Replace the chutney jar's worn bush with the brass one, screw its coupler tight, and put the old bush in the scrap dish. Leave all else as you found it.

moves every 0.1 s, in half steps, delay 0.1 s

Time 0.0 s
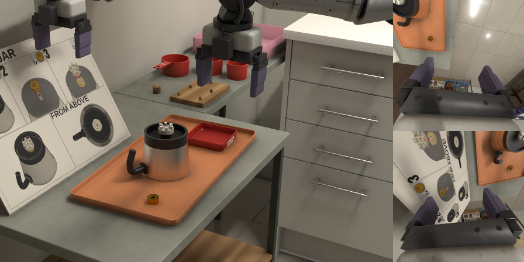C524 R432604578500600500588500452094e443579656 L517603529500600500588500452094e597562545

hold
B505500503
B518500511
B534500520
B547500527
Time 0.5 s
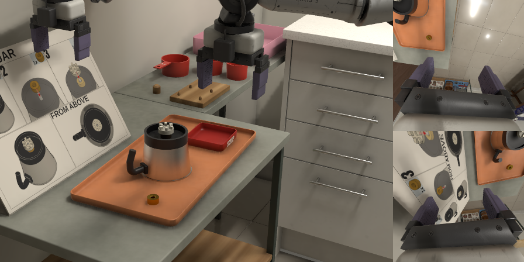C524 R432604576500600500589500453094e442579653 L517604527500600500588500453094e597562543

B550499529
B543498526
B529498518
hold
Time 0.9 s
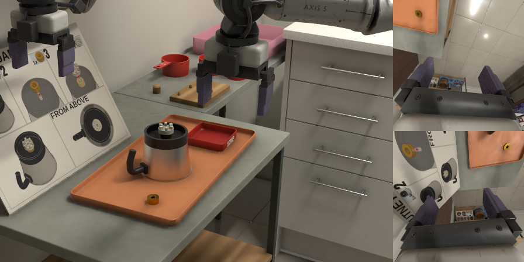C524 R428603548500600500592500461094e433579627 L517603506500600500592500461094e596562531

hold
hold
hold
hold
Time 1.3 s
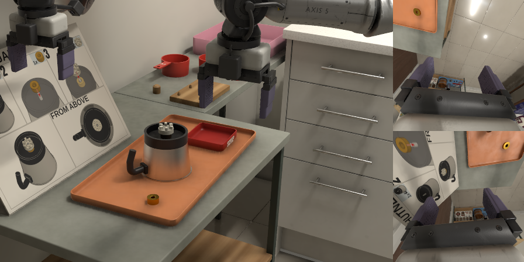C524 R429604546500600500592500462094e432579624 L518604505500600500592500462094e596562529

hold
hold
hold
L497500504500506500460
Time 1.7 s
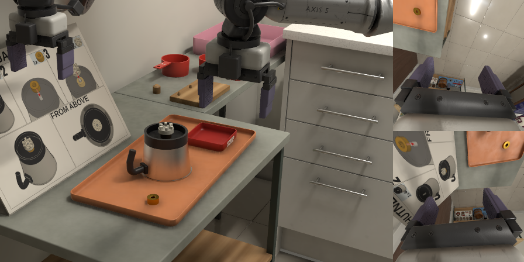C524 R428604545500600500592500462094e432579624 L518604505500600500592500462094e596562529

L491504521500540500460
L482510538500578500460
L478512547500596500500
L478512549500600500460
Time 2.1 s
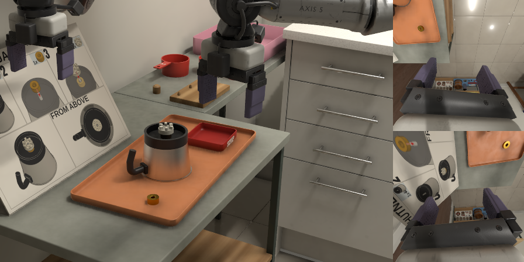C524 R428604545500600500592500462094e432579624 L515605510500600500572500430080e595561528

L478512549500600500500
L478514549500600500500
L478514549502600500500
L478514549502600500500
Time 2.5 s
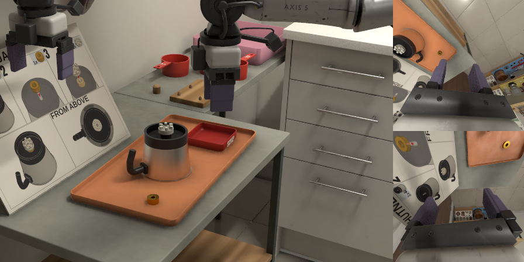C524 R428604545500600500592500462094e432579624 L510608520500600500507500400044e592558525

L478514549500602500500
L478514549500600500500e470482483
L478514547500600500500
L476516547500600500500
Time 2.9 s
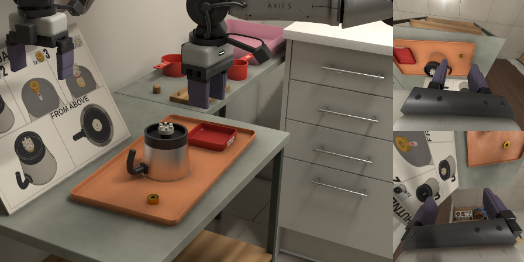C524 R428604545500600500592500462094e432579624 L506611531500600500438500421044e587556522

L478516547500600500500
L478516547500600500500
L478518547500600500500
L478518547502600500500
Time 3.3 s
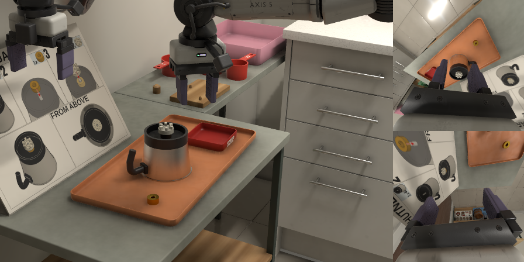C524 R428604545500600500592500462094e432579624 L501614540500600499401500483044e580553520

L478518547502600500500
L478518547500600500500
L478520547500600500500
L478522547500600500500
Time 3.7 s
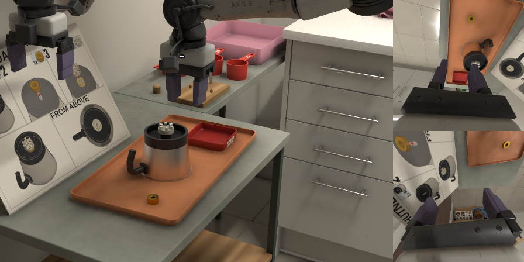C524 R428604545500600500592500462094e432579624 L496618551500600500416500553044e570550519

L478522545500600500500
L480522545500600500500
L481524543500600500500
L480524545502600500500
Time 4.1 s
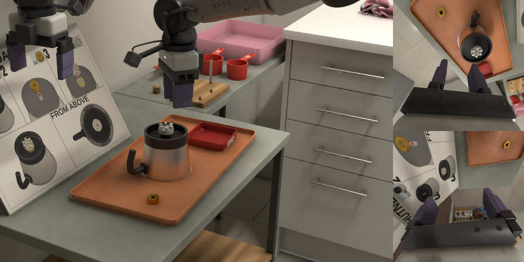C524 R428604545500600500592500462094e432579624 L492623560500600500473500596044e558547520

L479526543502600500500
L481526540500594500500
L488516526500560500500
hold
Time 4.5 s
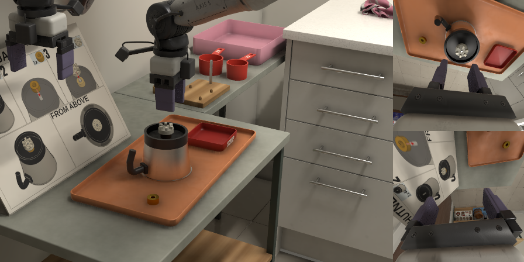C524 R428604545500600500592500462094e432579624 L488629569500600500540500592044e545544523

L500500498500502500500
hold
L500502502
L495516505
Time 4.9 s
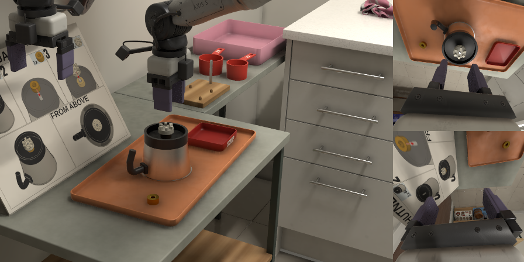C524 R428604545500600500592500462094e432579624 L488629569500600500544500590044e544543524

L490532509
L491544507
L495546503
L500542500
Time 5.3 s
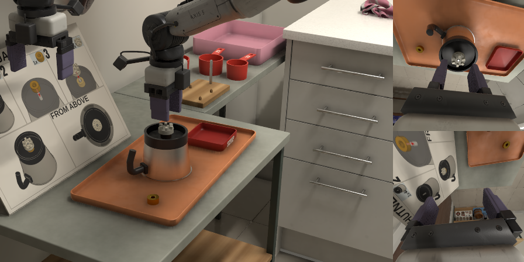C524 R428604545500600500592500462094e432579624 L486636570500600500543500590044e542547527

L500534500
L500528500
L500522500
L500512500
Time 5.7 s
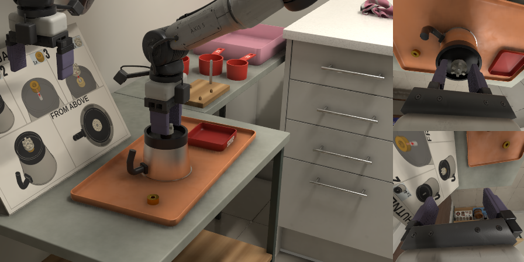C524 R428604545500600500592500462094e432579624 L486643570500600500543500590044e542551531

hold
hold
L500500500500500500475
hold
hold
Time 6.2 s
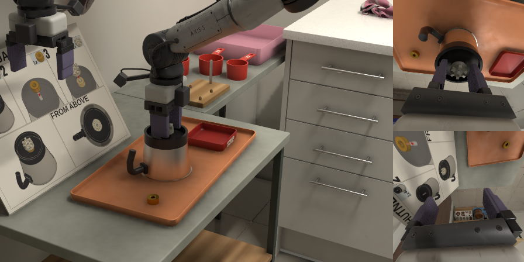C524 R428604545500600500592500462094e432579624 L486644570500600500543500590044e542552531

hold
hold
hold
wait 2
L500504500500488500500
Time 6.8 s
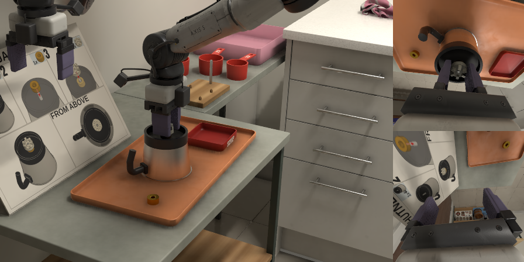C524 R428604545500600500592500462094e432579624 L486644570500600500543500590032e542552531

L502506500500468500500
L502506500500434500500
L502506500500402500500
L502506500500386500500
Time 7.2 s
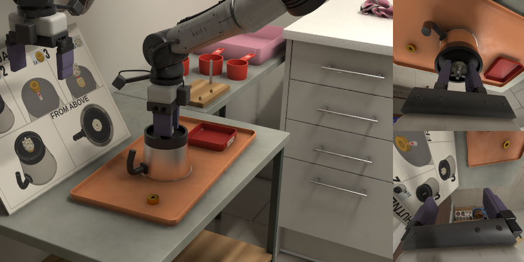C524 R428604545500600500592500462094e432579624 L486644570500600500529500596032e544555532

L502506500500384500500
L502506500500384500500
L502506500500384500500
L502506498500384500500
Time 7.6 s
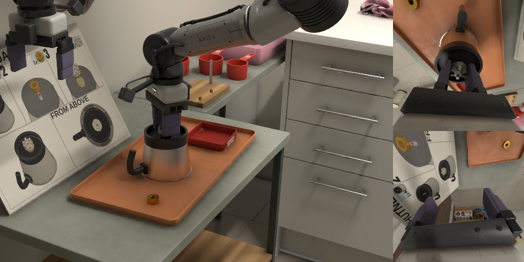C524 R428604545500600500592500462094e432579624 L486644570500600500443500582032e552563536

L502506498500384500500
L502506498500382500500
L504506499500384500500
L504506499500384500500
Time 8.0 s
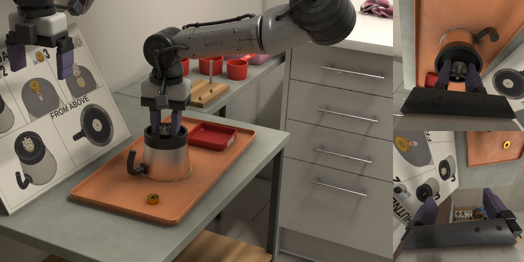C524 R428604545500600500592500462094e432579624 L486644570500600500401500512032e559571543

L504506501500384500500
L504506501500384500500
L504506501500384500500
L504506503500384500500e518528552
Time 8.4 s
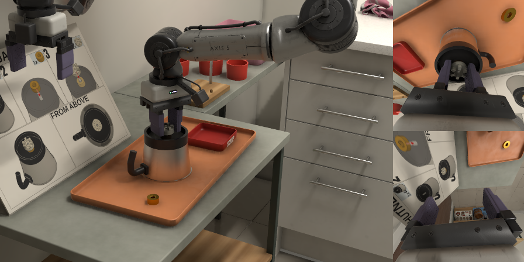C524 R428604545500600500592500462094e432579624 L486644570500600500424500435032e564579553

L506506503500384500500
L506506503500384500500
L503506505500384500500
L503506505502384500500
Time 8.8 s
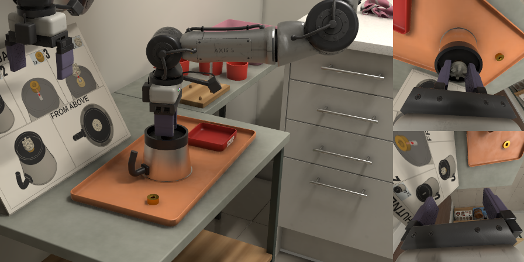C524 R428604545500600500592500462094e432579624 L486644570500600500497500400032e567585564

L501506504502384500500
L501506504502382500500
L501506506502384500500
L501506506502384500500e490508571
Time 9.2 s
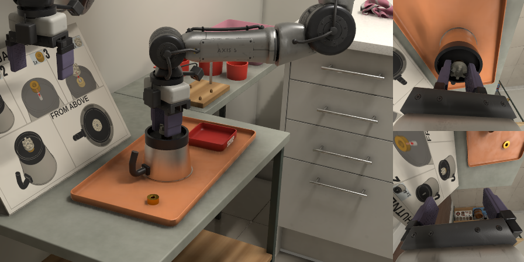C524 R428604545500600500592500462094e432579624 L486644570500600500573500431032e567589579

L501506506502384500500
L501506506502384500500
L499504506500384500500e478496571
L499504506500384500500e484496548
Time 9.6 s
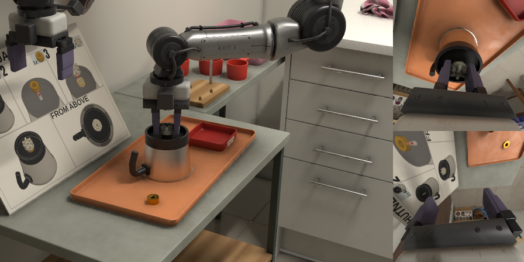C524 R428604545500600500592500462094e432579624 L486644570500600500600500508032e564590594

L499504506500384502500e495498519
L500502502500384502500e500500502
L498502502500392502500e500500502
L498502502500430502500
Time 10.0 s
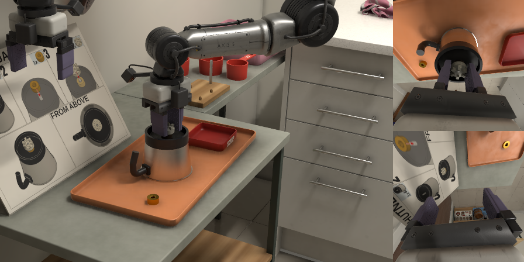C524 R428604545500600500592500462094e432579624 L487644570500600500561500579032e562589600

L498502502500472502500
hold
hold
L498502502500500500510
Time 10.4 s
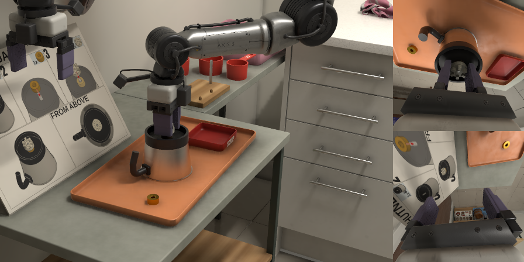C524 R429604545500600500592500462094e432579624 L487644570500600500534500594032e562589601

L498502502500500500508
hold
hold
L500500500500506500500
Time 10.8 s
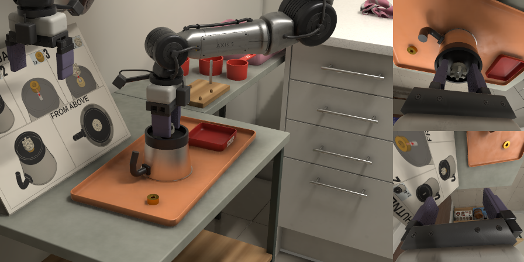C524 R428604545500600500592500462094e432579624 L486644570500600500534500594042e561589601

L500500500500544500500e513504468
L500500500500584500500
L501500496500606500500
L500500500500610500500e520500426
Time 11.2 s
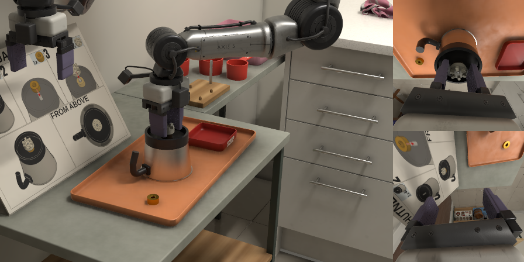C524 R428604545500600500592500462094e432579624 L486644570500600500568500573040e564590596

L500500500502608500500
L502500498502608500500
L500500500502608500500
L500500500500608500500e503484430
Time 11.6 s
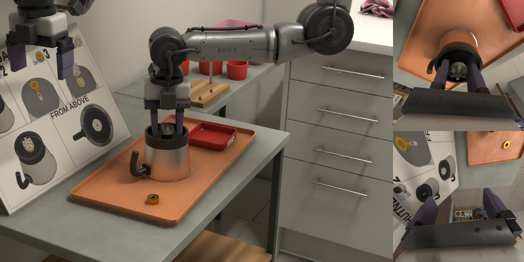C524 R428604545500600500592500462094e432579624 L486644570500600500600500502040e567589581

L500500500500608500500
L500498498500610500500
L500498500502610500500
L500500500502608500500
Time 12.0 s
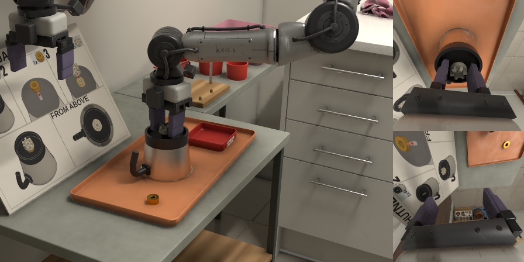C524 R428604545500600500592500462094e432579624 L486644570500600499571500430040e567585567

L500500498500608500500e486472439
L498500500500608500500
L500500500500608498500
L500500500500608498500
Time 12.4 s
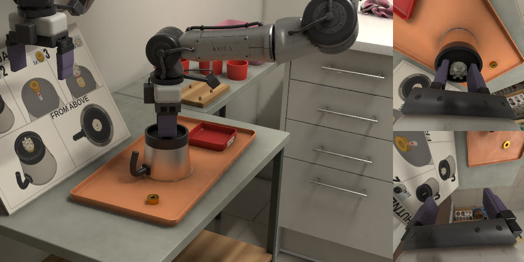C524 R428604545500600500592500462094e432579624 L486644570500600500501500400040e565580555

L500498500500608500500
L500498500502608500500
L500500500502608500500e473462455
L498500500500608500500
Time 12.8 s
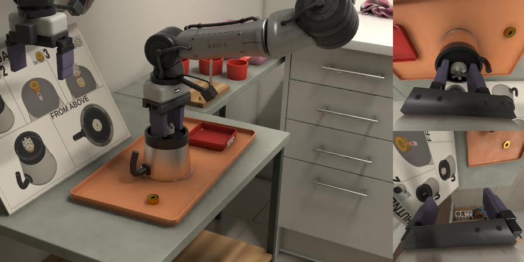C524 R428604545500600500592500462094e432579624 L487644570500600500429500429040e561573545

L498498498500610500500
L500498500500610500500
L502500500500608500500
L500500500500608500500
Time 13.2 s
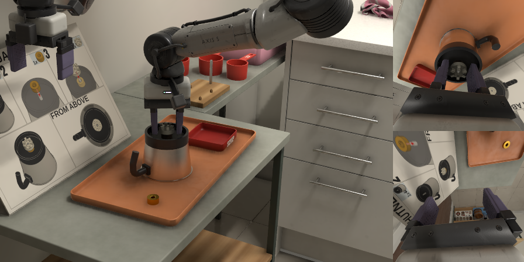C524 R428604545500600500592500462094e432579624 L487644570500600500400500501040e554565538

L498500500500608500500
L500500500500608500500
L502500500500608498500
L500498500500608498500e460456485
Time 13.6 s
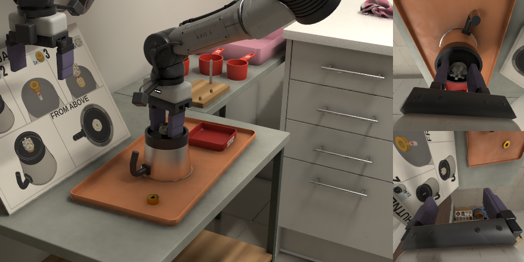C524 R428604545500600500592500462094e432579624 L487644570500600500431500572040e547558533

L498498500500608500500
L500498500500602500500e483482495
L502500500500564500500
L502502500502524500500
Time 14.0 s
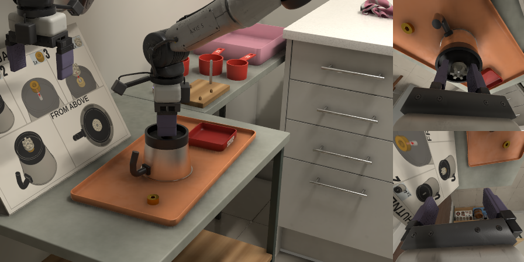C524 R428604545500600500592500462094e432579624 L486644570500600500498500600040e541551531

hold
L498500500500500500479
hold
hold
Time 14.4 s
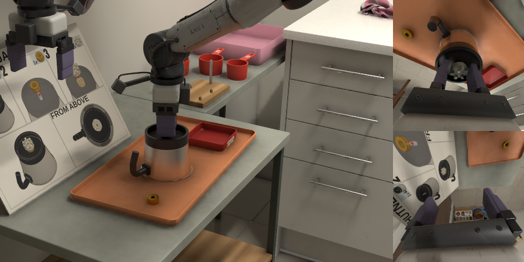C524 R428604545500600500592500462094e432579624 L486644570500600500502500600040e541551531

hold
hold
hold
hold
hold
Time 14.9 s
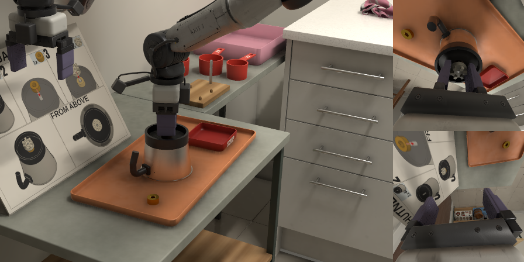C524 R428604545500600500592500462094e432579624 L486644570500600500502500600032e541551531

L500500500500498500500
L502502500500486500500
L502504500500468500500
L502506500500434500500
L502506500500404500500
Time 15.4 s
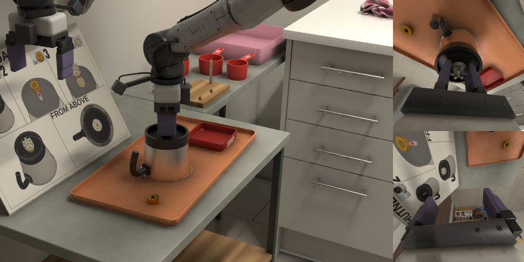C524 R428604545500600500592500462094e432579624 L486644570500600500491500600031e542552531

L502504500500388500500
L502504500500384500500
L502506500500384500500
L502506500500384500500
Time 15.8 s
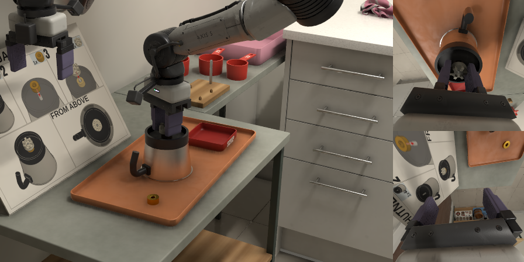C524 R428604545500600500592500462094e432579624 L486644570500600500426500567031e549560534

L502506500500384500500
L502504500500384500500
L502504500500384500500
L502504500500384500500
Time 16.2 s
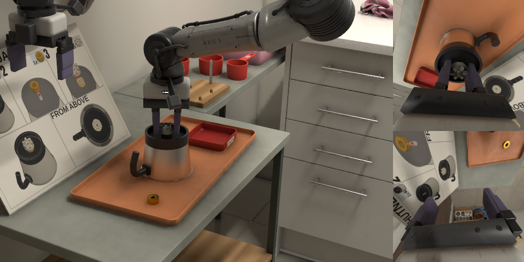C524 R428604545500600500592500462094e432579624 L486644570500600500400500490031e557568540

L502504502500384500500
L502506502500384500500e525534545
L502506502500384500500
L502504502500384500500
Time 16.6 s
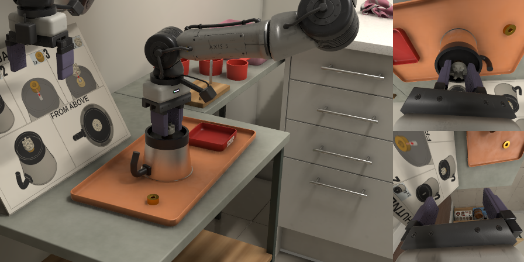C524 R428604545500600500592500462094e432579624 L487644570500600500441500420031e562576549

L502504502500384502500
L502504502500384502500
L502504502500384500500e513528559
L502504502500384500500
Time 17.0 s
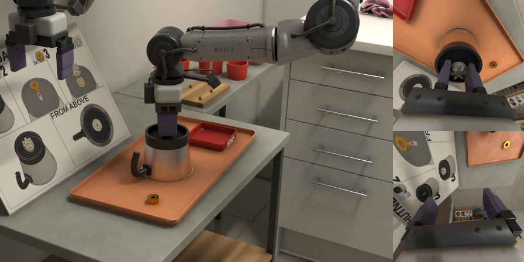C524 R428604545500600500592500462094e432579624 L487644570500600500520500402031e567583560

L500504502500384500500
L500504502500384500500
L500504502500384500500e499516571
L500504502500384500500
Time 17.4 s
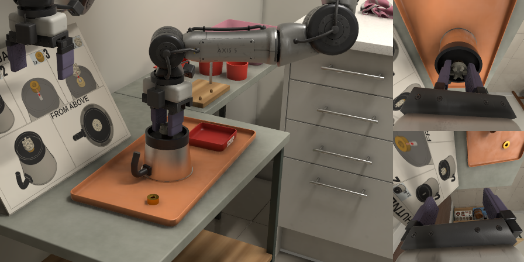C524 R428604545500600500592500462094e432580624 L487644570500600500586500449031e568588574

L500504502500384500500
L500504502500384500500e486506573
L500504502500384500500
L500504502500384500500
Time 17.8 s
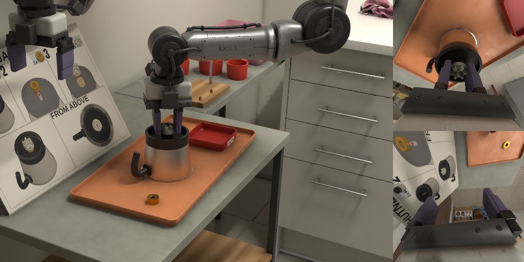C524 R428604545500600500592500462094e432579624 L487644570500600500595500530031e566590589

L500504502500384500500e480496558
L500504502500384500500e491496529
L500502502500384500500e496498510
L500502502500392500500e499500506
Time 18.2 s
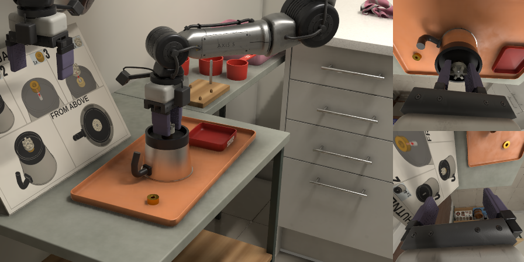C524 R428604545500600500592500462094e432579624 L487644570500600500542500591031e562589600

L500502502500430500500
L500502502500472500500
hold
hold
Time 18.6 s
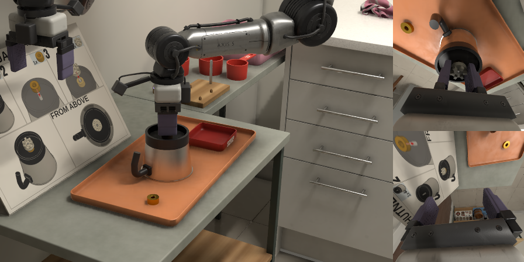C524 R428604545500600500592500462094e432580624 L487644570500600500492500600031e561589602

L500502502500500500510
L500502502500500500509
hold
hold
hold
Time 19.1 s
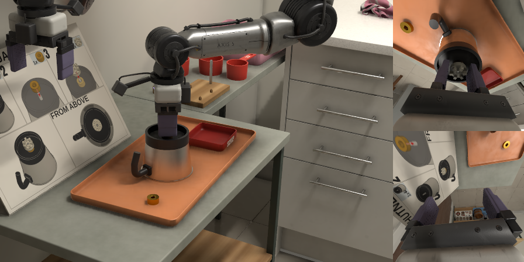C524 R428604545500600500592500462094e432580624 L487644570500600500491500600041e561589602

hold
L500500500500524500500e509502479
L500500500500566500500
L501500496500596500500e523504435
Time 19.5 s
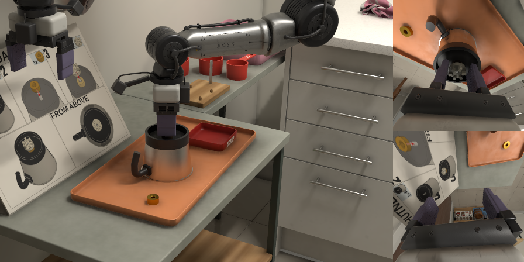C524 R428604545500600500592500462094e432579624 L487644571500600500504500600040e562589600

L498498498500608500500
L500500500500610500500
L500500500502608500500e516494428
L500500500502608500500
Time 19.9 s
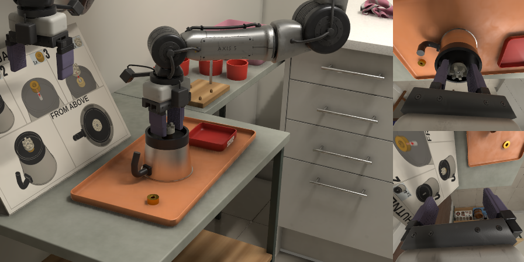C524 R428604545500600500592500462094e432579624 L487644570500600499573500568040e566590587

L500500498502610500500
L500500500502610500500e503484432
L500500500500608500500
L500498498500608500500
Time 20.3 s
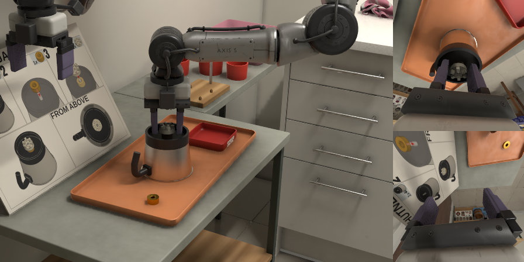C524 R428604545500600500592500462094e432579624 L487644570500600500600500495040e568587572

L500498500500608500500e492476436
L500500500502610500500
L500500498502610498500
L500500498500608500500
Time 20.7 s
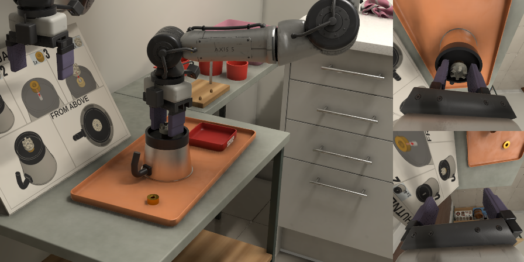C524 R428604545500600500592500462094e432579624 L487644570500600500566500425040e566582559

L500500500500608500500e480468448
L500500500500608500500
L498498500500610500500
L498498500500610500500
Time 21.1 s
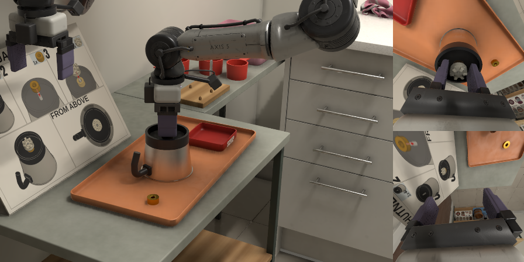C524 R428604545500600500592500462094e432579624 L487644570500600500493500400040e562576548

L500500500500610500500
L500500498500608498500e468460460
L500500500500608498500
L498498500500608500500
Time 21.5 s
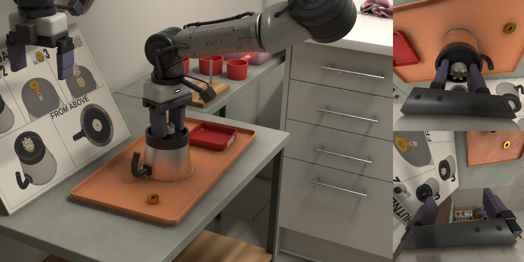C524 R428604545500600500592500462094e432580624 L487644570500600500424500435040e557568540

L500500500502610500500
L500500500502610500500
L500498500500608500500
L500498500500608500500e460456481
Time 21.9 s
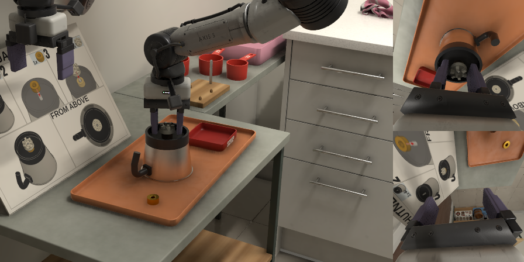C524 R428604545500600500592500462094e432580624 L487644570500600500400500500040e550561534

L500500500500610500500
L498500500500608500500
L500500500500608500500e477478494
L500498500500610500500e490490496
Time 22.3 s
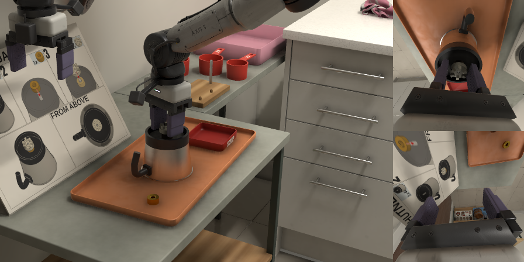C524 R428604545500600500592500462094e432579624 L487644570500600500437500578040e542552531

L502500500500610500500e496496499
L500500500500584500500
L500500500500542500500
hold
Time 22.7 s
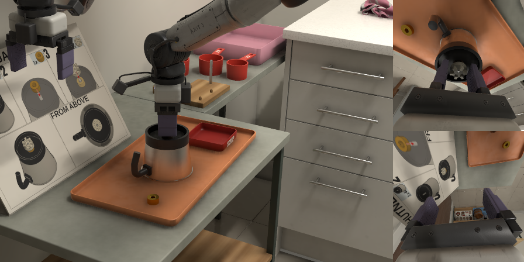C524 R428604545500600500592500462094e432579624 L487644570500600500499500600040e540550530

hold
L500500500500500500479
hold
hold
hold
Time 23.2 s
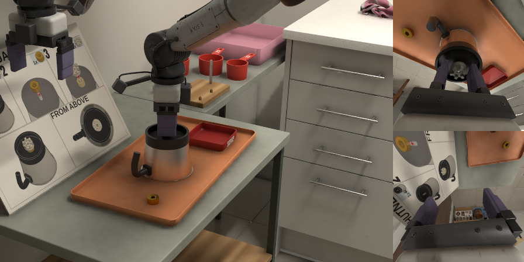C524 R428604545500600500592500462094e432579624 L487644570500600500501500600040e540549530

hold
hold
L500502500500492500500
L500504500500480500500
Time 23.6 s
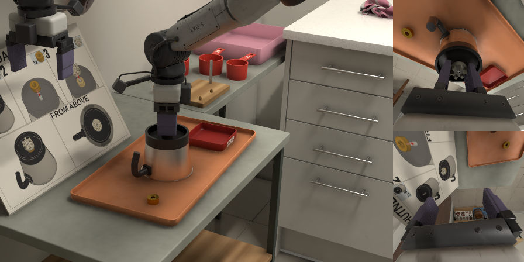C524 R428604545500600500592500462094e432579624 L487644570500600500501500600031e540549530

L502506500500452500500
L502506500500416500500
L502506500500394500500
L502506500500386500500
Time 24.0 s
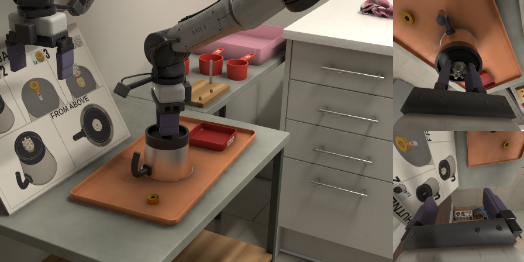C524 R428604545500600500592500462094e432579624 L487644570500600500467500595031e543553531

L502506500500384500500
L502506500500382500500
L502506500500382500500
L502506500500382500500
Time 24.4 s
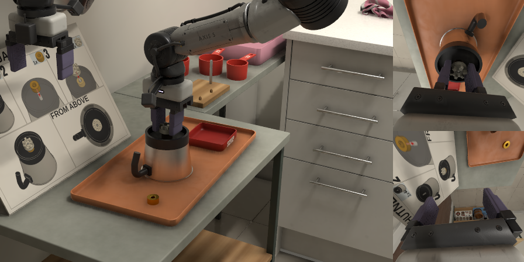C524 R428604545500600500592500462094e432579624 L487644570500600500408500540031e551562535

L502506500500384500500
L502506500502384500500
L502506500502384500500e528536537
L502506500500384500500
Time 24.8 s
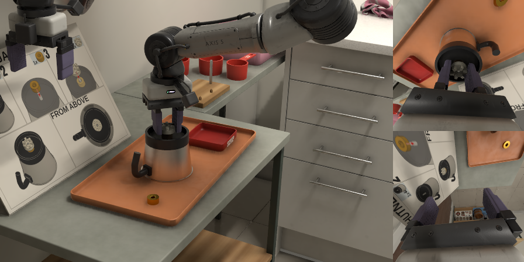C524 R428604545500600500592500462094e432579624 L487644570500600500409500459031e559570542

L504506501500384500500
L504506501500384500500
L504506503500384500500
L504506503500384500500
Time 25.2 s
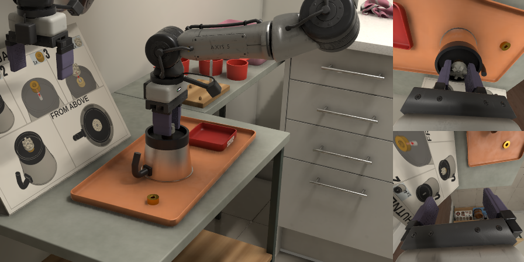C524 R428604545500600500592500462094e432579624 L487643570500600500469500405031e564577551

L504506503500382500500e517530556
L502506502500382500500
L502506502500384500500
L502506502500384500500
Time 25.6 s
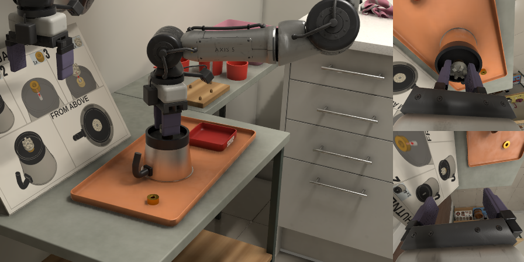C524 R428604545500600500592500462094e432579624 L487643570500600500550500414031e567584563

L501506504500384500500
L501506504500384500500e501518569
L501506504500384500500
L501506504500384500500
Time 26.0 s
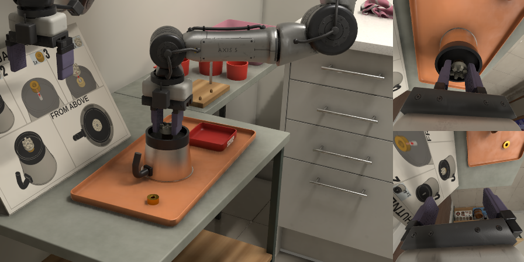C524 R428604545500600500592500462094e432579624 L487643570500600500598500479031e568588577

L501506504500384500500
L501504504500382500500e484502572
L499504504500384500500
L500504502500384500500e478496561
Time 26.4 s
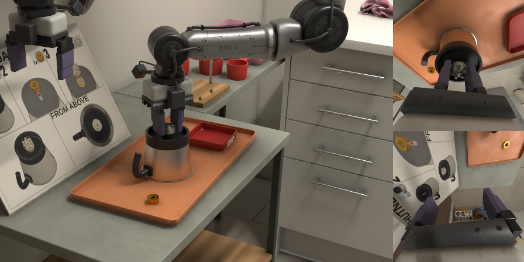C524 R428604545500600500592500462094e432579624 L487643570500600500581500558031e565590592

L500504502500384500500e486496538
L500502502500384500500e493498515
L500502502500408500500e500500502
L498502502500452500500
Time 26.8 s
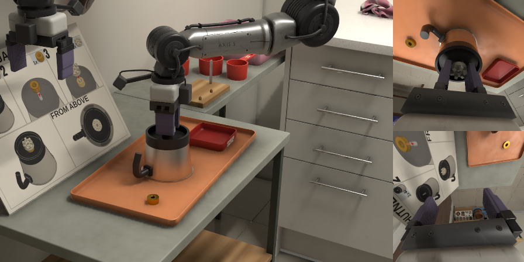C524 R428604545500600500592500462094e432579624 L487643570500600500511500599031e562589601

hold
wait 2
L500502500500500500510
L500502500500500500509
hold
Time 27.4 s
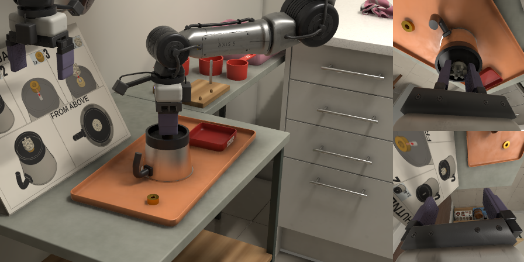C524 R428604545500600500592500462094e432579624 L487643570500600500490500600031e562589601

hold
hold
hold
L498500500500524500500
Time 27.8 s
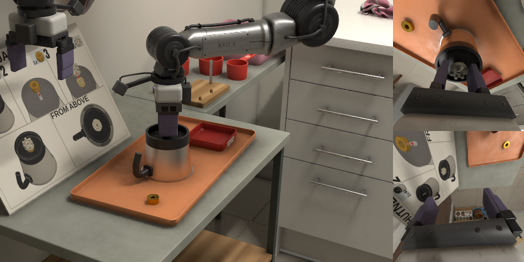C524 R428604545500600500592500462094e432579624 L487644570500600500490500600040e562589601

L498500500500568500500e518504454
L500500500500600500500
L502500498502610500500e522500427
L500500500502612500500
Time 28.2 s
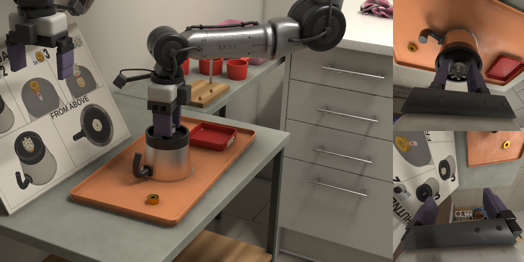C524 R428604545500600500592500462094e432579624 L487644570500600499541501591040e565590593

L500500498500612500500
L500500500500610500500e510490427
L500500500502610500500
L500500498502612500500
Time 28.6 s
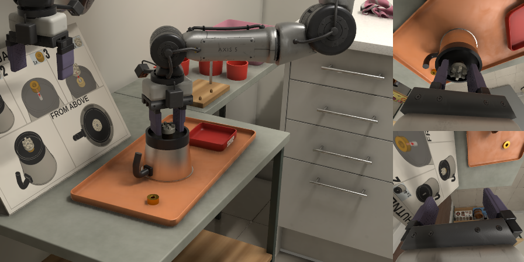C524 R428604545500600500592500462094e432579624 L487644570500600499594500533040e568588578

L500500500500612500500e497478431
L500500500500612500500
L500500498500612498500
L500498500500610498500
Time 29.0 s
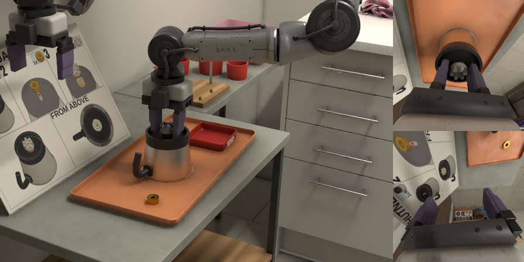C524 R428604545500600500592500462094e432579624 L487644570500600500588500453040e567584564

L500498502502610500500e485470443
L500500500502612500500
L500500498500612500500
L500500500500610500500
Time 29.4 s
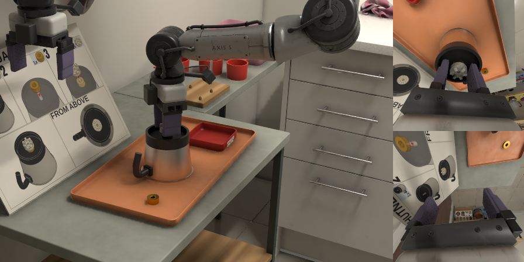C524 R428604545500600500592500462094e432579624 L487644570500600500527500404040e564578552

L500498500500610500500e474464451
L500500498500612500500
L500500498500612500500
L500500502502612498500
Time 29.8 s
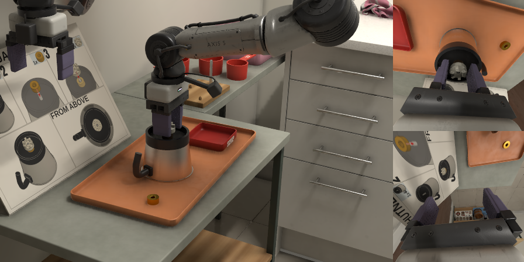C524 R428604545500600500592500462094e432580624 L487644570499600499449499414040e559571542

L498498502500612498500
L498498500500610500500
L500500498500612500500e464456472
L500500500500612500500
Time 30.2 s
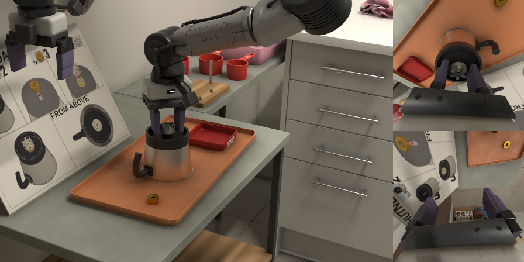C524 R428604545500600500592500462094e432580624 L487643570500600500402500478040e553563536

L498498500500610500500
L500498500500612500500
L502500500500612500500
L500500500500610498500
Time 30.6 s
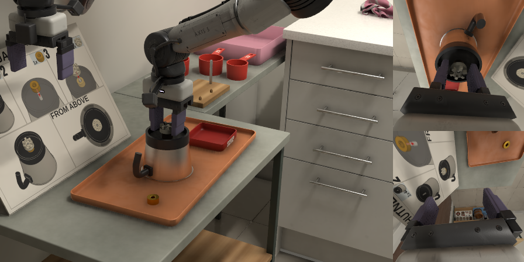C524 R428604545500600500592500462094e432579624 L487643570500600500412500548040e545555531

L500500500500610498500e480480497
L500498500500612500500e498496498
L502500500502612500500
L500500500500588500500
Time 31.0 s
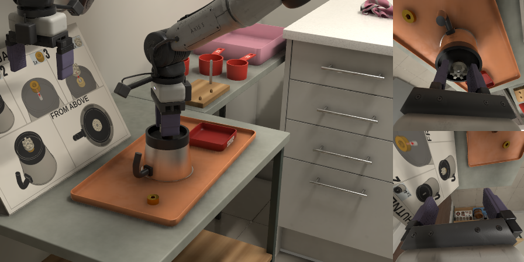C524 R428604545500600500592500462094e432579624 L487643570500600500484500599040e541550530

L496498497500544500500
L500500500500512500500
hold
L500500500500500500479
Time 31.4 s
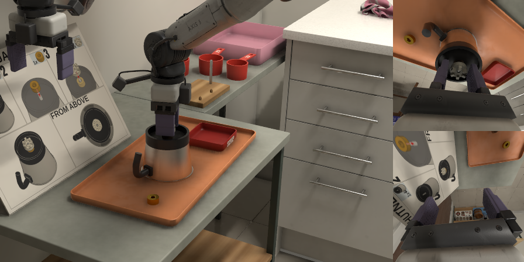C524 R428604545500600500592500462094e432579624 L487643570500600500514500599040e538547530

hold
hold
hold
hold
hold
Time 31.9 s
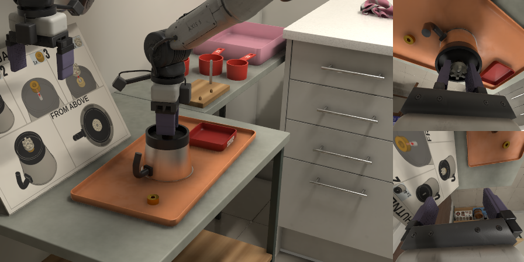C524 R428604545500600500592500462094e432579624 L487643570500600500514500599032e538547530

L500502500500492500500
L502504500500478500500
L502506500500454500500
L502506500500422500500
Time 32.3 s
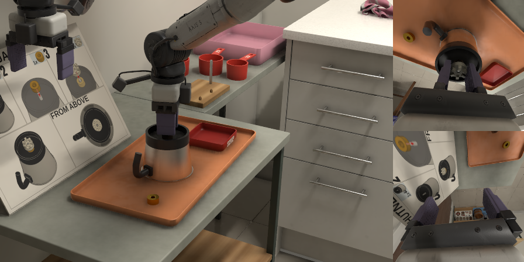C524 R428604545500600500592500462094e432579624 L487643570500600500507500600032e539548530

L502506500500398500500
L502506500500390500500
L502506500500388500500
L502506500500390500500
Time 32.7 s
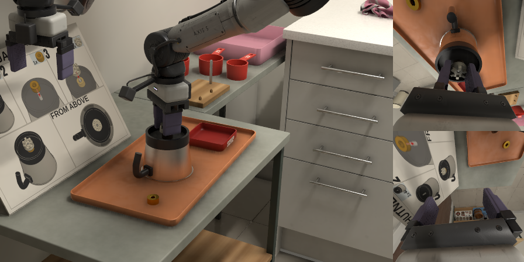C524 R428604545500600500592500462094e432579624 L487643570500600500445500583032e545555531

L502506500500390500500
L502506500500388500500
L502506500500388500500
L502506500500390500500
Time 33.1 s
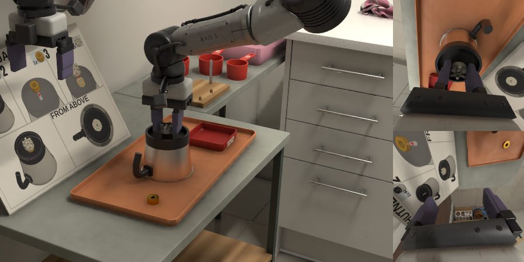C524 R428604545500600500592500462094e432579624 L487643570500600500402500518032e553563536

L502506500500390500500
L502506500500388500500
L502506500500388500500
L502506500500390500500e526534541
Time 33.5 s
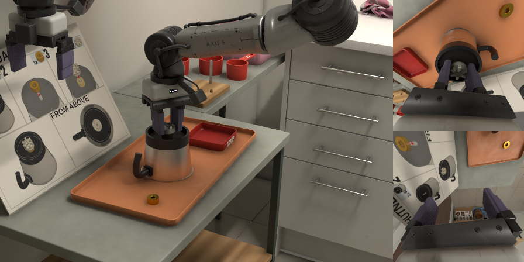C524 R428604545500600500592500462094e432579624 L487643570500600500418500443032e560571543

L502506500500390500500
L502506500500390500500
L502506500500388500500
L502506500500388500500
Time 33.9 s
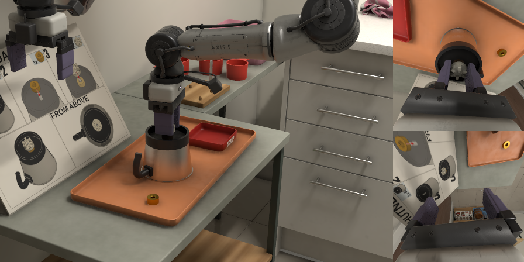C524 R428604545500600500592500462094e432579624 L487643570500600500484500401032e564578552

L504506501500388500500e515526555
L504506501500390500500
L502506500500390500500
L502506502500390500500
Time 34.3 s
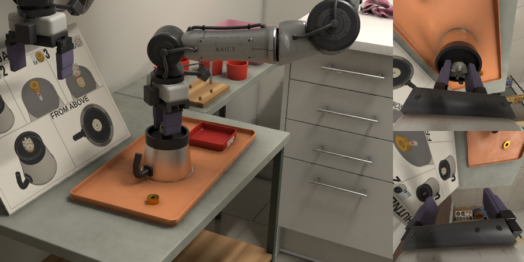C524 R428603545500600500592500462094e432579624 L487643570500600500559500420032e567584564

L502506502500388500500
L504506503500388500500e502516565
L502506502500390500500
L502506502500390500500
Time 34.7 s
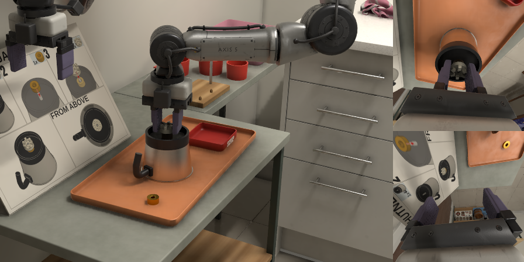C524 R428604545500600500592500462094e432579624 L487643570500600500599500486032e568588577

L502506502500388500500
L502506502500390500500e487504569
L502504500500388500500
L502504500500388500500e479496566
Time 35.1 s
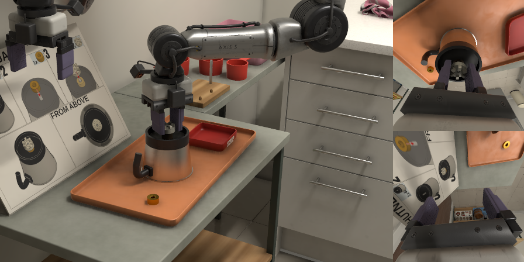C524 R428604545500600500592500462094e432579624 L487643570500600500579500561032e565590592

L502504502500390500500e485496544
L502502502500390500500e495498517
L502502500500412500500e499500504
L502502500500456500500
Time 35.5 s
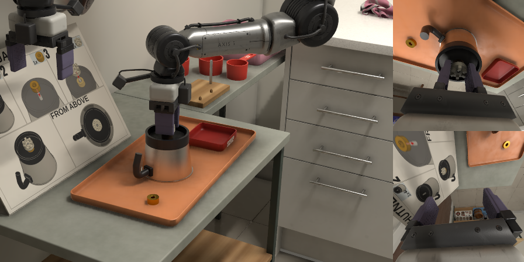C524 R428604545500600500592500462094e432579624 L487643570500600500511500599032e562589601

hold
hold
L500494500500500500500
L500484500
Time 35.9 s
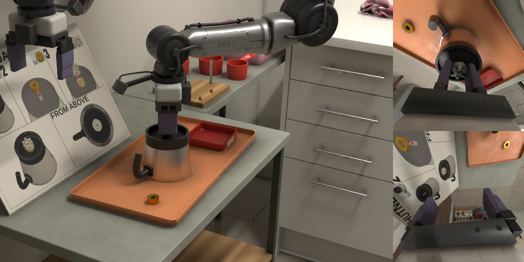C524 R428604545500600500592500462094e432579624 L487643570500600500492500600032e562589601

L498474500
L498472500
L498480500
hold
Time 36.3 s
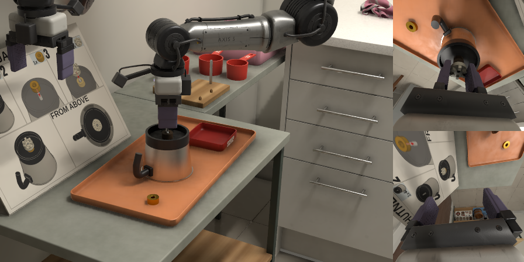C524 R428604545500600500592500462094e432579624 L487639570500600500492500600032e562589602

hold
hold
Le507502481
Le515504458
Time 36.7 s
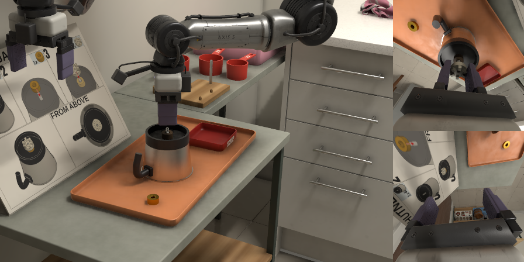C524 R428604545500600500592500462094e432579624 L487638570500600500492500600032e562589602

Le520504442
L500500498e518502438
L500498512502504500500e515502460
L501496545502514500500
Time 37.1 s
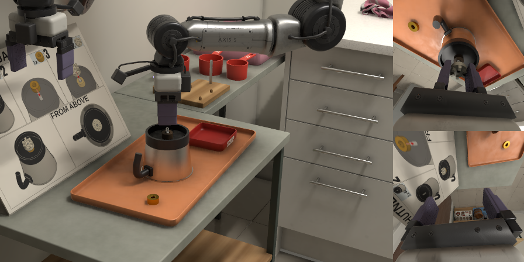C524 R428604545500600500592500462094e432579624 L487638570500600500492500600032e565590592

L499496579500524500500
L498500599500530500500
L499506605500532500500
L499516603500532500500e505500533
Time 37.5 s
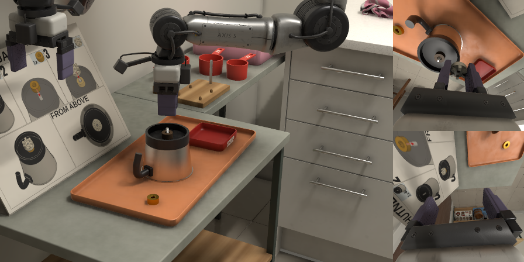C524 R428604545500600500592500462094e432579624 L487637581500600500504500600032e567590595

L500530601500532500500e502500527
L499546593500532500500e496498524
L499560579502532500500e493498519
L501572559502530500500e486496510
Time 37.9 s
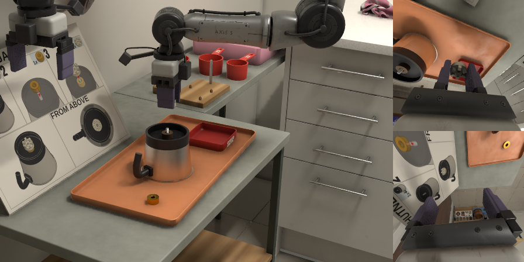C524 R428604545500600500592500462094e432579624 L486643604500600499530501595032e568590602

L500574536502526500500e484496501
L501566518500522500500
L499554506500516500500
L500542502500508502500
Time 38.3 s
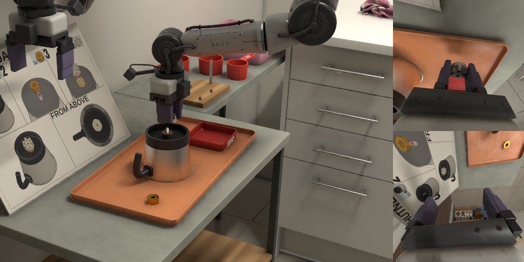C524 R428604545500600500592500462094e432579624 L486658614501600500548500587032e564589603

L500534500
L500528500500502500500e487498490
L500520498e488498484
hold
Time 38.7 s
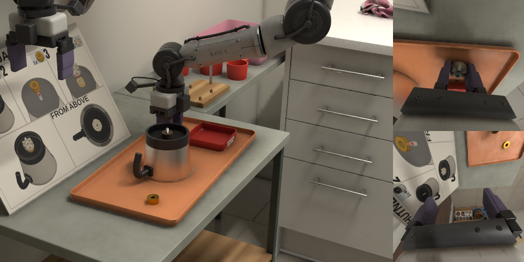C524 R428604545500600500592500462094e432579624 L486666614500600500552500585032e561589602

hold
hold
hold
L498500500500500500512
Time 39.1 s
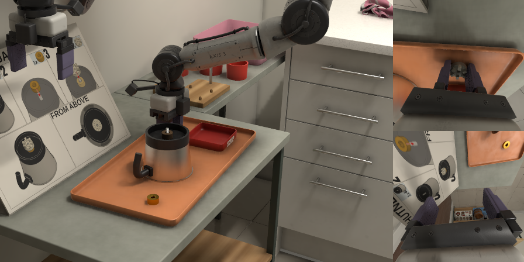C524 R428604545500600500592500462094e432579624 L486667614500600500552500585032e560589601

hold
hold
L500500500
hold
hold
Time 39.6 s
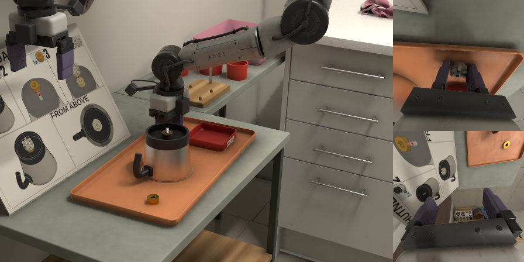C524 R428604545500600500592500462094e432579624 L486667614500600500552500585041e560589601

hold
hold
L500472500500500500496
L500440498e528506517
L500418490e534506518
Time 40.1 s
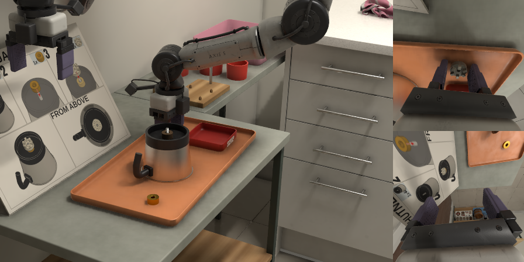C524 R428604545500600500592500462094e432579624 L486665614500600500552500585044e561589601

L501410480e528506503
L501412458e519504481
L502422438e513504468
L501440419e507502457
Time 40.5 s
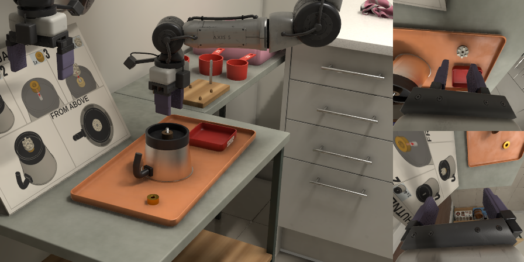C524 R428604545500600500592500462094e432579624 L486647609500600500552500585040e567590602

L501456409e502500448
L500472401e501498443
L500482399e499496443
L501492405e498496447
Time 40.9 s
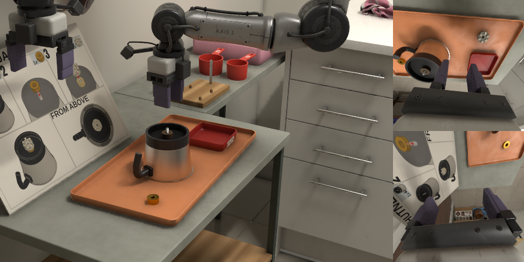C524 R428604545500600500592500462094e432579624 L486637591500600500552500585040e568590591

L502498415e500494453
L501508431e498494463
L500514447e499496471
L501510472
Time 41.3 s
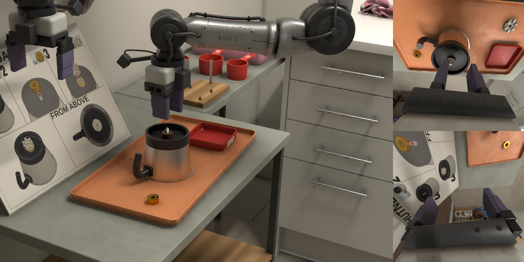C524 R428604545500600500592500462094e432579624 L487636573500600500552500585040e568589582

hold
hold
hold
hold
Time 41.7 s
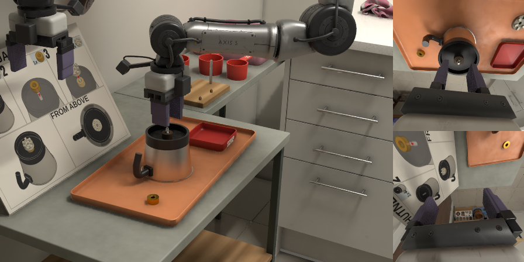C524 R428604545500600500592500462094e432580624 L487638570500600500552500585040e568589580

hold
L500516500500500500496
L500532500
L500536500
L500530500
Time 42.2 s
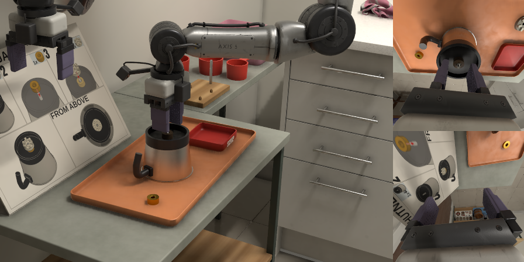C524 R428604545500600500592500462094e432580624 L487642570500600500552500585038e568589580

L500524500
L500520500
L500512500
hold
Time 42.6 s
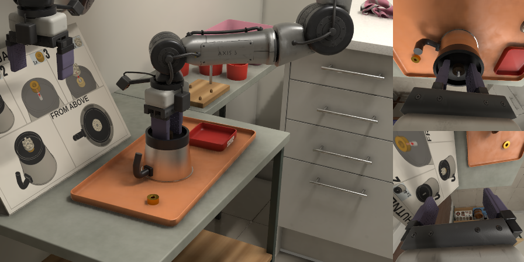C524 R428604545500600500592500462094e432580624 L487647570500600500552500585036e567589581

hold
L500500500500500500475
hold
hold
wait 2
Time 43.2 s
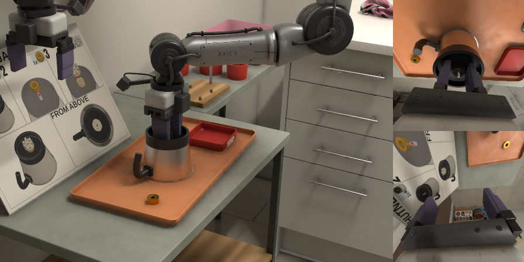C524 R428604545500600500592500462094e432580624 L487647570500600500552500585028e567589581

hold
hold
hold
L500482500
L500466502
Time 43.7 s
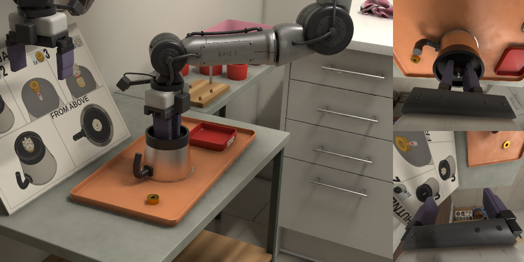C524 R428604545500600500592500462094e432580624 L487647570500600500552500585022e567589581

L505454507e511500496
L513452518e518502501
L531464546e533508520
L546484576e548512540
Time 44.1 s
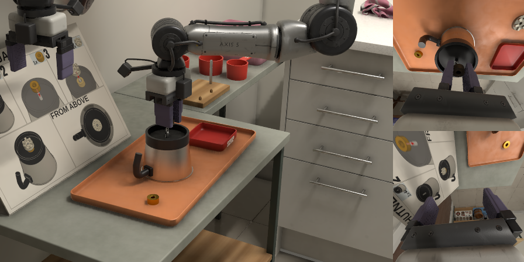C524 R428604545500600500592500462094e432579624 L488638571500600500552500585022e569589581

L558500593e559510550
L560508595e560506554
L560518593e560504552
L558530591e557500550
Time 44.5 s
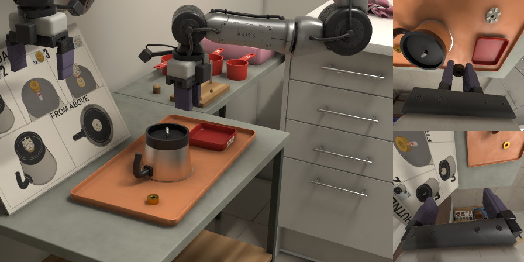C524 R428604545500600500592500462094e432579624 L499637589500600500552500585022e580591590

L550546579e546498544
L540556563e535498534
L524560540e517498521
L513554520e505498509
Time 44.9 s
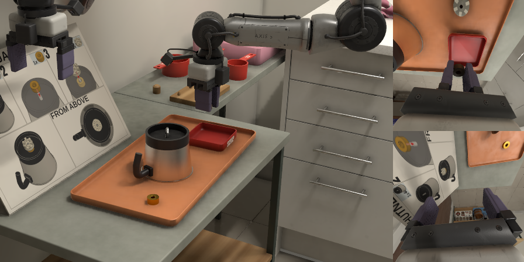C524 R428604545500600500592500462094e432579624 L509646605500600500552500585022e590591599

L503534507
hold
hold
hold
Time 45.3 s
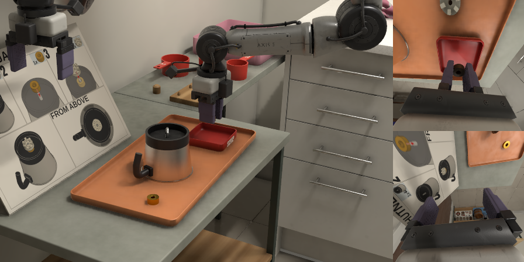C524 R428604545500600500592500462094e432579624 L511653608500600500552500585022e591591601

L504516499
L507534497
L506540499
L502536500
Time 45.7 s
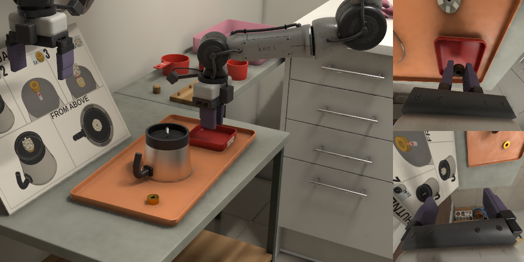C524 R428604545500600500592500462094e432579624 L512658608500600500552500585022e590591601

L498532500
L498526500
L500520498
L500518500
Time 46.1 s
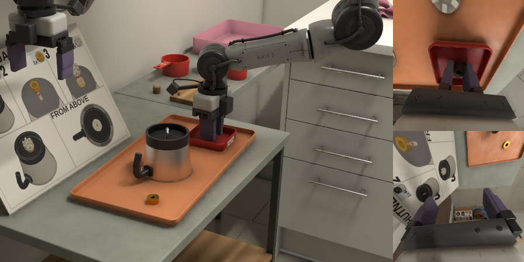C524 R428604545500600500592500462094e432579624 L512664608500600500552500585022e589591601

hold
hold
hold
hold
L502500500500500500514
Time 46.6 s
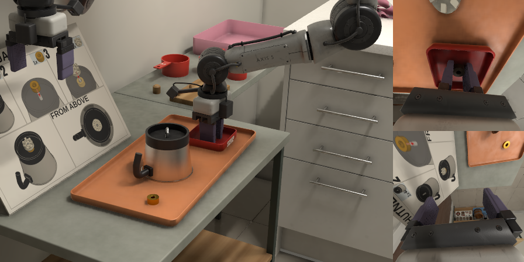C524 R428604545500600500592500462094e432579624 L512666608500600500552500585022e588591601

hold
hold
hold
hold
hold
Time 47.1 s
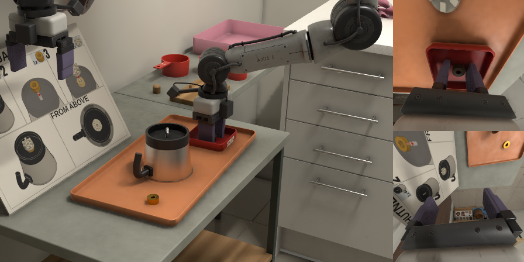C524 R428604545500600500592500462094e432579624 L512666608500600500552500585036e588591601

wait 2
L498472500e510500491
L498444498500500500504e518500491
L496420487e518500491
L491414478e510500489
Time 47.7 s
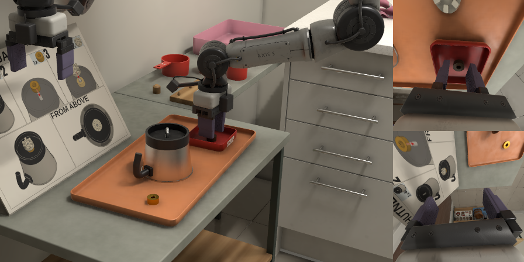C524 R428604545500600500592500462094e432579624 L512660608500600500552500585036e590591600

L481416456e496500477
L472428437e483502467
L464444421e471502457
L462458413e463500451
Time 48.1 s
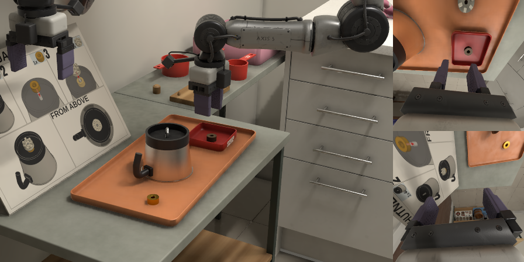C524 R428604545500600500592500462094e432579624 L508643599500600500552500585040e590591596

L461472406e460498447
L461482404e458496447
L459488404e456492446
L459494404e456490446
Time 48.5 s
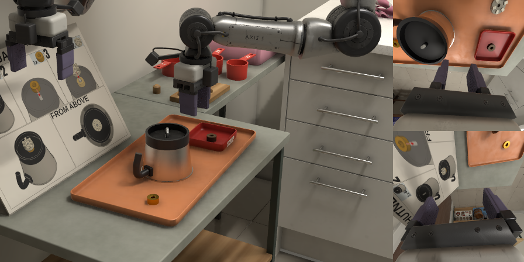C524 R428604545500600500592500462094e432579624 L500637580500600500552500585040e582591585

L459500404e454488446
L459504404e454484448
L461512404e451480450
L460520408e451478452
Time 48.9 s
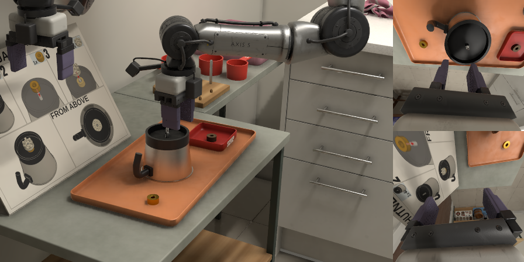C524 R428604545500600500592500462094e432579624 L492636560500600500552500585040e572588574

L464534411
L465546419
L474560437
L482568459
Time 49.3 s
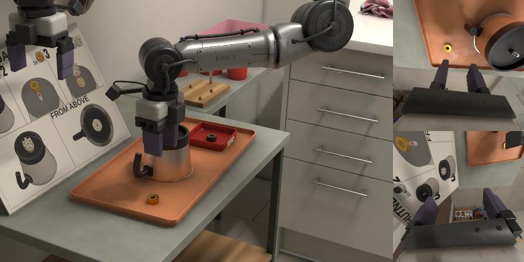C524 R428604545500600500592500462094e432579624 L485642543500600500552500585040e561583565

L491564478
L497554491
L500532498
hold
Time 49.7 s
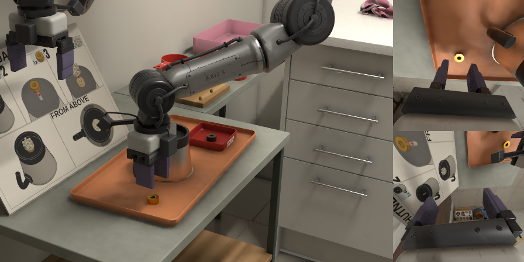C524 R428604545500600500592500462094e432579624 L481656535500600500552500585040e551580563

hold
hold
L501518504
L501532506
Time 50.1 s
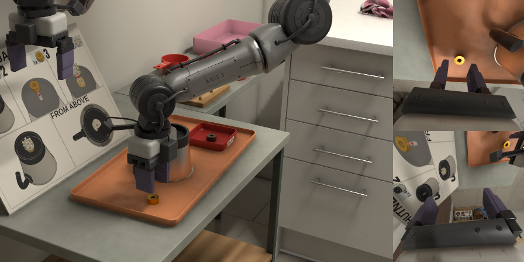C524 R428604545500600500592500462094e432579624 L481658535500600500552500585040e551580563

L499536504
L498530500
L500524498
L500518502
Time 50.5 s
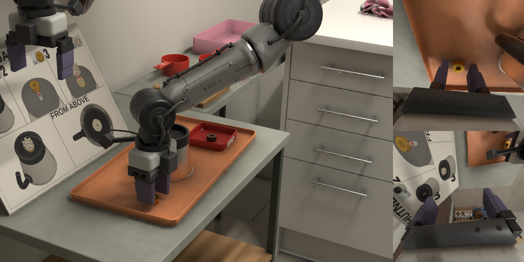C524 R428604545500600500592500462094e432579624 L481665536500600500552500585040e546578564

L500512502
hold
hold
L500500500500500500471
hold
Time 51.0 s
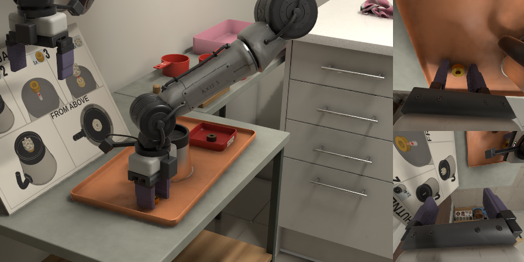C524 R428604545500600500592500462094e432579624 L481667536500600500552500585040e544577564

hold
hold
hold
hold
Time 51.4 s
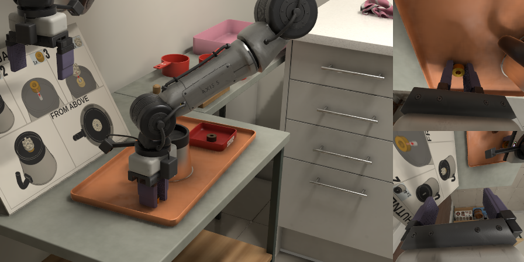C524 R428604545500600500592500462094e432579624 L481667536500600500552500585023e544577564

hold
hold
L500478500
L500454500e542516493
L501432504e552518490
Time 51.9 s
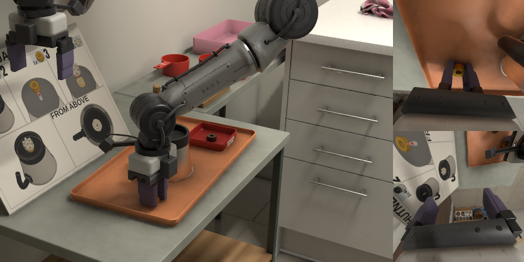C524 R428604545500600500592500462094e432579624 L481666536500600500552500585023e545578564

L502422511
L504414525
L508414540
L511424558
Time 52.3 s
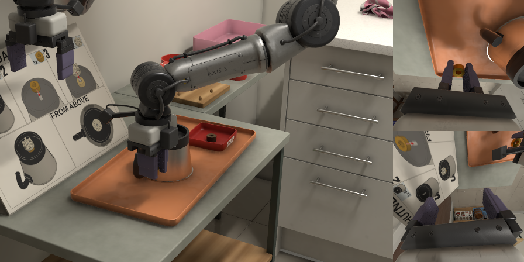C524 R428604545500600500592500462094e432579624 L481650538500600500552500585023e556582564

L514440575e536518528
L514460587e531518535
L516478590e525518543
L515492583e521516544
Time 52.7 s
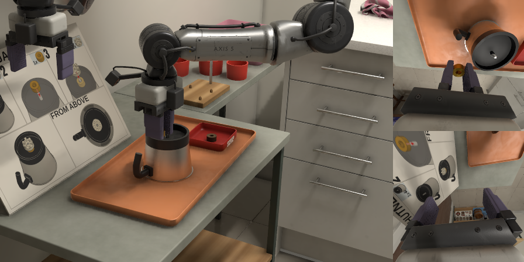C524 R428604545500600500592500462094e432579624 L484636553500600499552501585023e564586570

L511500571e516512537
L508512550
L505518531
L504514515
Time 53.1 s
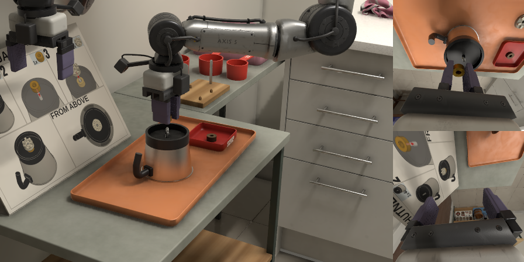C524 R428604545500600500592500462094e432580624 L486636568500600500552500585023e567588578

L501506506
hold
hold
L498508500
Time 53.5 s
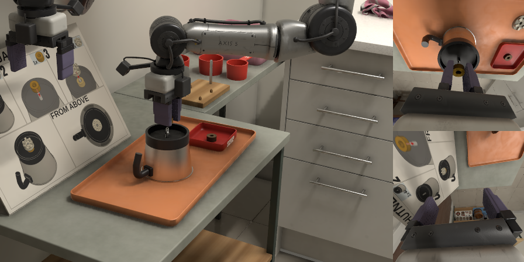C524 R428604545500600500592500462094e432580624 L487638570500600500552500585023e568589579

L500518500
L500524500
L500524500
L500522500
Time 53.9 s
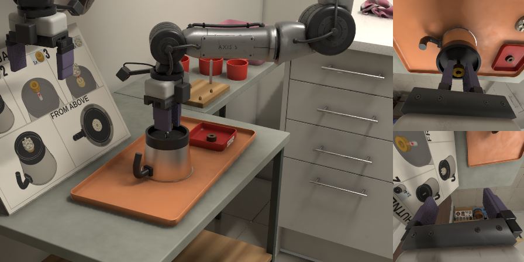C524 R428604545500600500592500462094e432580624 L487642570500600500552500585023e568589580

L500522500
L500520500
L500516500
hold
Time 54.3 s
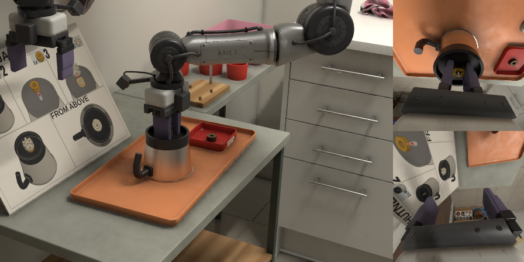C524 R428604545500600500592500462094e432580624 L487647570500600500552500585023e567589580

L500502500
hold
hold
L500502500500500500513
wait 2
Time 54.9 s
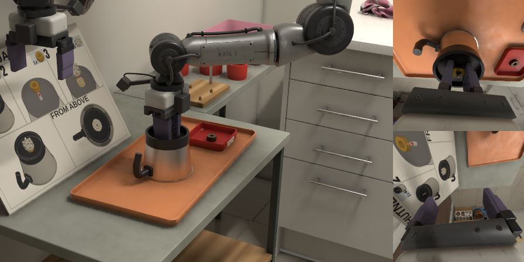C524 R428604545500600500592500462094e432579624 L487647570500600500552500585024e567589580

hold
hold
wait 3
L500472498e505498493
L499448504500500500510e507500493
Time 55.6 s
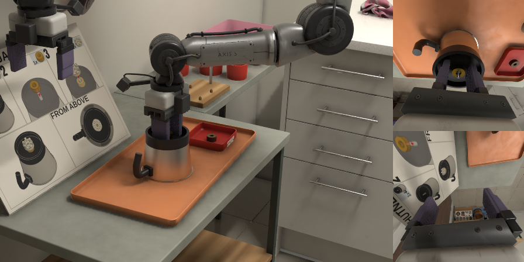C524 R428604545500600500592500462094e432580624 L487647570500600500552500585036e567589580

L499446532e506502511
L499462567e505506533
L499482593e502506547
L500498601e501506555
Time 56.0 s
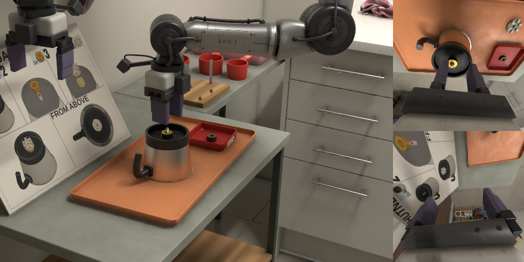C524 R428604545500600500592500462094e432579624 L487637576500600500552500585044e568589583

L502510602e501504557
L500518601e499502557
L498532597e497500554
L498544589e494500550
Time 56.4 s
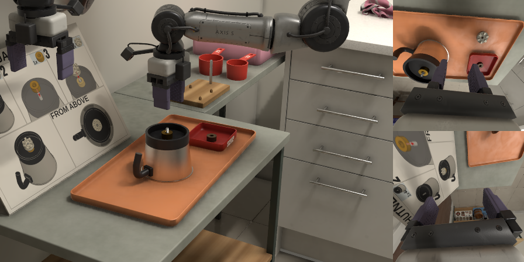C524 R428604545500600500592500462094e432579624 L487638595500600500552500585046e568590594

L501556569e492498537
L502566547e490496525
L500564524
L500552510
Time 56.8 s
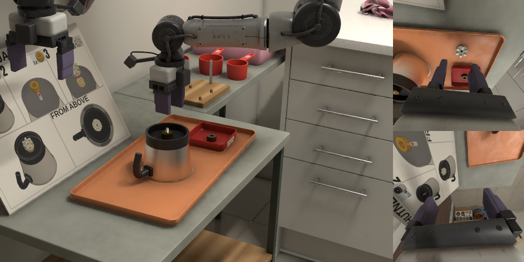C524 R428604545500600500592500462094e432579624 L486650612500600500552500585046e566590603

L500530502
L500510500
hold
hold
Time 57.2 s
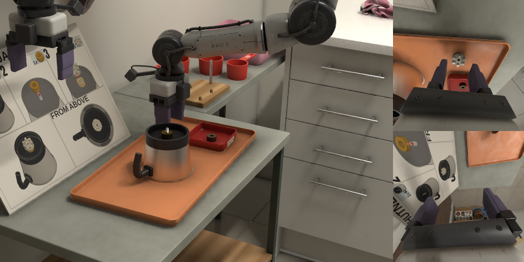C524 R428604545500600500592500462094e432579624 L486658614500600500552500585046e564589604

hold
Le499502484
Le495502469
Le494500465
L500512500
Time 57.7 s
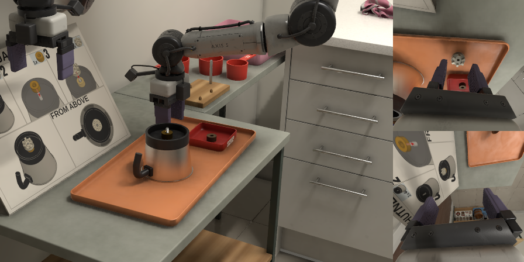C524 R428604545500600500592500462094e432579624 L486658614500600500552500585046e564590601

L500530502e494498513
L499536504e493498521
L500532502
L501524496
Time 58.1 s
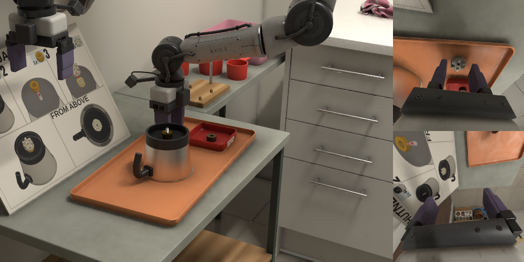C524 R428604545500600500592500462094e432579624 L486663614500600500552500585046e562589601

L500520498
L500514500
hold
hold
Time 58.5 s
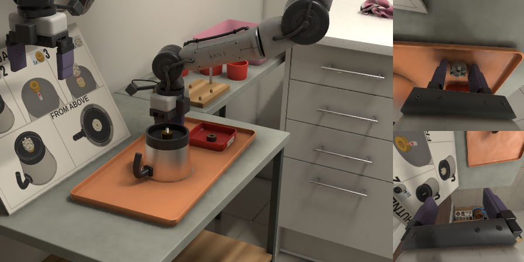C524 R428604545500600500592500462094e432579624 L487667614500600500552500585046e561589601

L500498500500498500473
hold
hold
hold
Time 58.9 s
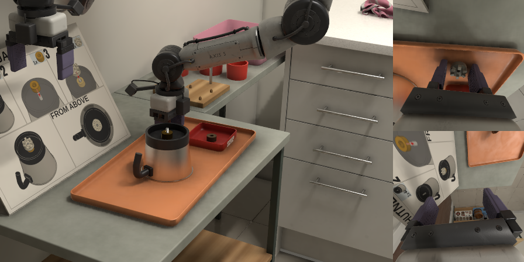C524 R428604545500600500592500462094e432579624 L486667614500600500552500586046e561589601

hold
hold
hold
hold
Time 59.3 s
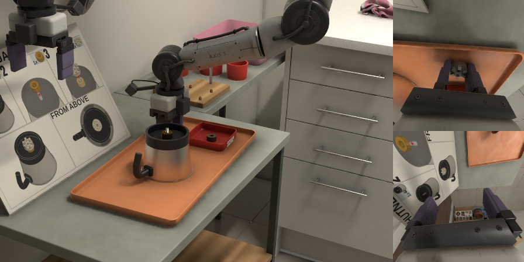C524 R428604545500600500592500462094e432579624 L486667614500600500552500586032e561589601

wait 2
L500478500
L498452500500496500500e522504512
L499430494500490500500e530504527
L500420486500484500500e529500543
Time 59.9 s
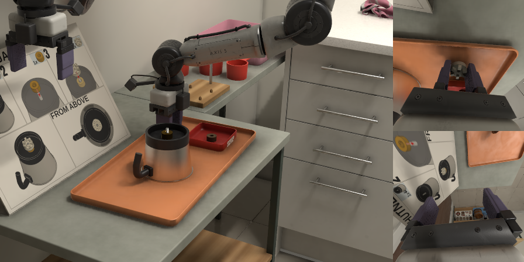C524 R428604545500600500592500462094e432580624 L486662614500600500551500586032e563589602

L502414466500480500500e523500530
L502416448500480500500e514500512
L502428427498480498500e504500511
L500444415498478498500e496500501
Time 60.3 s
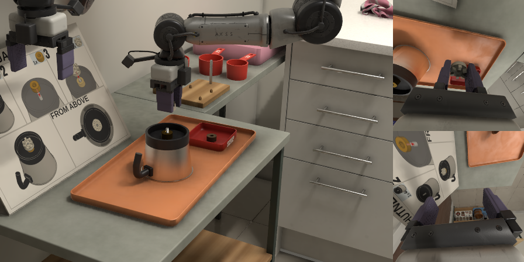C524 R428604545500600500592500462094e432579624 L486644607499600500539500592032e568590608

L499462405500478500500e491502478
L501476397500478500500e490502462
L502488399500480498500e488500460
L500496411500482500500e486500461
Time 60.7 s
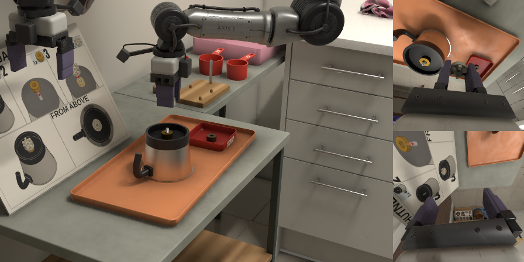C524 R428604545500600500592500462094e432579624 L487636588500600500524500597032e567590605

L500502427498484500500e489500466
L501510441498488500500
L500518464500492500500
L499524482
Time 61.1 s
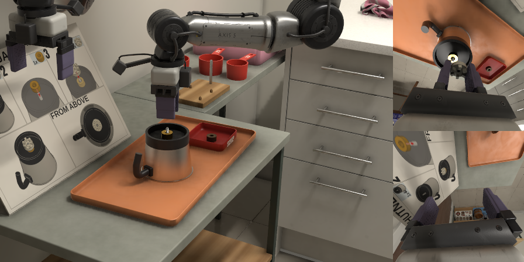C524 R428604545500600500592500462094e432579624 L487636572500600500513500599032e564590597

L499518496
hold
hold
hold
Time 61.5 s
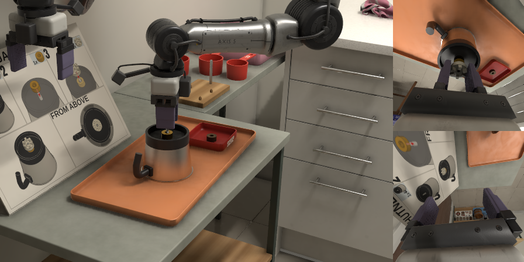C524 R428604545500600500592500462094e432579624 L487639569500600500511500599032e564590596

L502504500
L504506503
L502508502
L500508500
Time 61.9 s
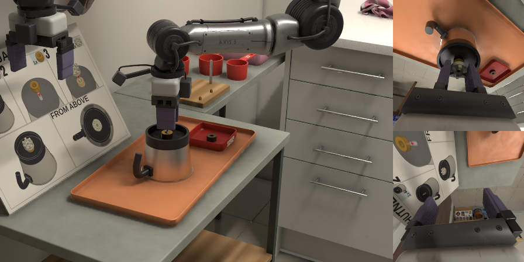C524 R428604545500600500592500462094e432579624 L487640570500600500511500599032e564590596

L500508500
L500510500
L500510500
L500508500
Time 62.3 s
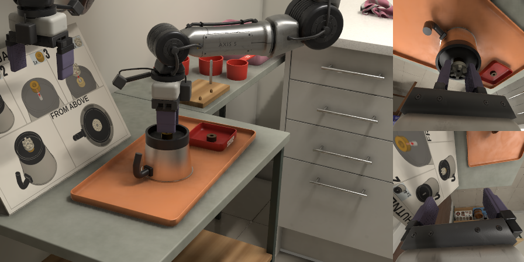C524 R428604545500600500592500462094e432579624 L487642570500600500511500599032e564590597

L500504500
hold
hold
L502504500500512500500
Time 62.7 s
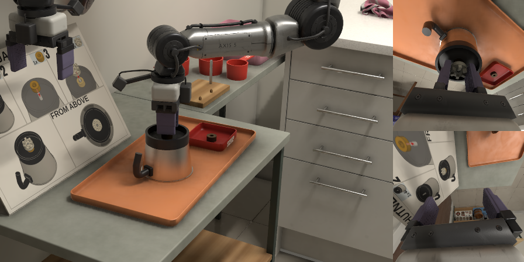C524 R428604545500600500592500462094e432579624 L487643570500600500511500599032e564590597

L502506500500532500500
L502506500500566500500e516502454
L502506500500596500500
L502506500500612500500
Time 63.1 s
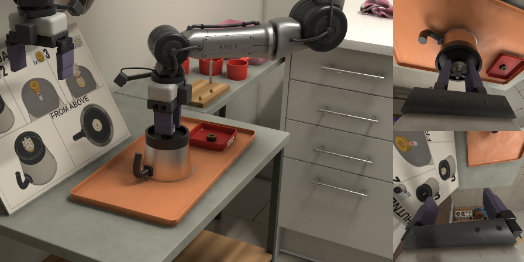C524 R428604545500600500592500462094e432579624 L487643570500600500543500590032e565590592

L502506500500616500500e513492423
L502506500500616500500
L502506500500616500500
L504506501500616500500e502480427
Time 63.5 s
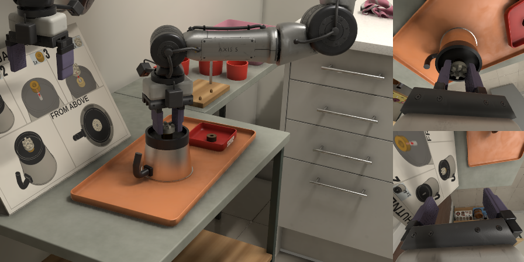C524 R428604545500600500592500462094e432579624 L487643570500600500596500529032e568588577

L504506501500616500500
L504506501500616500500
L504506501500616500500
L504506501500616500500e488470437
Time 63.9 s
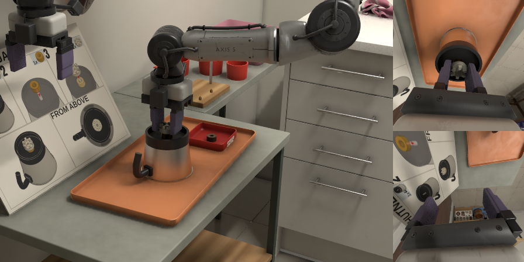C524 R428604545500600500592500462094e432579624 L487643570500600500586500449032e567584563

L506506501500616500500
L506506501500616500500
L506506501500616500500
L506506499498616500500e474462449
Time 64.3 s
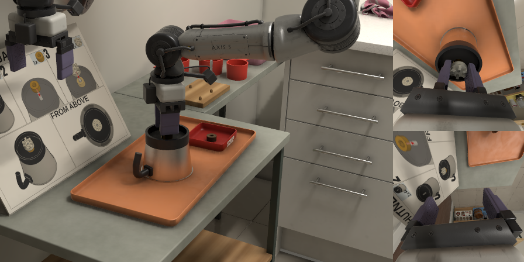C524 R428604545500600500592500462094e432579624 L486643570499600500520501402032e564578551

L506506499498616500500
L506506499498616498500
L506506499498616498500
L507506497498616500500
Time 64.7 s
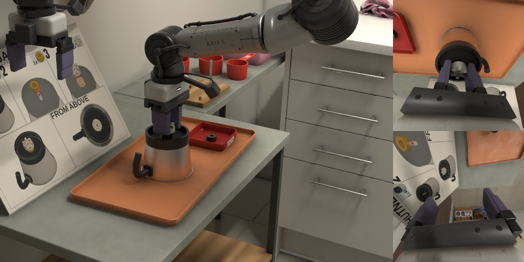C524 R428604545500600500592500462094e432579624 L487643570499600501440500420032e559570541

L505506497498616500500
L505506497498614500500e462456470
L505506497498616500500
L505506497498616500500
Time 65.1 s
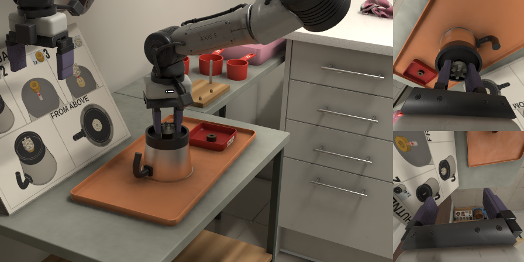C524 R428604545500600500592500462094e432579624 L487643570500600501401500490032e552562535

L505506497498616500500
L503504496498616500500
L503504496500616500500
L503504496500616500500e479478494
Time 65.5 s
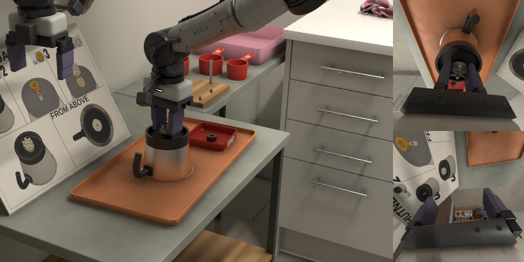C524 R428604545500600500592500462094e432579624 L487643570500600500426500567032e544553531

L503504496498616500500e496496499
L502504498500614502500
L502504498500614500500
L502504498500616500500
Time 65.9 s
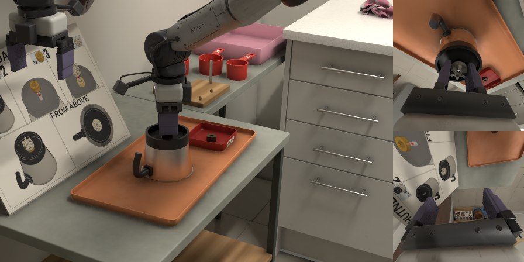C524 R428604545500600500592500462094e432579624 L487643570500600500499500600032e540549530

L502504500500608500500
L502504500498570500500
hold
L502504500500506500500
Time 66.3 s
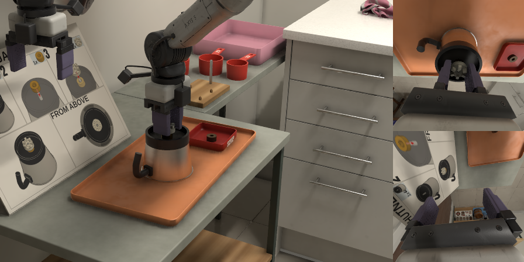C524 R428604545500600500592500462094e432579624 L487643570500600500557500582032e533543530

hold
hold
L502504500500500500510
L502504500500500500508
hold
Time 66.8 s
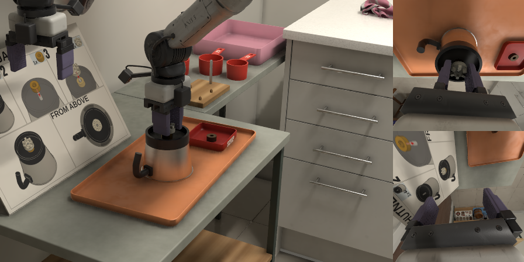C524 R428604545500600500592500462094e432579624 L487643570500600500558500582032e533542530

hold
L500500500500492500500
L498500500500454500500
L500500500500412500500
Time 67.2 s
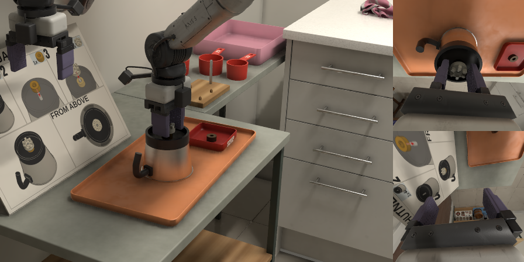C524 R428604545500600500592500462094e432579624 L487644570500600500553500585040e533543530

L502500500500390500500
L502500500500388500500
L500500500500388500500
L500500500498388500500
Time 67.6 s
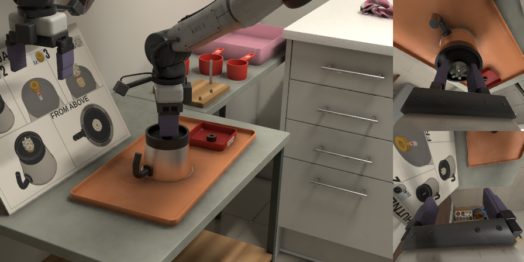C524 R428604545500600500592500462094e432579624 L487644570500600500479500598040e541550530

L500500500498386500500
L500502500500386500500
L500502500500386500500
L500500500500386500500
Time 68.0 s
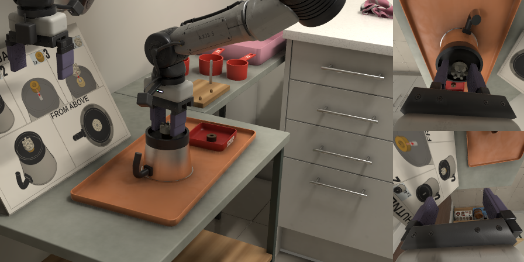C524 R428604545500600500592500462094e432579624 L487644570500600500413500550040e549559533

L498500500500386500500
L498500500500386500500
L500502500500386500500e527534531
L502502502500388500500
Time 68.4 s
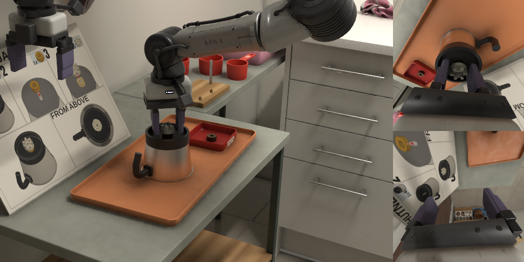C524 R428604545500600500592500462094e432579624 L487643570500600501405500470040e557567539

L500500502498388500500
L500500502498388500500
L500500500500388500500
L500500498500386500500
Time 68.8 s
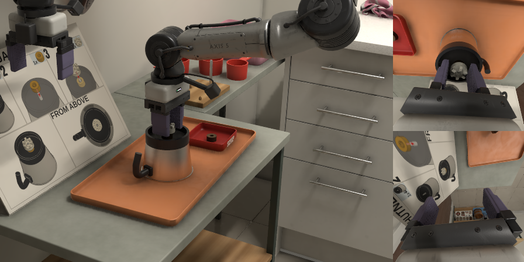C524 R428604545500600500592500462094e432579624 L487644570500600500457500410040e562575547

L500500500500386500500
L498500502500386500500e516530551
L500500502498388500500
L500500500498388500500
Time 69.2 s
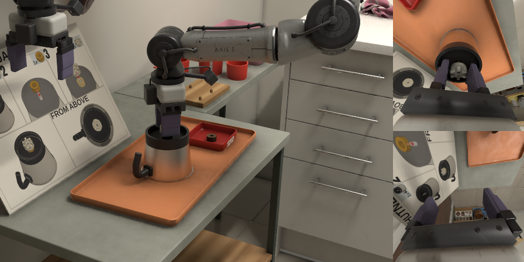C524 R428604545500600500592500462094e432579624 L487643570500600501538501408040e566582558

L500500502500388500500
L498502502500386500500e504520563
L500502500498386500500
L500500500498386500500
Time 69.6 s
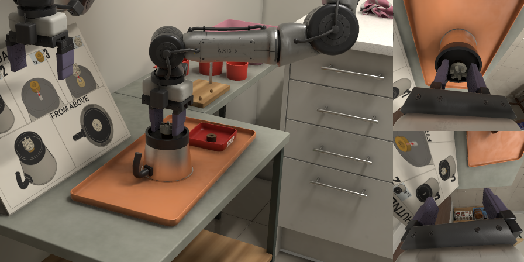C524 R428604545500600500592500462094e432579624 L487644570500600501594500466040e568587571

L500500500500388500500
L498500500500388500500e491508569
L500500500498386500500
L500498500498388500500
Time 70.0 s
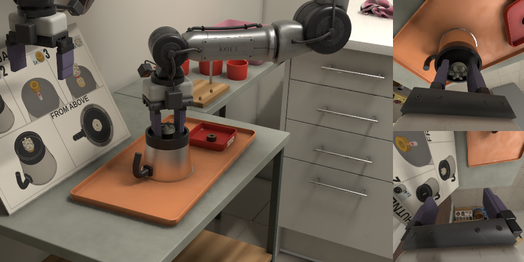C524 R428604545500600500592500462094e432580624 L487644570500600501589500546040e566590586

L498500502498388500500e479496569
L498500502498396500500e481494552
L498500500498432500500
hold
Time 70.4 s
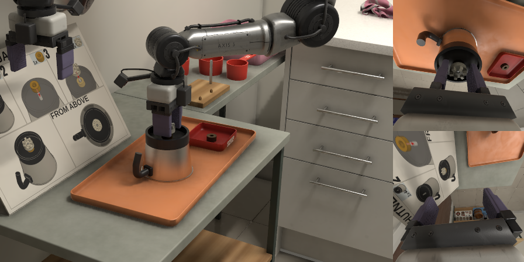C524 R428604545500600500592500462094e432579624 L487644570500600500532500595040e562589600

L500500500500496500500
L500500500500500500479
hold
hold
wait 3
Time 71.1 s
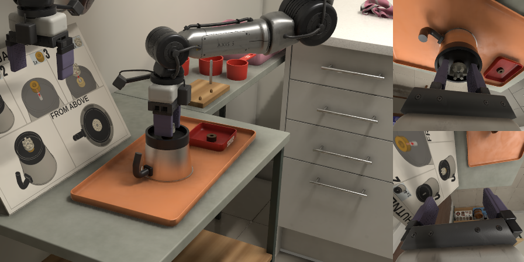C524 R428604545500600500592500462094e432579624 L487644570500600500527500596040e561589602

hold
hold
hold
hold
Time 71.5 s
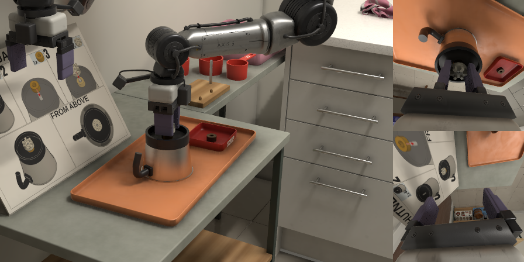C524 R428604545500600500592500462094e432579624 L487644570500600500527500596031e561589602

L502500500500502500500
L502502500500514500500
L502504500500532500500e514504476
L502504500500566500500
L502504500500596500500
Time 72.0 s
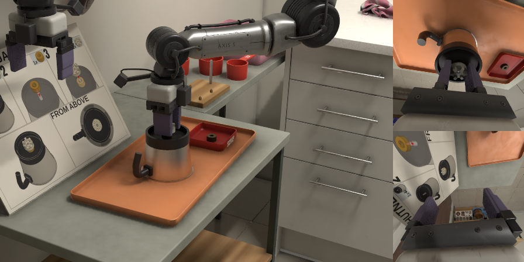C524 R428604545500600500592500462094e432579624 L487644570500600500543500590031e563589599

L502504500500612500500e524500427
L502504500500616500500
L502504500500616500500
L502504500500616500500e511490423
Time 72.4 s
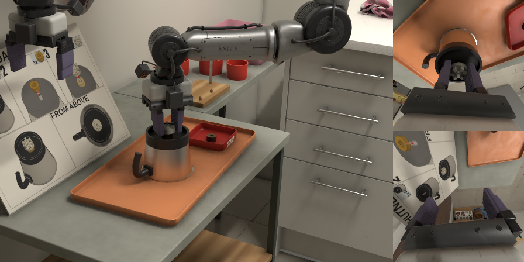C524 R428604545500600500592500462094e432579624 L487644570500600500595500533031e567589586

L502506500500616500500
L502506500500616500500
L502504500500616500500
L502504500500616500500e495476430
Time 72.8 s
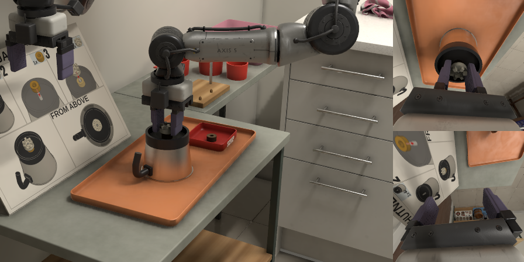C524 R428604545500600500592500462094e432579624 L487644570500600500587500452031e568587571

L502504500500616500500
L502506500500616500500
L502506500500616500500
L502506500500616500500
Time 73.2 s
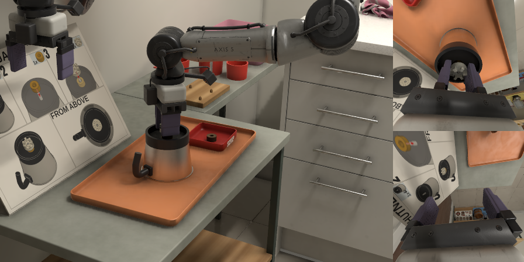C524 R428604545500600500592500462094e432580624 L487644570500600500522500403031e566581557

L502504500500614500500e478464446
L502504500500616500500
L502504500500616498500
L502506500500616498500
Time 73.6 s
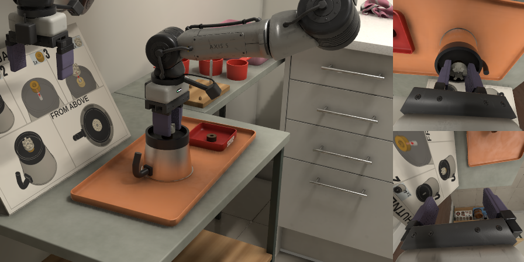C524 R428604545500600500592500462094e432579624 L487644570500600500443500418031e562574546

L502506500500616500500
L502504500500616500500
L502504500500614500500
L502504500500616500500e462456472
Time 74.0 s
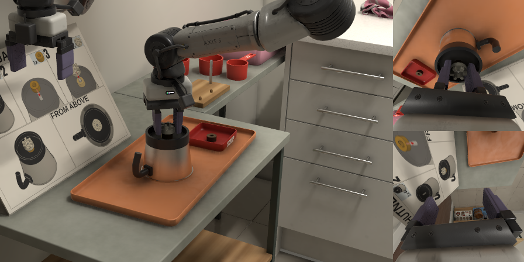C524 R428604545500600500592500462094e432579624 L487644570500600500401500487031e556567538

L502504500500616500500
L502504500500616500500
L502504500498616500500
L502504500498616500500
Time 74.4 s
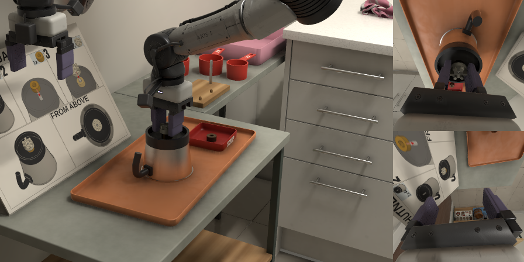C524 R428604545500600500592500462094e432579624 L487644570500600500424500565031e548558533

L502504500500616500500
L502504500500616500500e477478494
L502504500500616500500
L502504500500608500500
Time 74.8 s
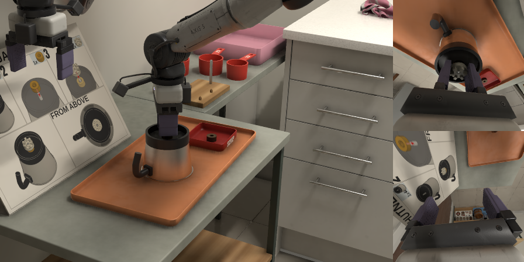C524 R428604545500600500592500462094e432579624 L487644570500600500497500600031e541551531

L502502500500570500500
hold
hold
hold
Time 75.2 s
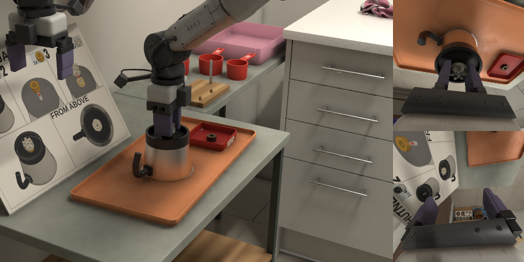C524 R428604545500600500592500462094e432579624 L487644570500600500537500593031e537547530

L502502500500500500510
L502502500500500500509
hold
L500502500
L498500500500476500500
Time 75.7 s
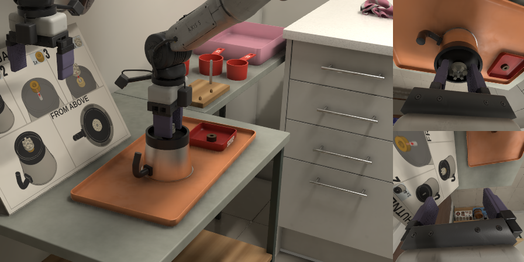C524 R428604545500600500592500462094e432579624 L487644570500600500537500593040e537547530

L498500500500432500500
L500500500500398500500
L502500500500388500500
L500500502500386500500
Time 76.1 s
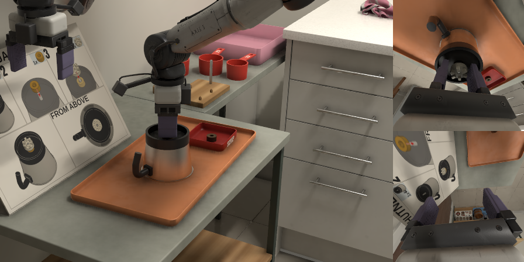C524 R428604545500600500592500462094e432579624 L487644570500600500486500599040e541551531

L500500502500386500500
L500500500500386500500
L500500500500386500500
L500500500498386500500
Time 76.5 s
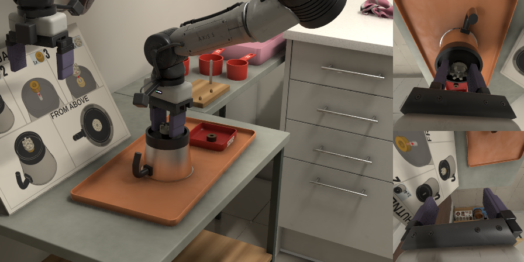C524 R428604545500600500592500462094e432579624 L487644570500600500417500556040e550560534

L500502500498386500500
L500500500500386500500
L500500500500388500500
L500500500500388500500
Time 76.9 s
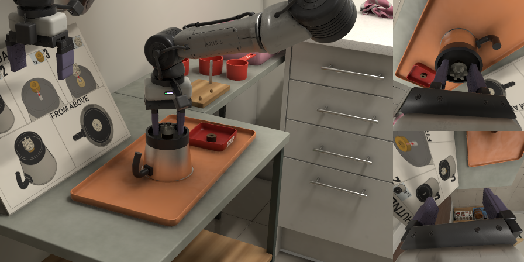C524 R428604545500600500592500462094e432579624 L487644570500600500403500477040e557568540

L500502502498386500500e524534538
L500502500498386500500
L500500500500386500500
L500500500500386500500
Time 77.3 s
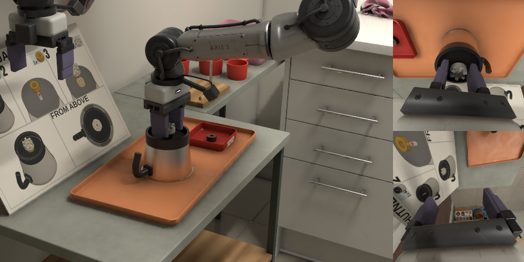C524 R428604545500600500592500462094e432579624 L487644570500600500452500412040e562576548

L500500500498388500500
L500500502498386500500
L500500502500386502500e513526555
L500500500500388502500
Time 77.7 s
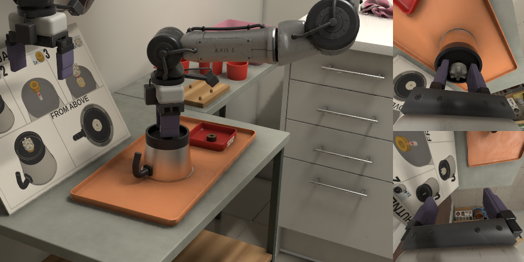C524 R428604545500600500592500462094e432579624 L487644570500600500532500405040e567583560

L498500498500388500500
L498500502500386500500
L500500502500386500500
L502500500498388500500e495512566
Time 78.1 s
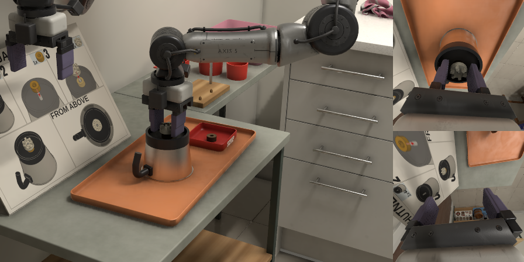C524 R428604545500600500592500462094e432579624 L487644570500600501592500460040e568587573

L500500500498388500500
L498500500500386500500
L500500502500386500500e484504570
L500500500500388500500
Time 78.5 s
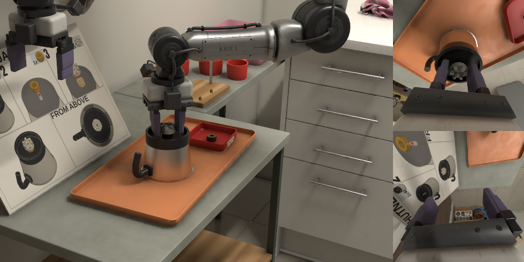C524 R428604545500600500592500462094e432579624 L487644570500600501592500540040e566590588

L500498500498388500500e477496567
L500500502500388500500e483496544
L500500502500386500500e493498519
L500500498498410500500e497500504
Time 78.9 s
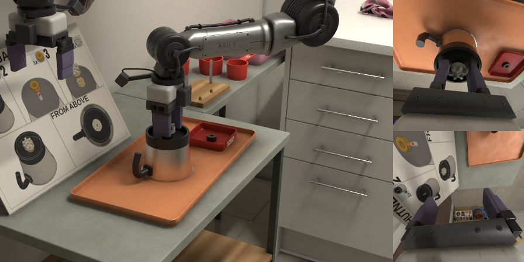C524 R428604545500600500592500462094e432579624 L487644570500600501533500595040e562589601

L498498500498454500500
hold
L500500500
L502500498500502500479
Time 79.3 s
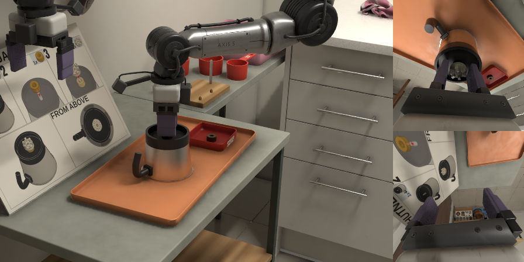C524 R428604545500600500592500462094e432579624 L487644570500600500502500600040e562589602

L500500500
hold
hold
hold
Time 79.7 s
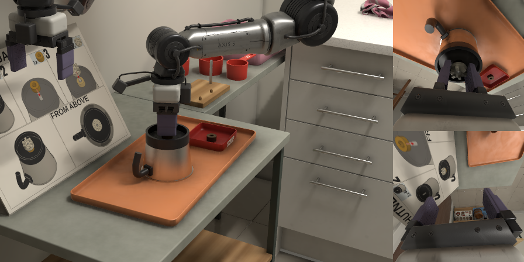C524 R428604545500600500592500462094e432579624 L487644570500600500503500600032e562589602

hold
L502502500500508500500
L502504500500520500500
L502506500500548500500
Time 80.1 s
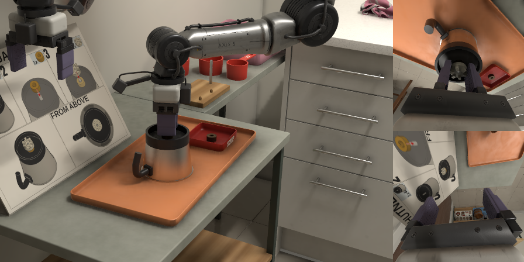C524 R428604545500600500592500462094e432579624 L487644570500600500507500600032e562589601

L502506500500582500500e519504444
L502506500500606500500
L502506500500614500500
L502506500500616500500e516496424
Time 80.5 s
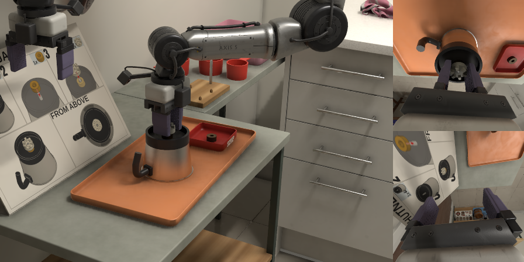C524 R428604545500600500592500462094e432579624 L487644570500600500563500578032e566590592

L502506500500616500500
L502506500500616500500
L502506500500616500500e502484425
L502506500500616500500
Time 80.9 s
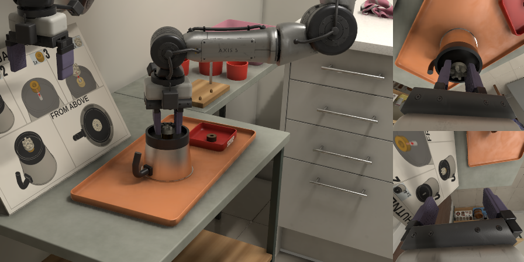C524 R428604545500600500592500462094e432579624 L487644570500600500600500506032e568588577

L502506500500616500500
L502506500500616500500
L502506500500616500500e488472435
L502506500498616500500
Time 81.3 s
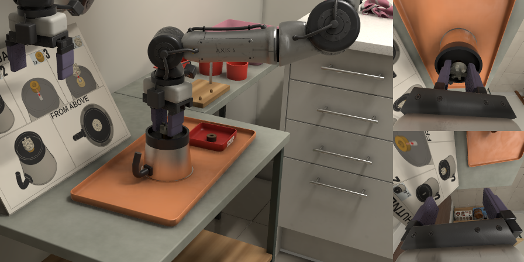C524 R428604545500600500592500462094e432579624 L487644570500600500572500430032e567584563

L504506501498616500500
L504506501500616500500
L504506501500616500500e474464447
L504506501498616500500
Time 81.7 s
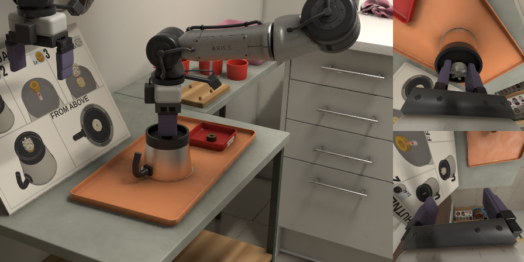C524 R428604545500600500592500462094e432579624 L487644570500600500496500400032e564577551

L504506501498616500500
L504506501498616500500
L504506501498616500500
L502506500498616500500
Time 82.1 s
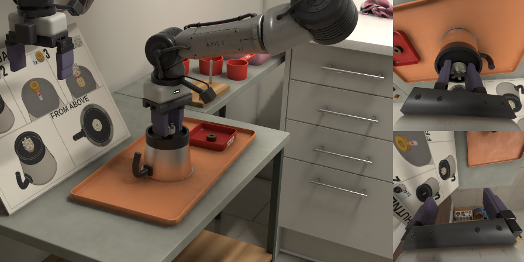C524 R428604545500600500592500462094e432579624 L487644570499600500423500436032e558570541

L502506500500616500500
L502506500500616500500e460458471
L502506500498616500500
L502506500498616500500
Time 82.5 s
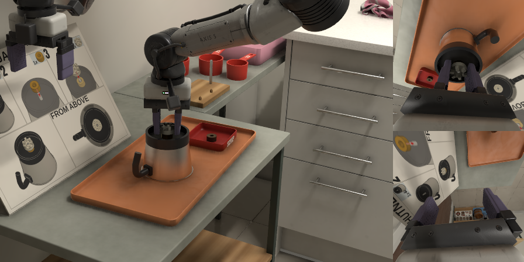C524 R428604545500600500592500462094e432579624 L487644570500600500401500514032e551561535

L502506500500616500500
L502506500500616500500
L502506500500616500500e472474495
L502506500498616500500e486488500
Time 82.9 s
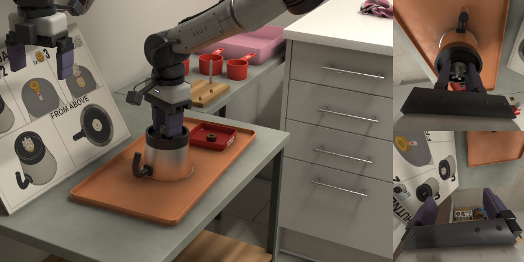C524 R428604545500600500592500462094e432580624 L487644570500600500444500583032e543553531

L502504500498616500500e492492501
L502504500500592500500
L502504500500546500500
hold
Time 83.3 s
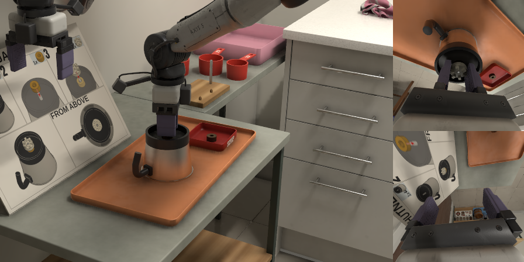C524 R428604545500600500592500462094e432579624 L487644570500600500511500599032e540550531

L502504500500502500500
hold
L502504500500500500510
L502504500500500500508
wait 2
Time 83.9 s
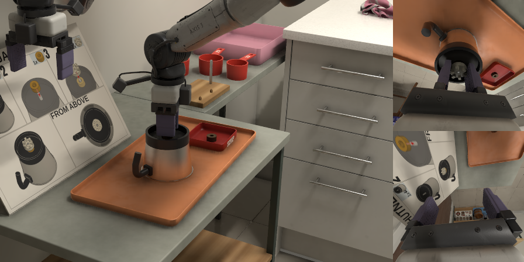C524 R428604545500600500592500462094e432579624 L487644570500600500513500599032e540549531

hold
hold
L498498500500476500500
L500498500500432500500
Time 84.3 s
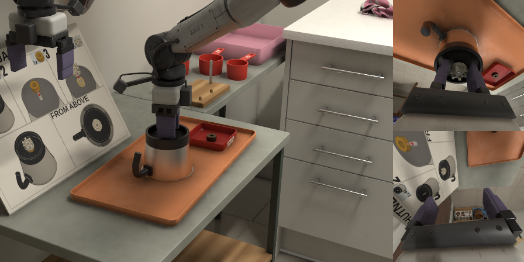C524 R428604545500600500592500462094e432579624 L487645570500600500513500599040e540550531

L502500500500400500500
L502500502500388500500
L500498502500386500500
L500498500500386500500
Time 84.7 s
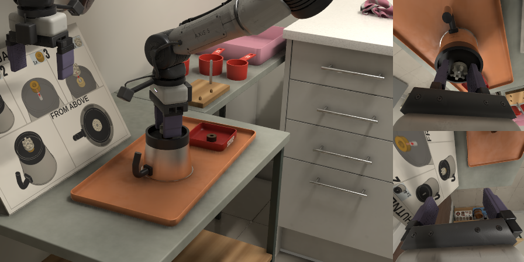C524 R428604545500600500592500462094e432579624 L487644570500600500453500588040e546556532

L500500498500388500500
L500500500500388500500
L500500500500386500500
L500498502500388500500
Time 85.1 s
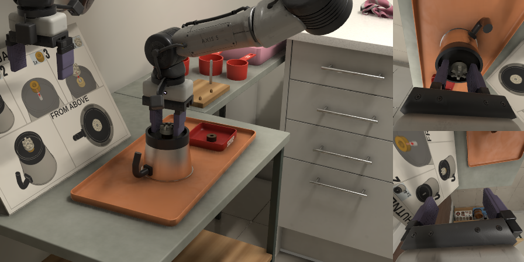C524 R428604545500600500592500462094e432579624 L487644570500600500403500525040e554564537

L500498500500388500500
L500498500498386500500
L500500500498386500500e522534538
L500500500500388500500
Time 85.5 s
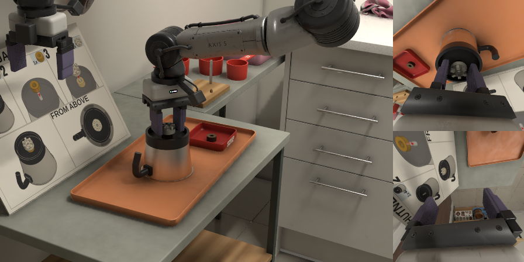C524 R428604545500600500592500462094e432579624 L487643570500600500416500446040e561573544

L500498500500388500500
L500498502500386500500
L500500502500388500500
L500500500500388500500
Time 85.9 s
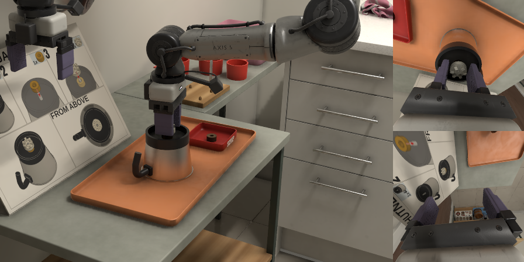C524 R428604545500600500592500462094e432579624 L487643570500600500483500401040e565580554

L500500500500388500500e511524555
L500498500498388500500
L498498500498388500500
L498498502500386500500
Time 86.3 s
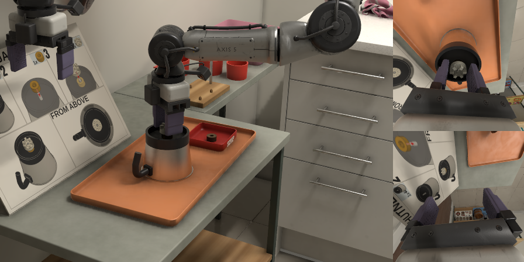C524 R428604545500600500592500462094e432579624 L487643570500600500552500415040e568585566

L500498502500386500500
L500498500500388500500e497514566
L500498500498388500500
L500498500498388500500
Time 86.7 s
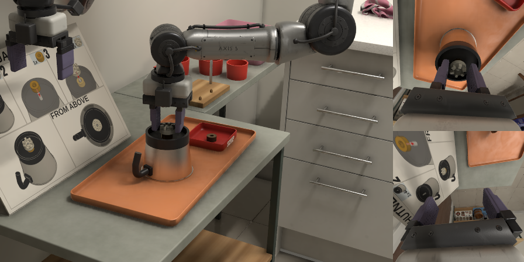C524 R428604545500600500592500462094e432579624 L487642570500600501598500481040e568589581

L500498502500388500500
L500498502500388500500e481498570
L500498500498388500500e481496556
L498498500498388500500e486496534
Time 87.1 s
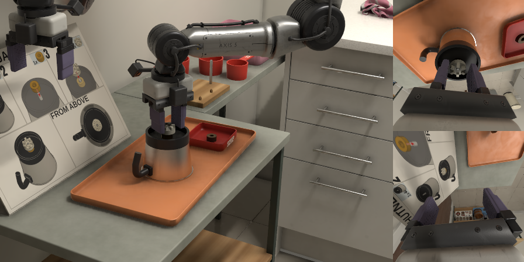C524 R428604545500600500592500462094e432579624 L487642570500600501574499567040e564590596

L498498500498388500500e493498515
L500498500500388500500e497498504
L500500500500412500500e503500496
L500500500500454500500
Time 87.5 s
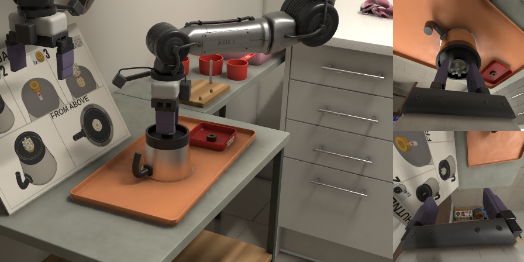C524 R428604545500600500592500462094e432579624 L487642570500600500502500600040e562589601

hold
hold
L500500500500502500477
hold
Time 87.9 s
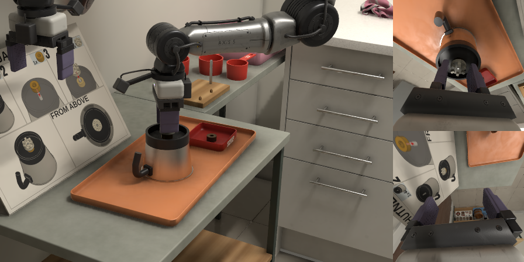C524 R428604545500600500592500462094e432579624 L487642570500600500482500598040e562589601

hold
hold
hold
hold
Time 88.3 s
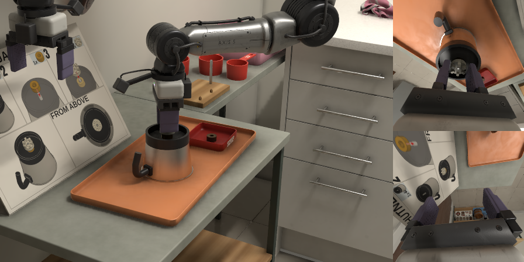C524 R428604545500600500592500462094e432579624 L487642570500600500482500598031e562589601

hold
hold
L500502500500508500500
L502506500500520500500e499500504
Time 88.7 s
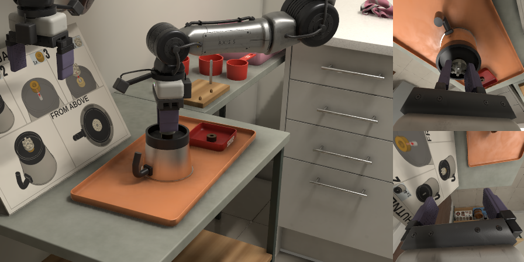C524 R428604545500600500592500462094e432579624 L487642570500600500483500598030e562589601

L502506500500546500500
L502508500500578500500
L502508500500602500500
L502508500500610500500
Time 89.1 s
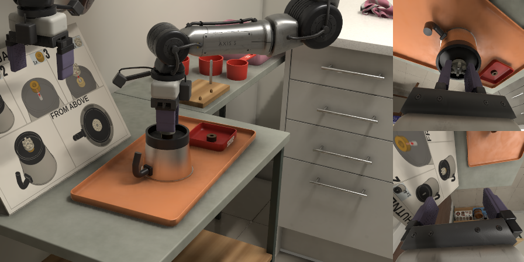C524 R428604545500600500592500462094e432579624 L487642570500600500524500597030e564589598

L502508500500610500500e520498428
L502508502500610500500e516494426
L502508502500610500500e512492427
L502508502500610500500e508488428
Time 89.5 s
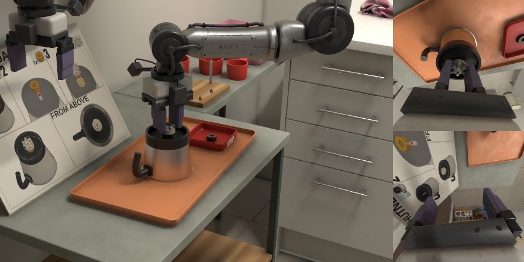C524 R428604545500600500592500462094e432579624 L487642570500600500586500551030e567589583

L504508503500610500500e505486432
L504508503500610500500e500482435
L504510503500610500500e496480437
L504510503500610500500e494476438
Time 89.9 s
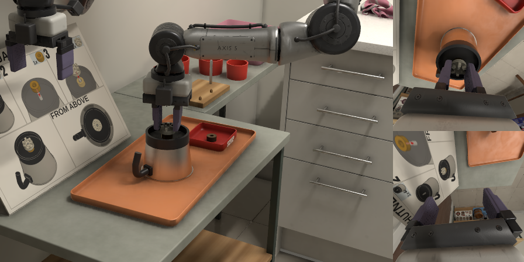C524 R428604545500600500592500462094e432579624 L487642570500600500597500475029e568586569

L504512503500610500500e490476440
L506512503500612498500
L506514503498610498500
L506514503498610500500
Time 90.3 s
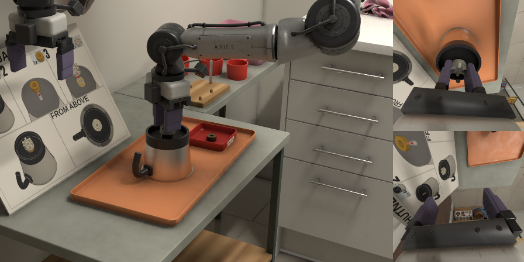C524 R428604545500600500592500462094e432580624 L487642570500600500549500413029e566581556

L506514501500610500500
L506516501500610498500e477466454
L506516501500610498500e473464457
L508516501498610498500e472464463
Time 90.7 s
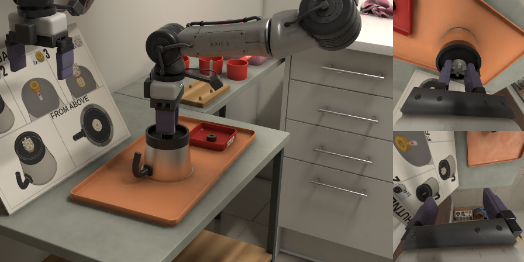C524 R428604545500600500592500462094e432579624 L487642570499600500473500404029e562574546

L508516501498610498500e471466467
L508518501500610498500e470466471
L508518501500612498500e468466472
L508518501498610500500e467466478
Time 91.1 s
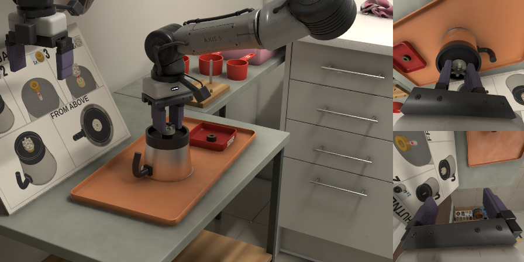C524 R428604545500600500592500462094e432579624 L487642570500600500412500452029e556566538

L508520501498610500500e467468480
L508520501500610500500e466468484
L508520501500610500500
L508520501498610500500
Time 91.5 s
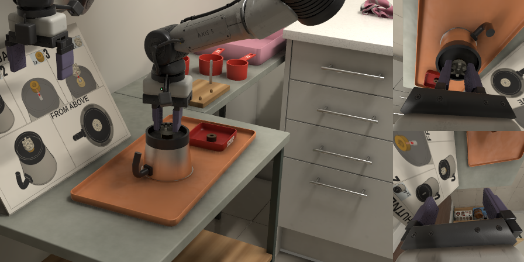C524 R428604545500600500592500462094e432580624 L487642570499600500402499519029e549558533

L508520501498602500500
L508520501500588498500
L508520501500578498500e489498504
L508520501498576500500e497506506
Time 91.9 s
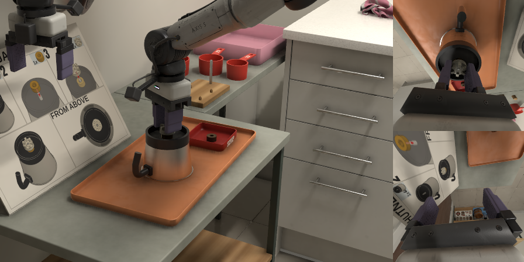C524 R428604545500600500592500462094e432579624 L487642570500600500443499582029e542551530

L508520501498560500500e501510508
L508520501500534498500
hold
hold
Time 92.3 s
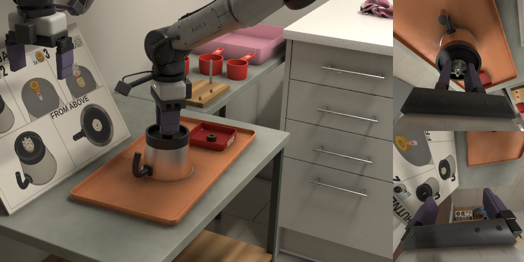C524 R428603545500600500592500462094e432579624 L487642570500600500472500596029e542551530

hold
L504510501
L500502498500504500515
hold
hold
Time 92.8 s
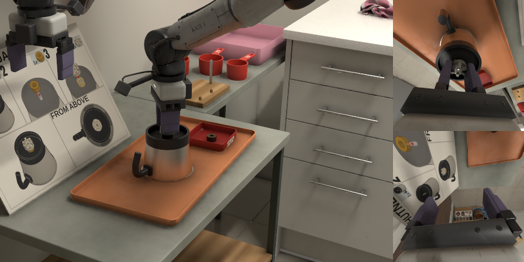C524 R428604545500600500592500462094e432579624 L487642570500600500473500596029e542550530

L500500500
L500502500
hold
L500496500
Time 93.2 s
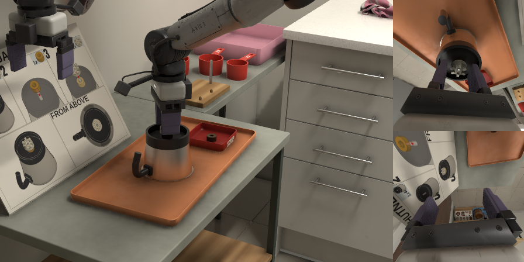C524 R428603545500600500592500462094e432579624 L487642570500600500473500596044e542550530

L500478500
L500458500500498500500
L500436500500484500500
L502422502500468500500
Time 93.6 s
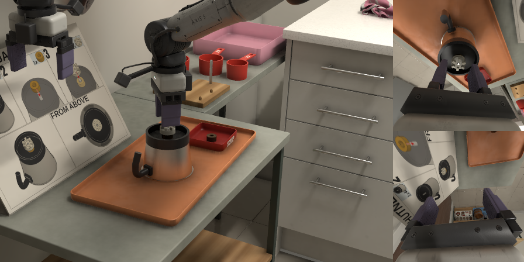C524 R428603545500600500592500462094e432579624 L487636570500600500472500596044e542548528

L510412512500454498500
L520410526500446498500
L532432542500448500500
L540458551500454500500
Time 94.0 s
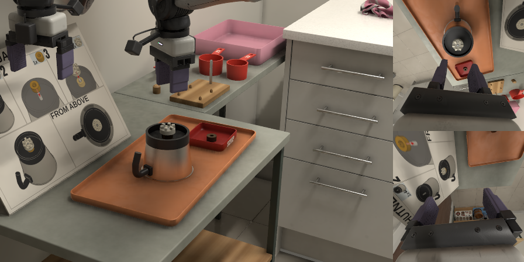C524 R428603545500600500592500462094e432579624 L490618574500600500442500581044e545542522

L528482537500472500500
L512496516
hold
L500502500500500498500
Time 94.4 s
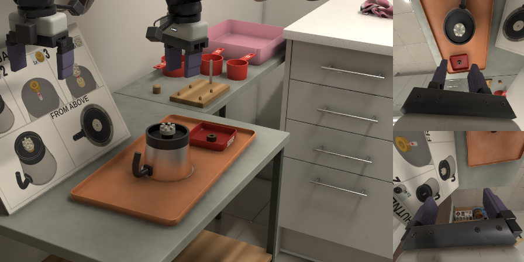C524 R428604545500600500592500462094e432579624 L494614580499600500429500571044e548545523

hold
hold
hold
L500500500
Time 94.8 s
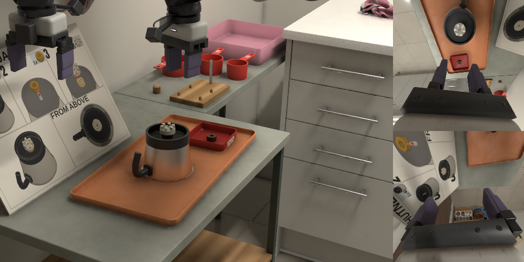C524 R428604545500600500592500462094e432579624 L494614580500600500429500570044e548545523

hold
hold
hold
hold
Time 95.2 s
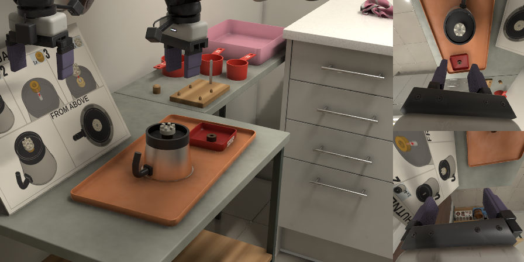C524 R428604545500600500592500462094e432579624 L494614580500600500429500571044e548545523

hold
hold
hold
hold
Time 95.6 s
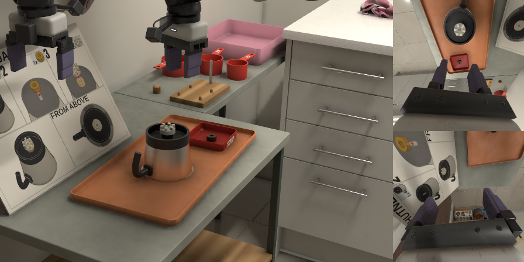C524 R428604545500600500592500462094e432579624 L494614580500600500429500571044e548545523

done
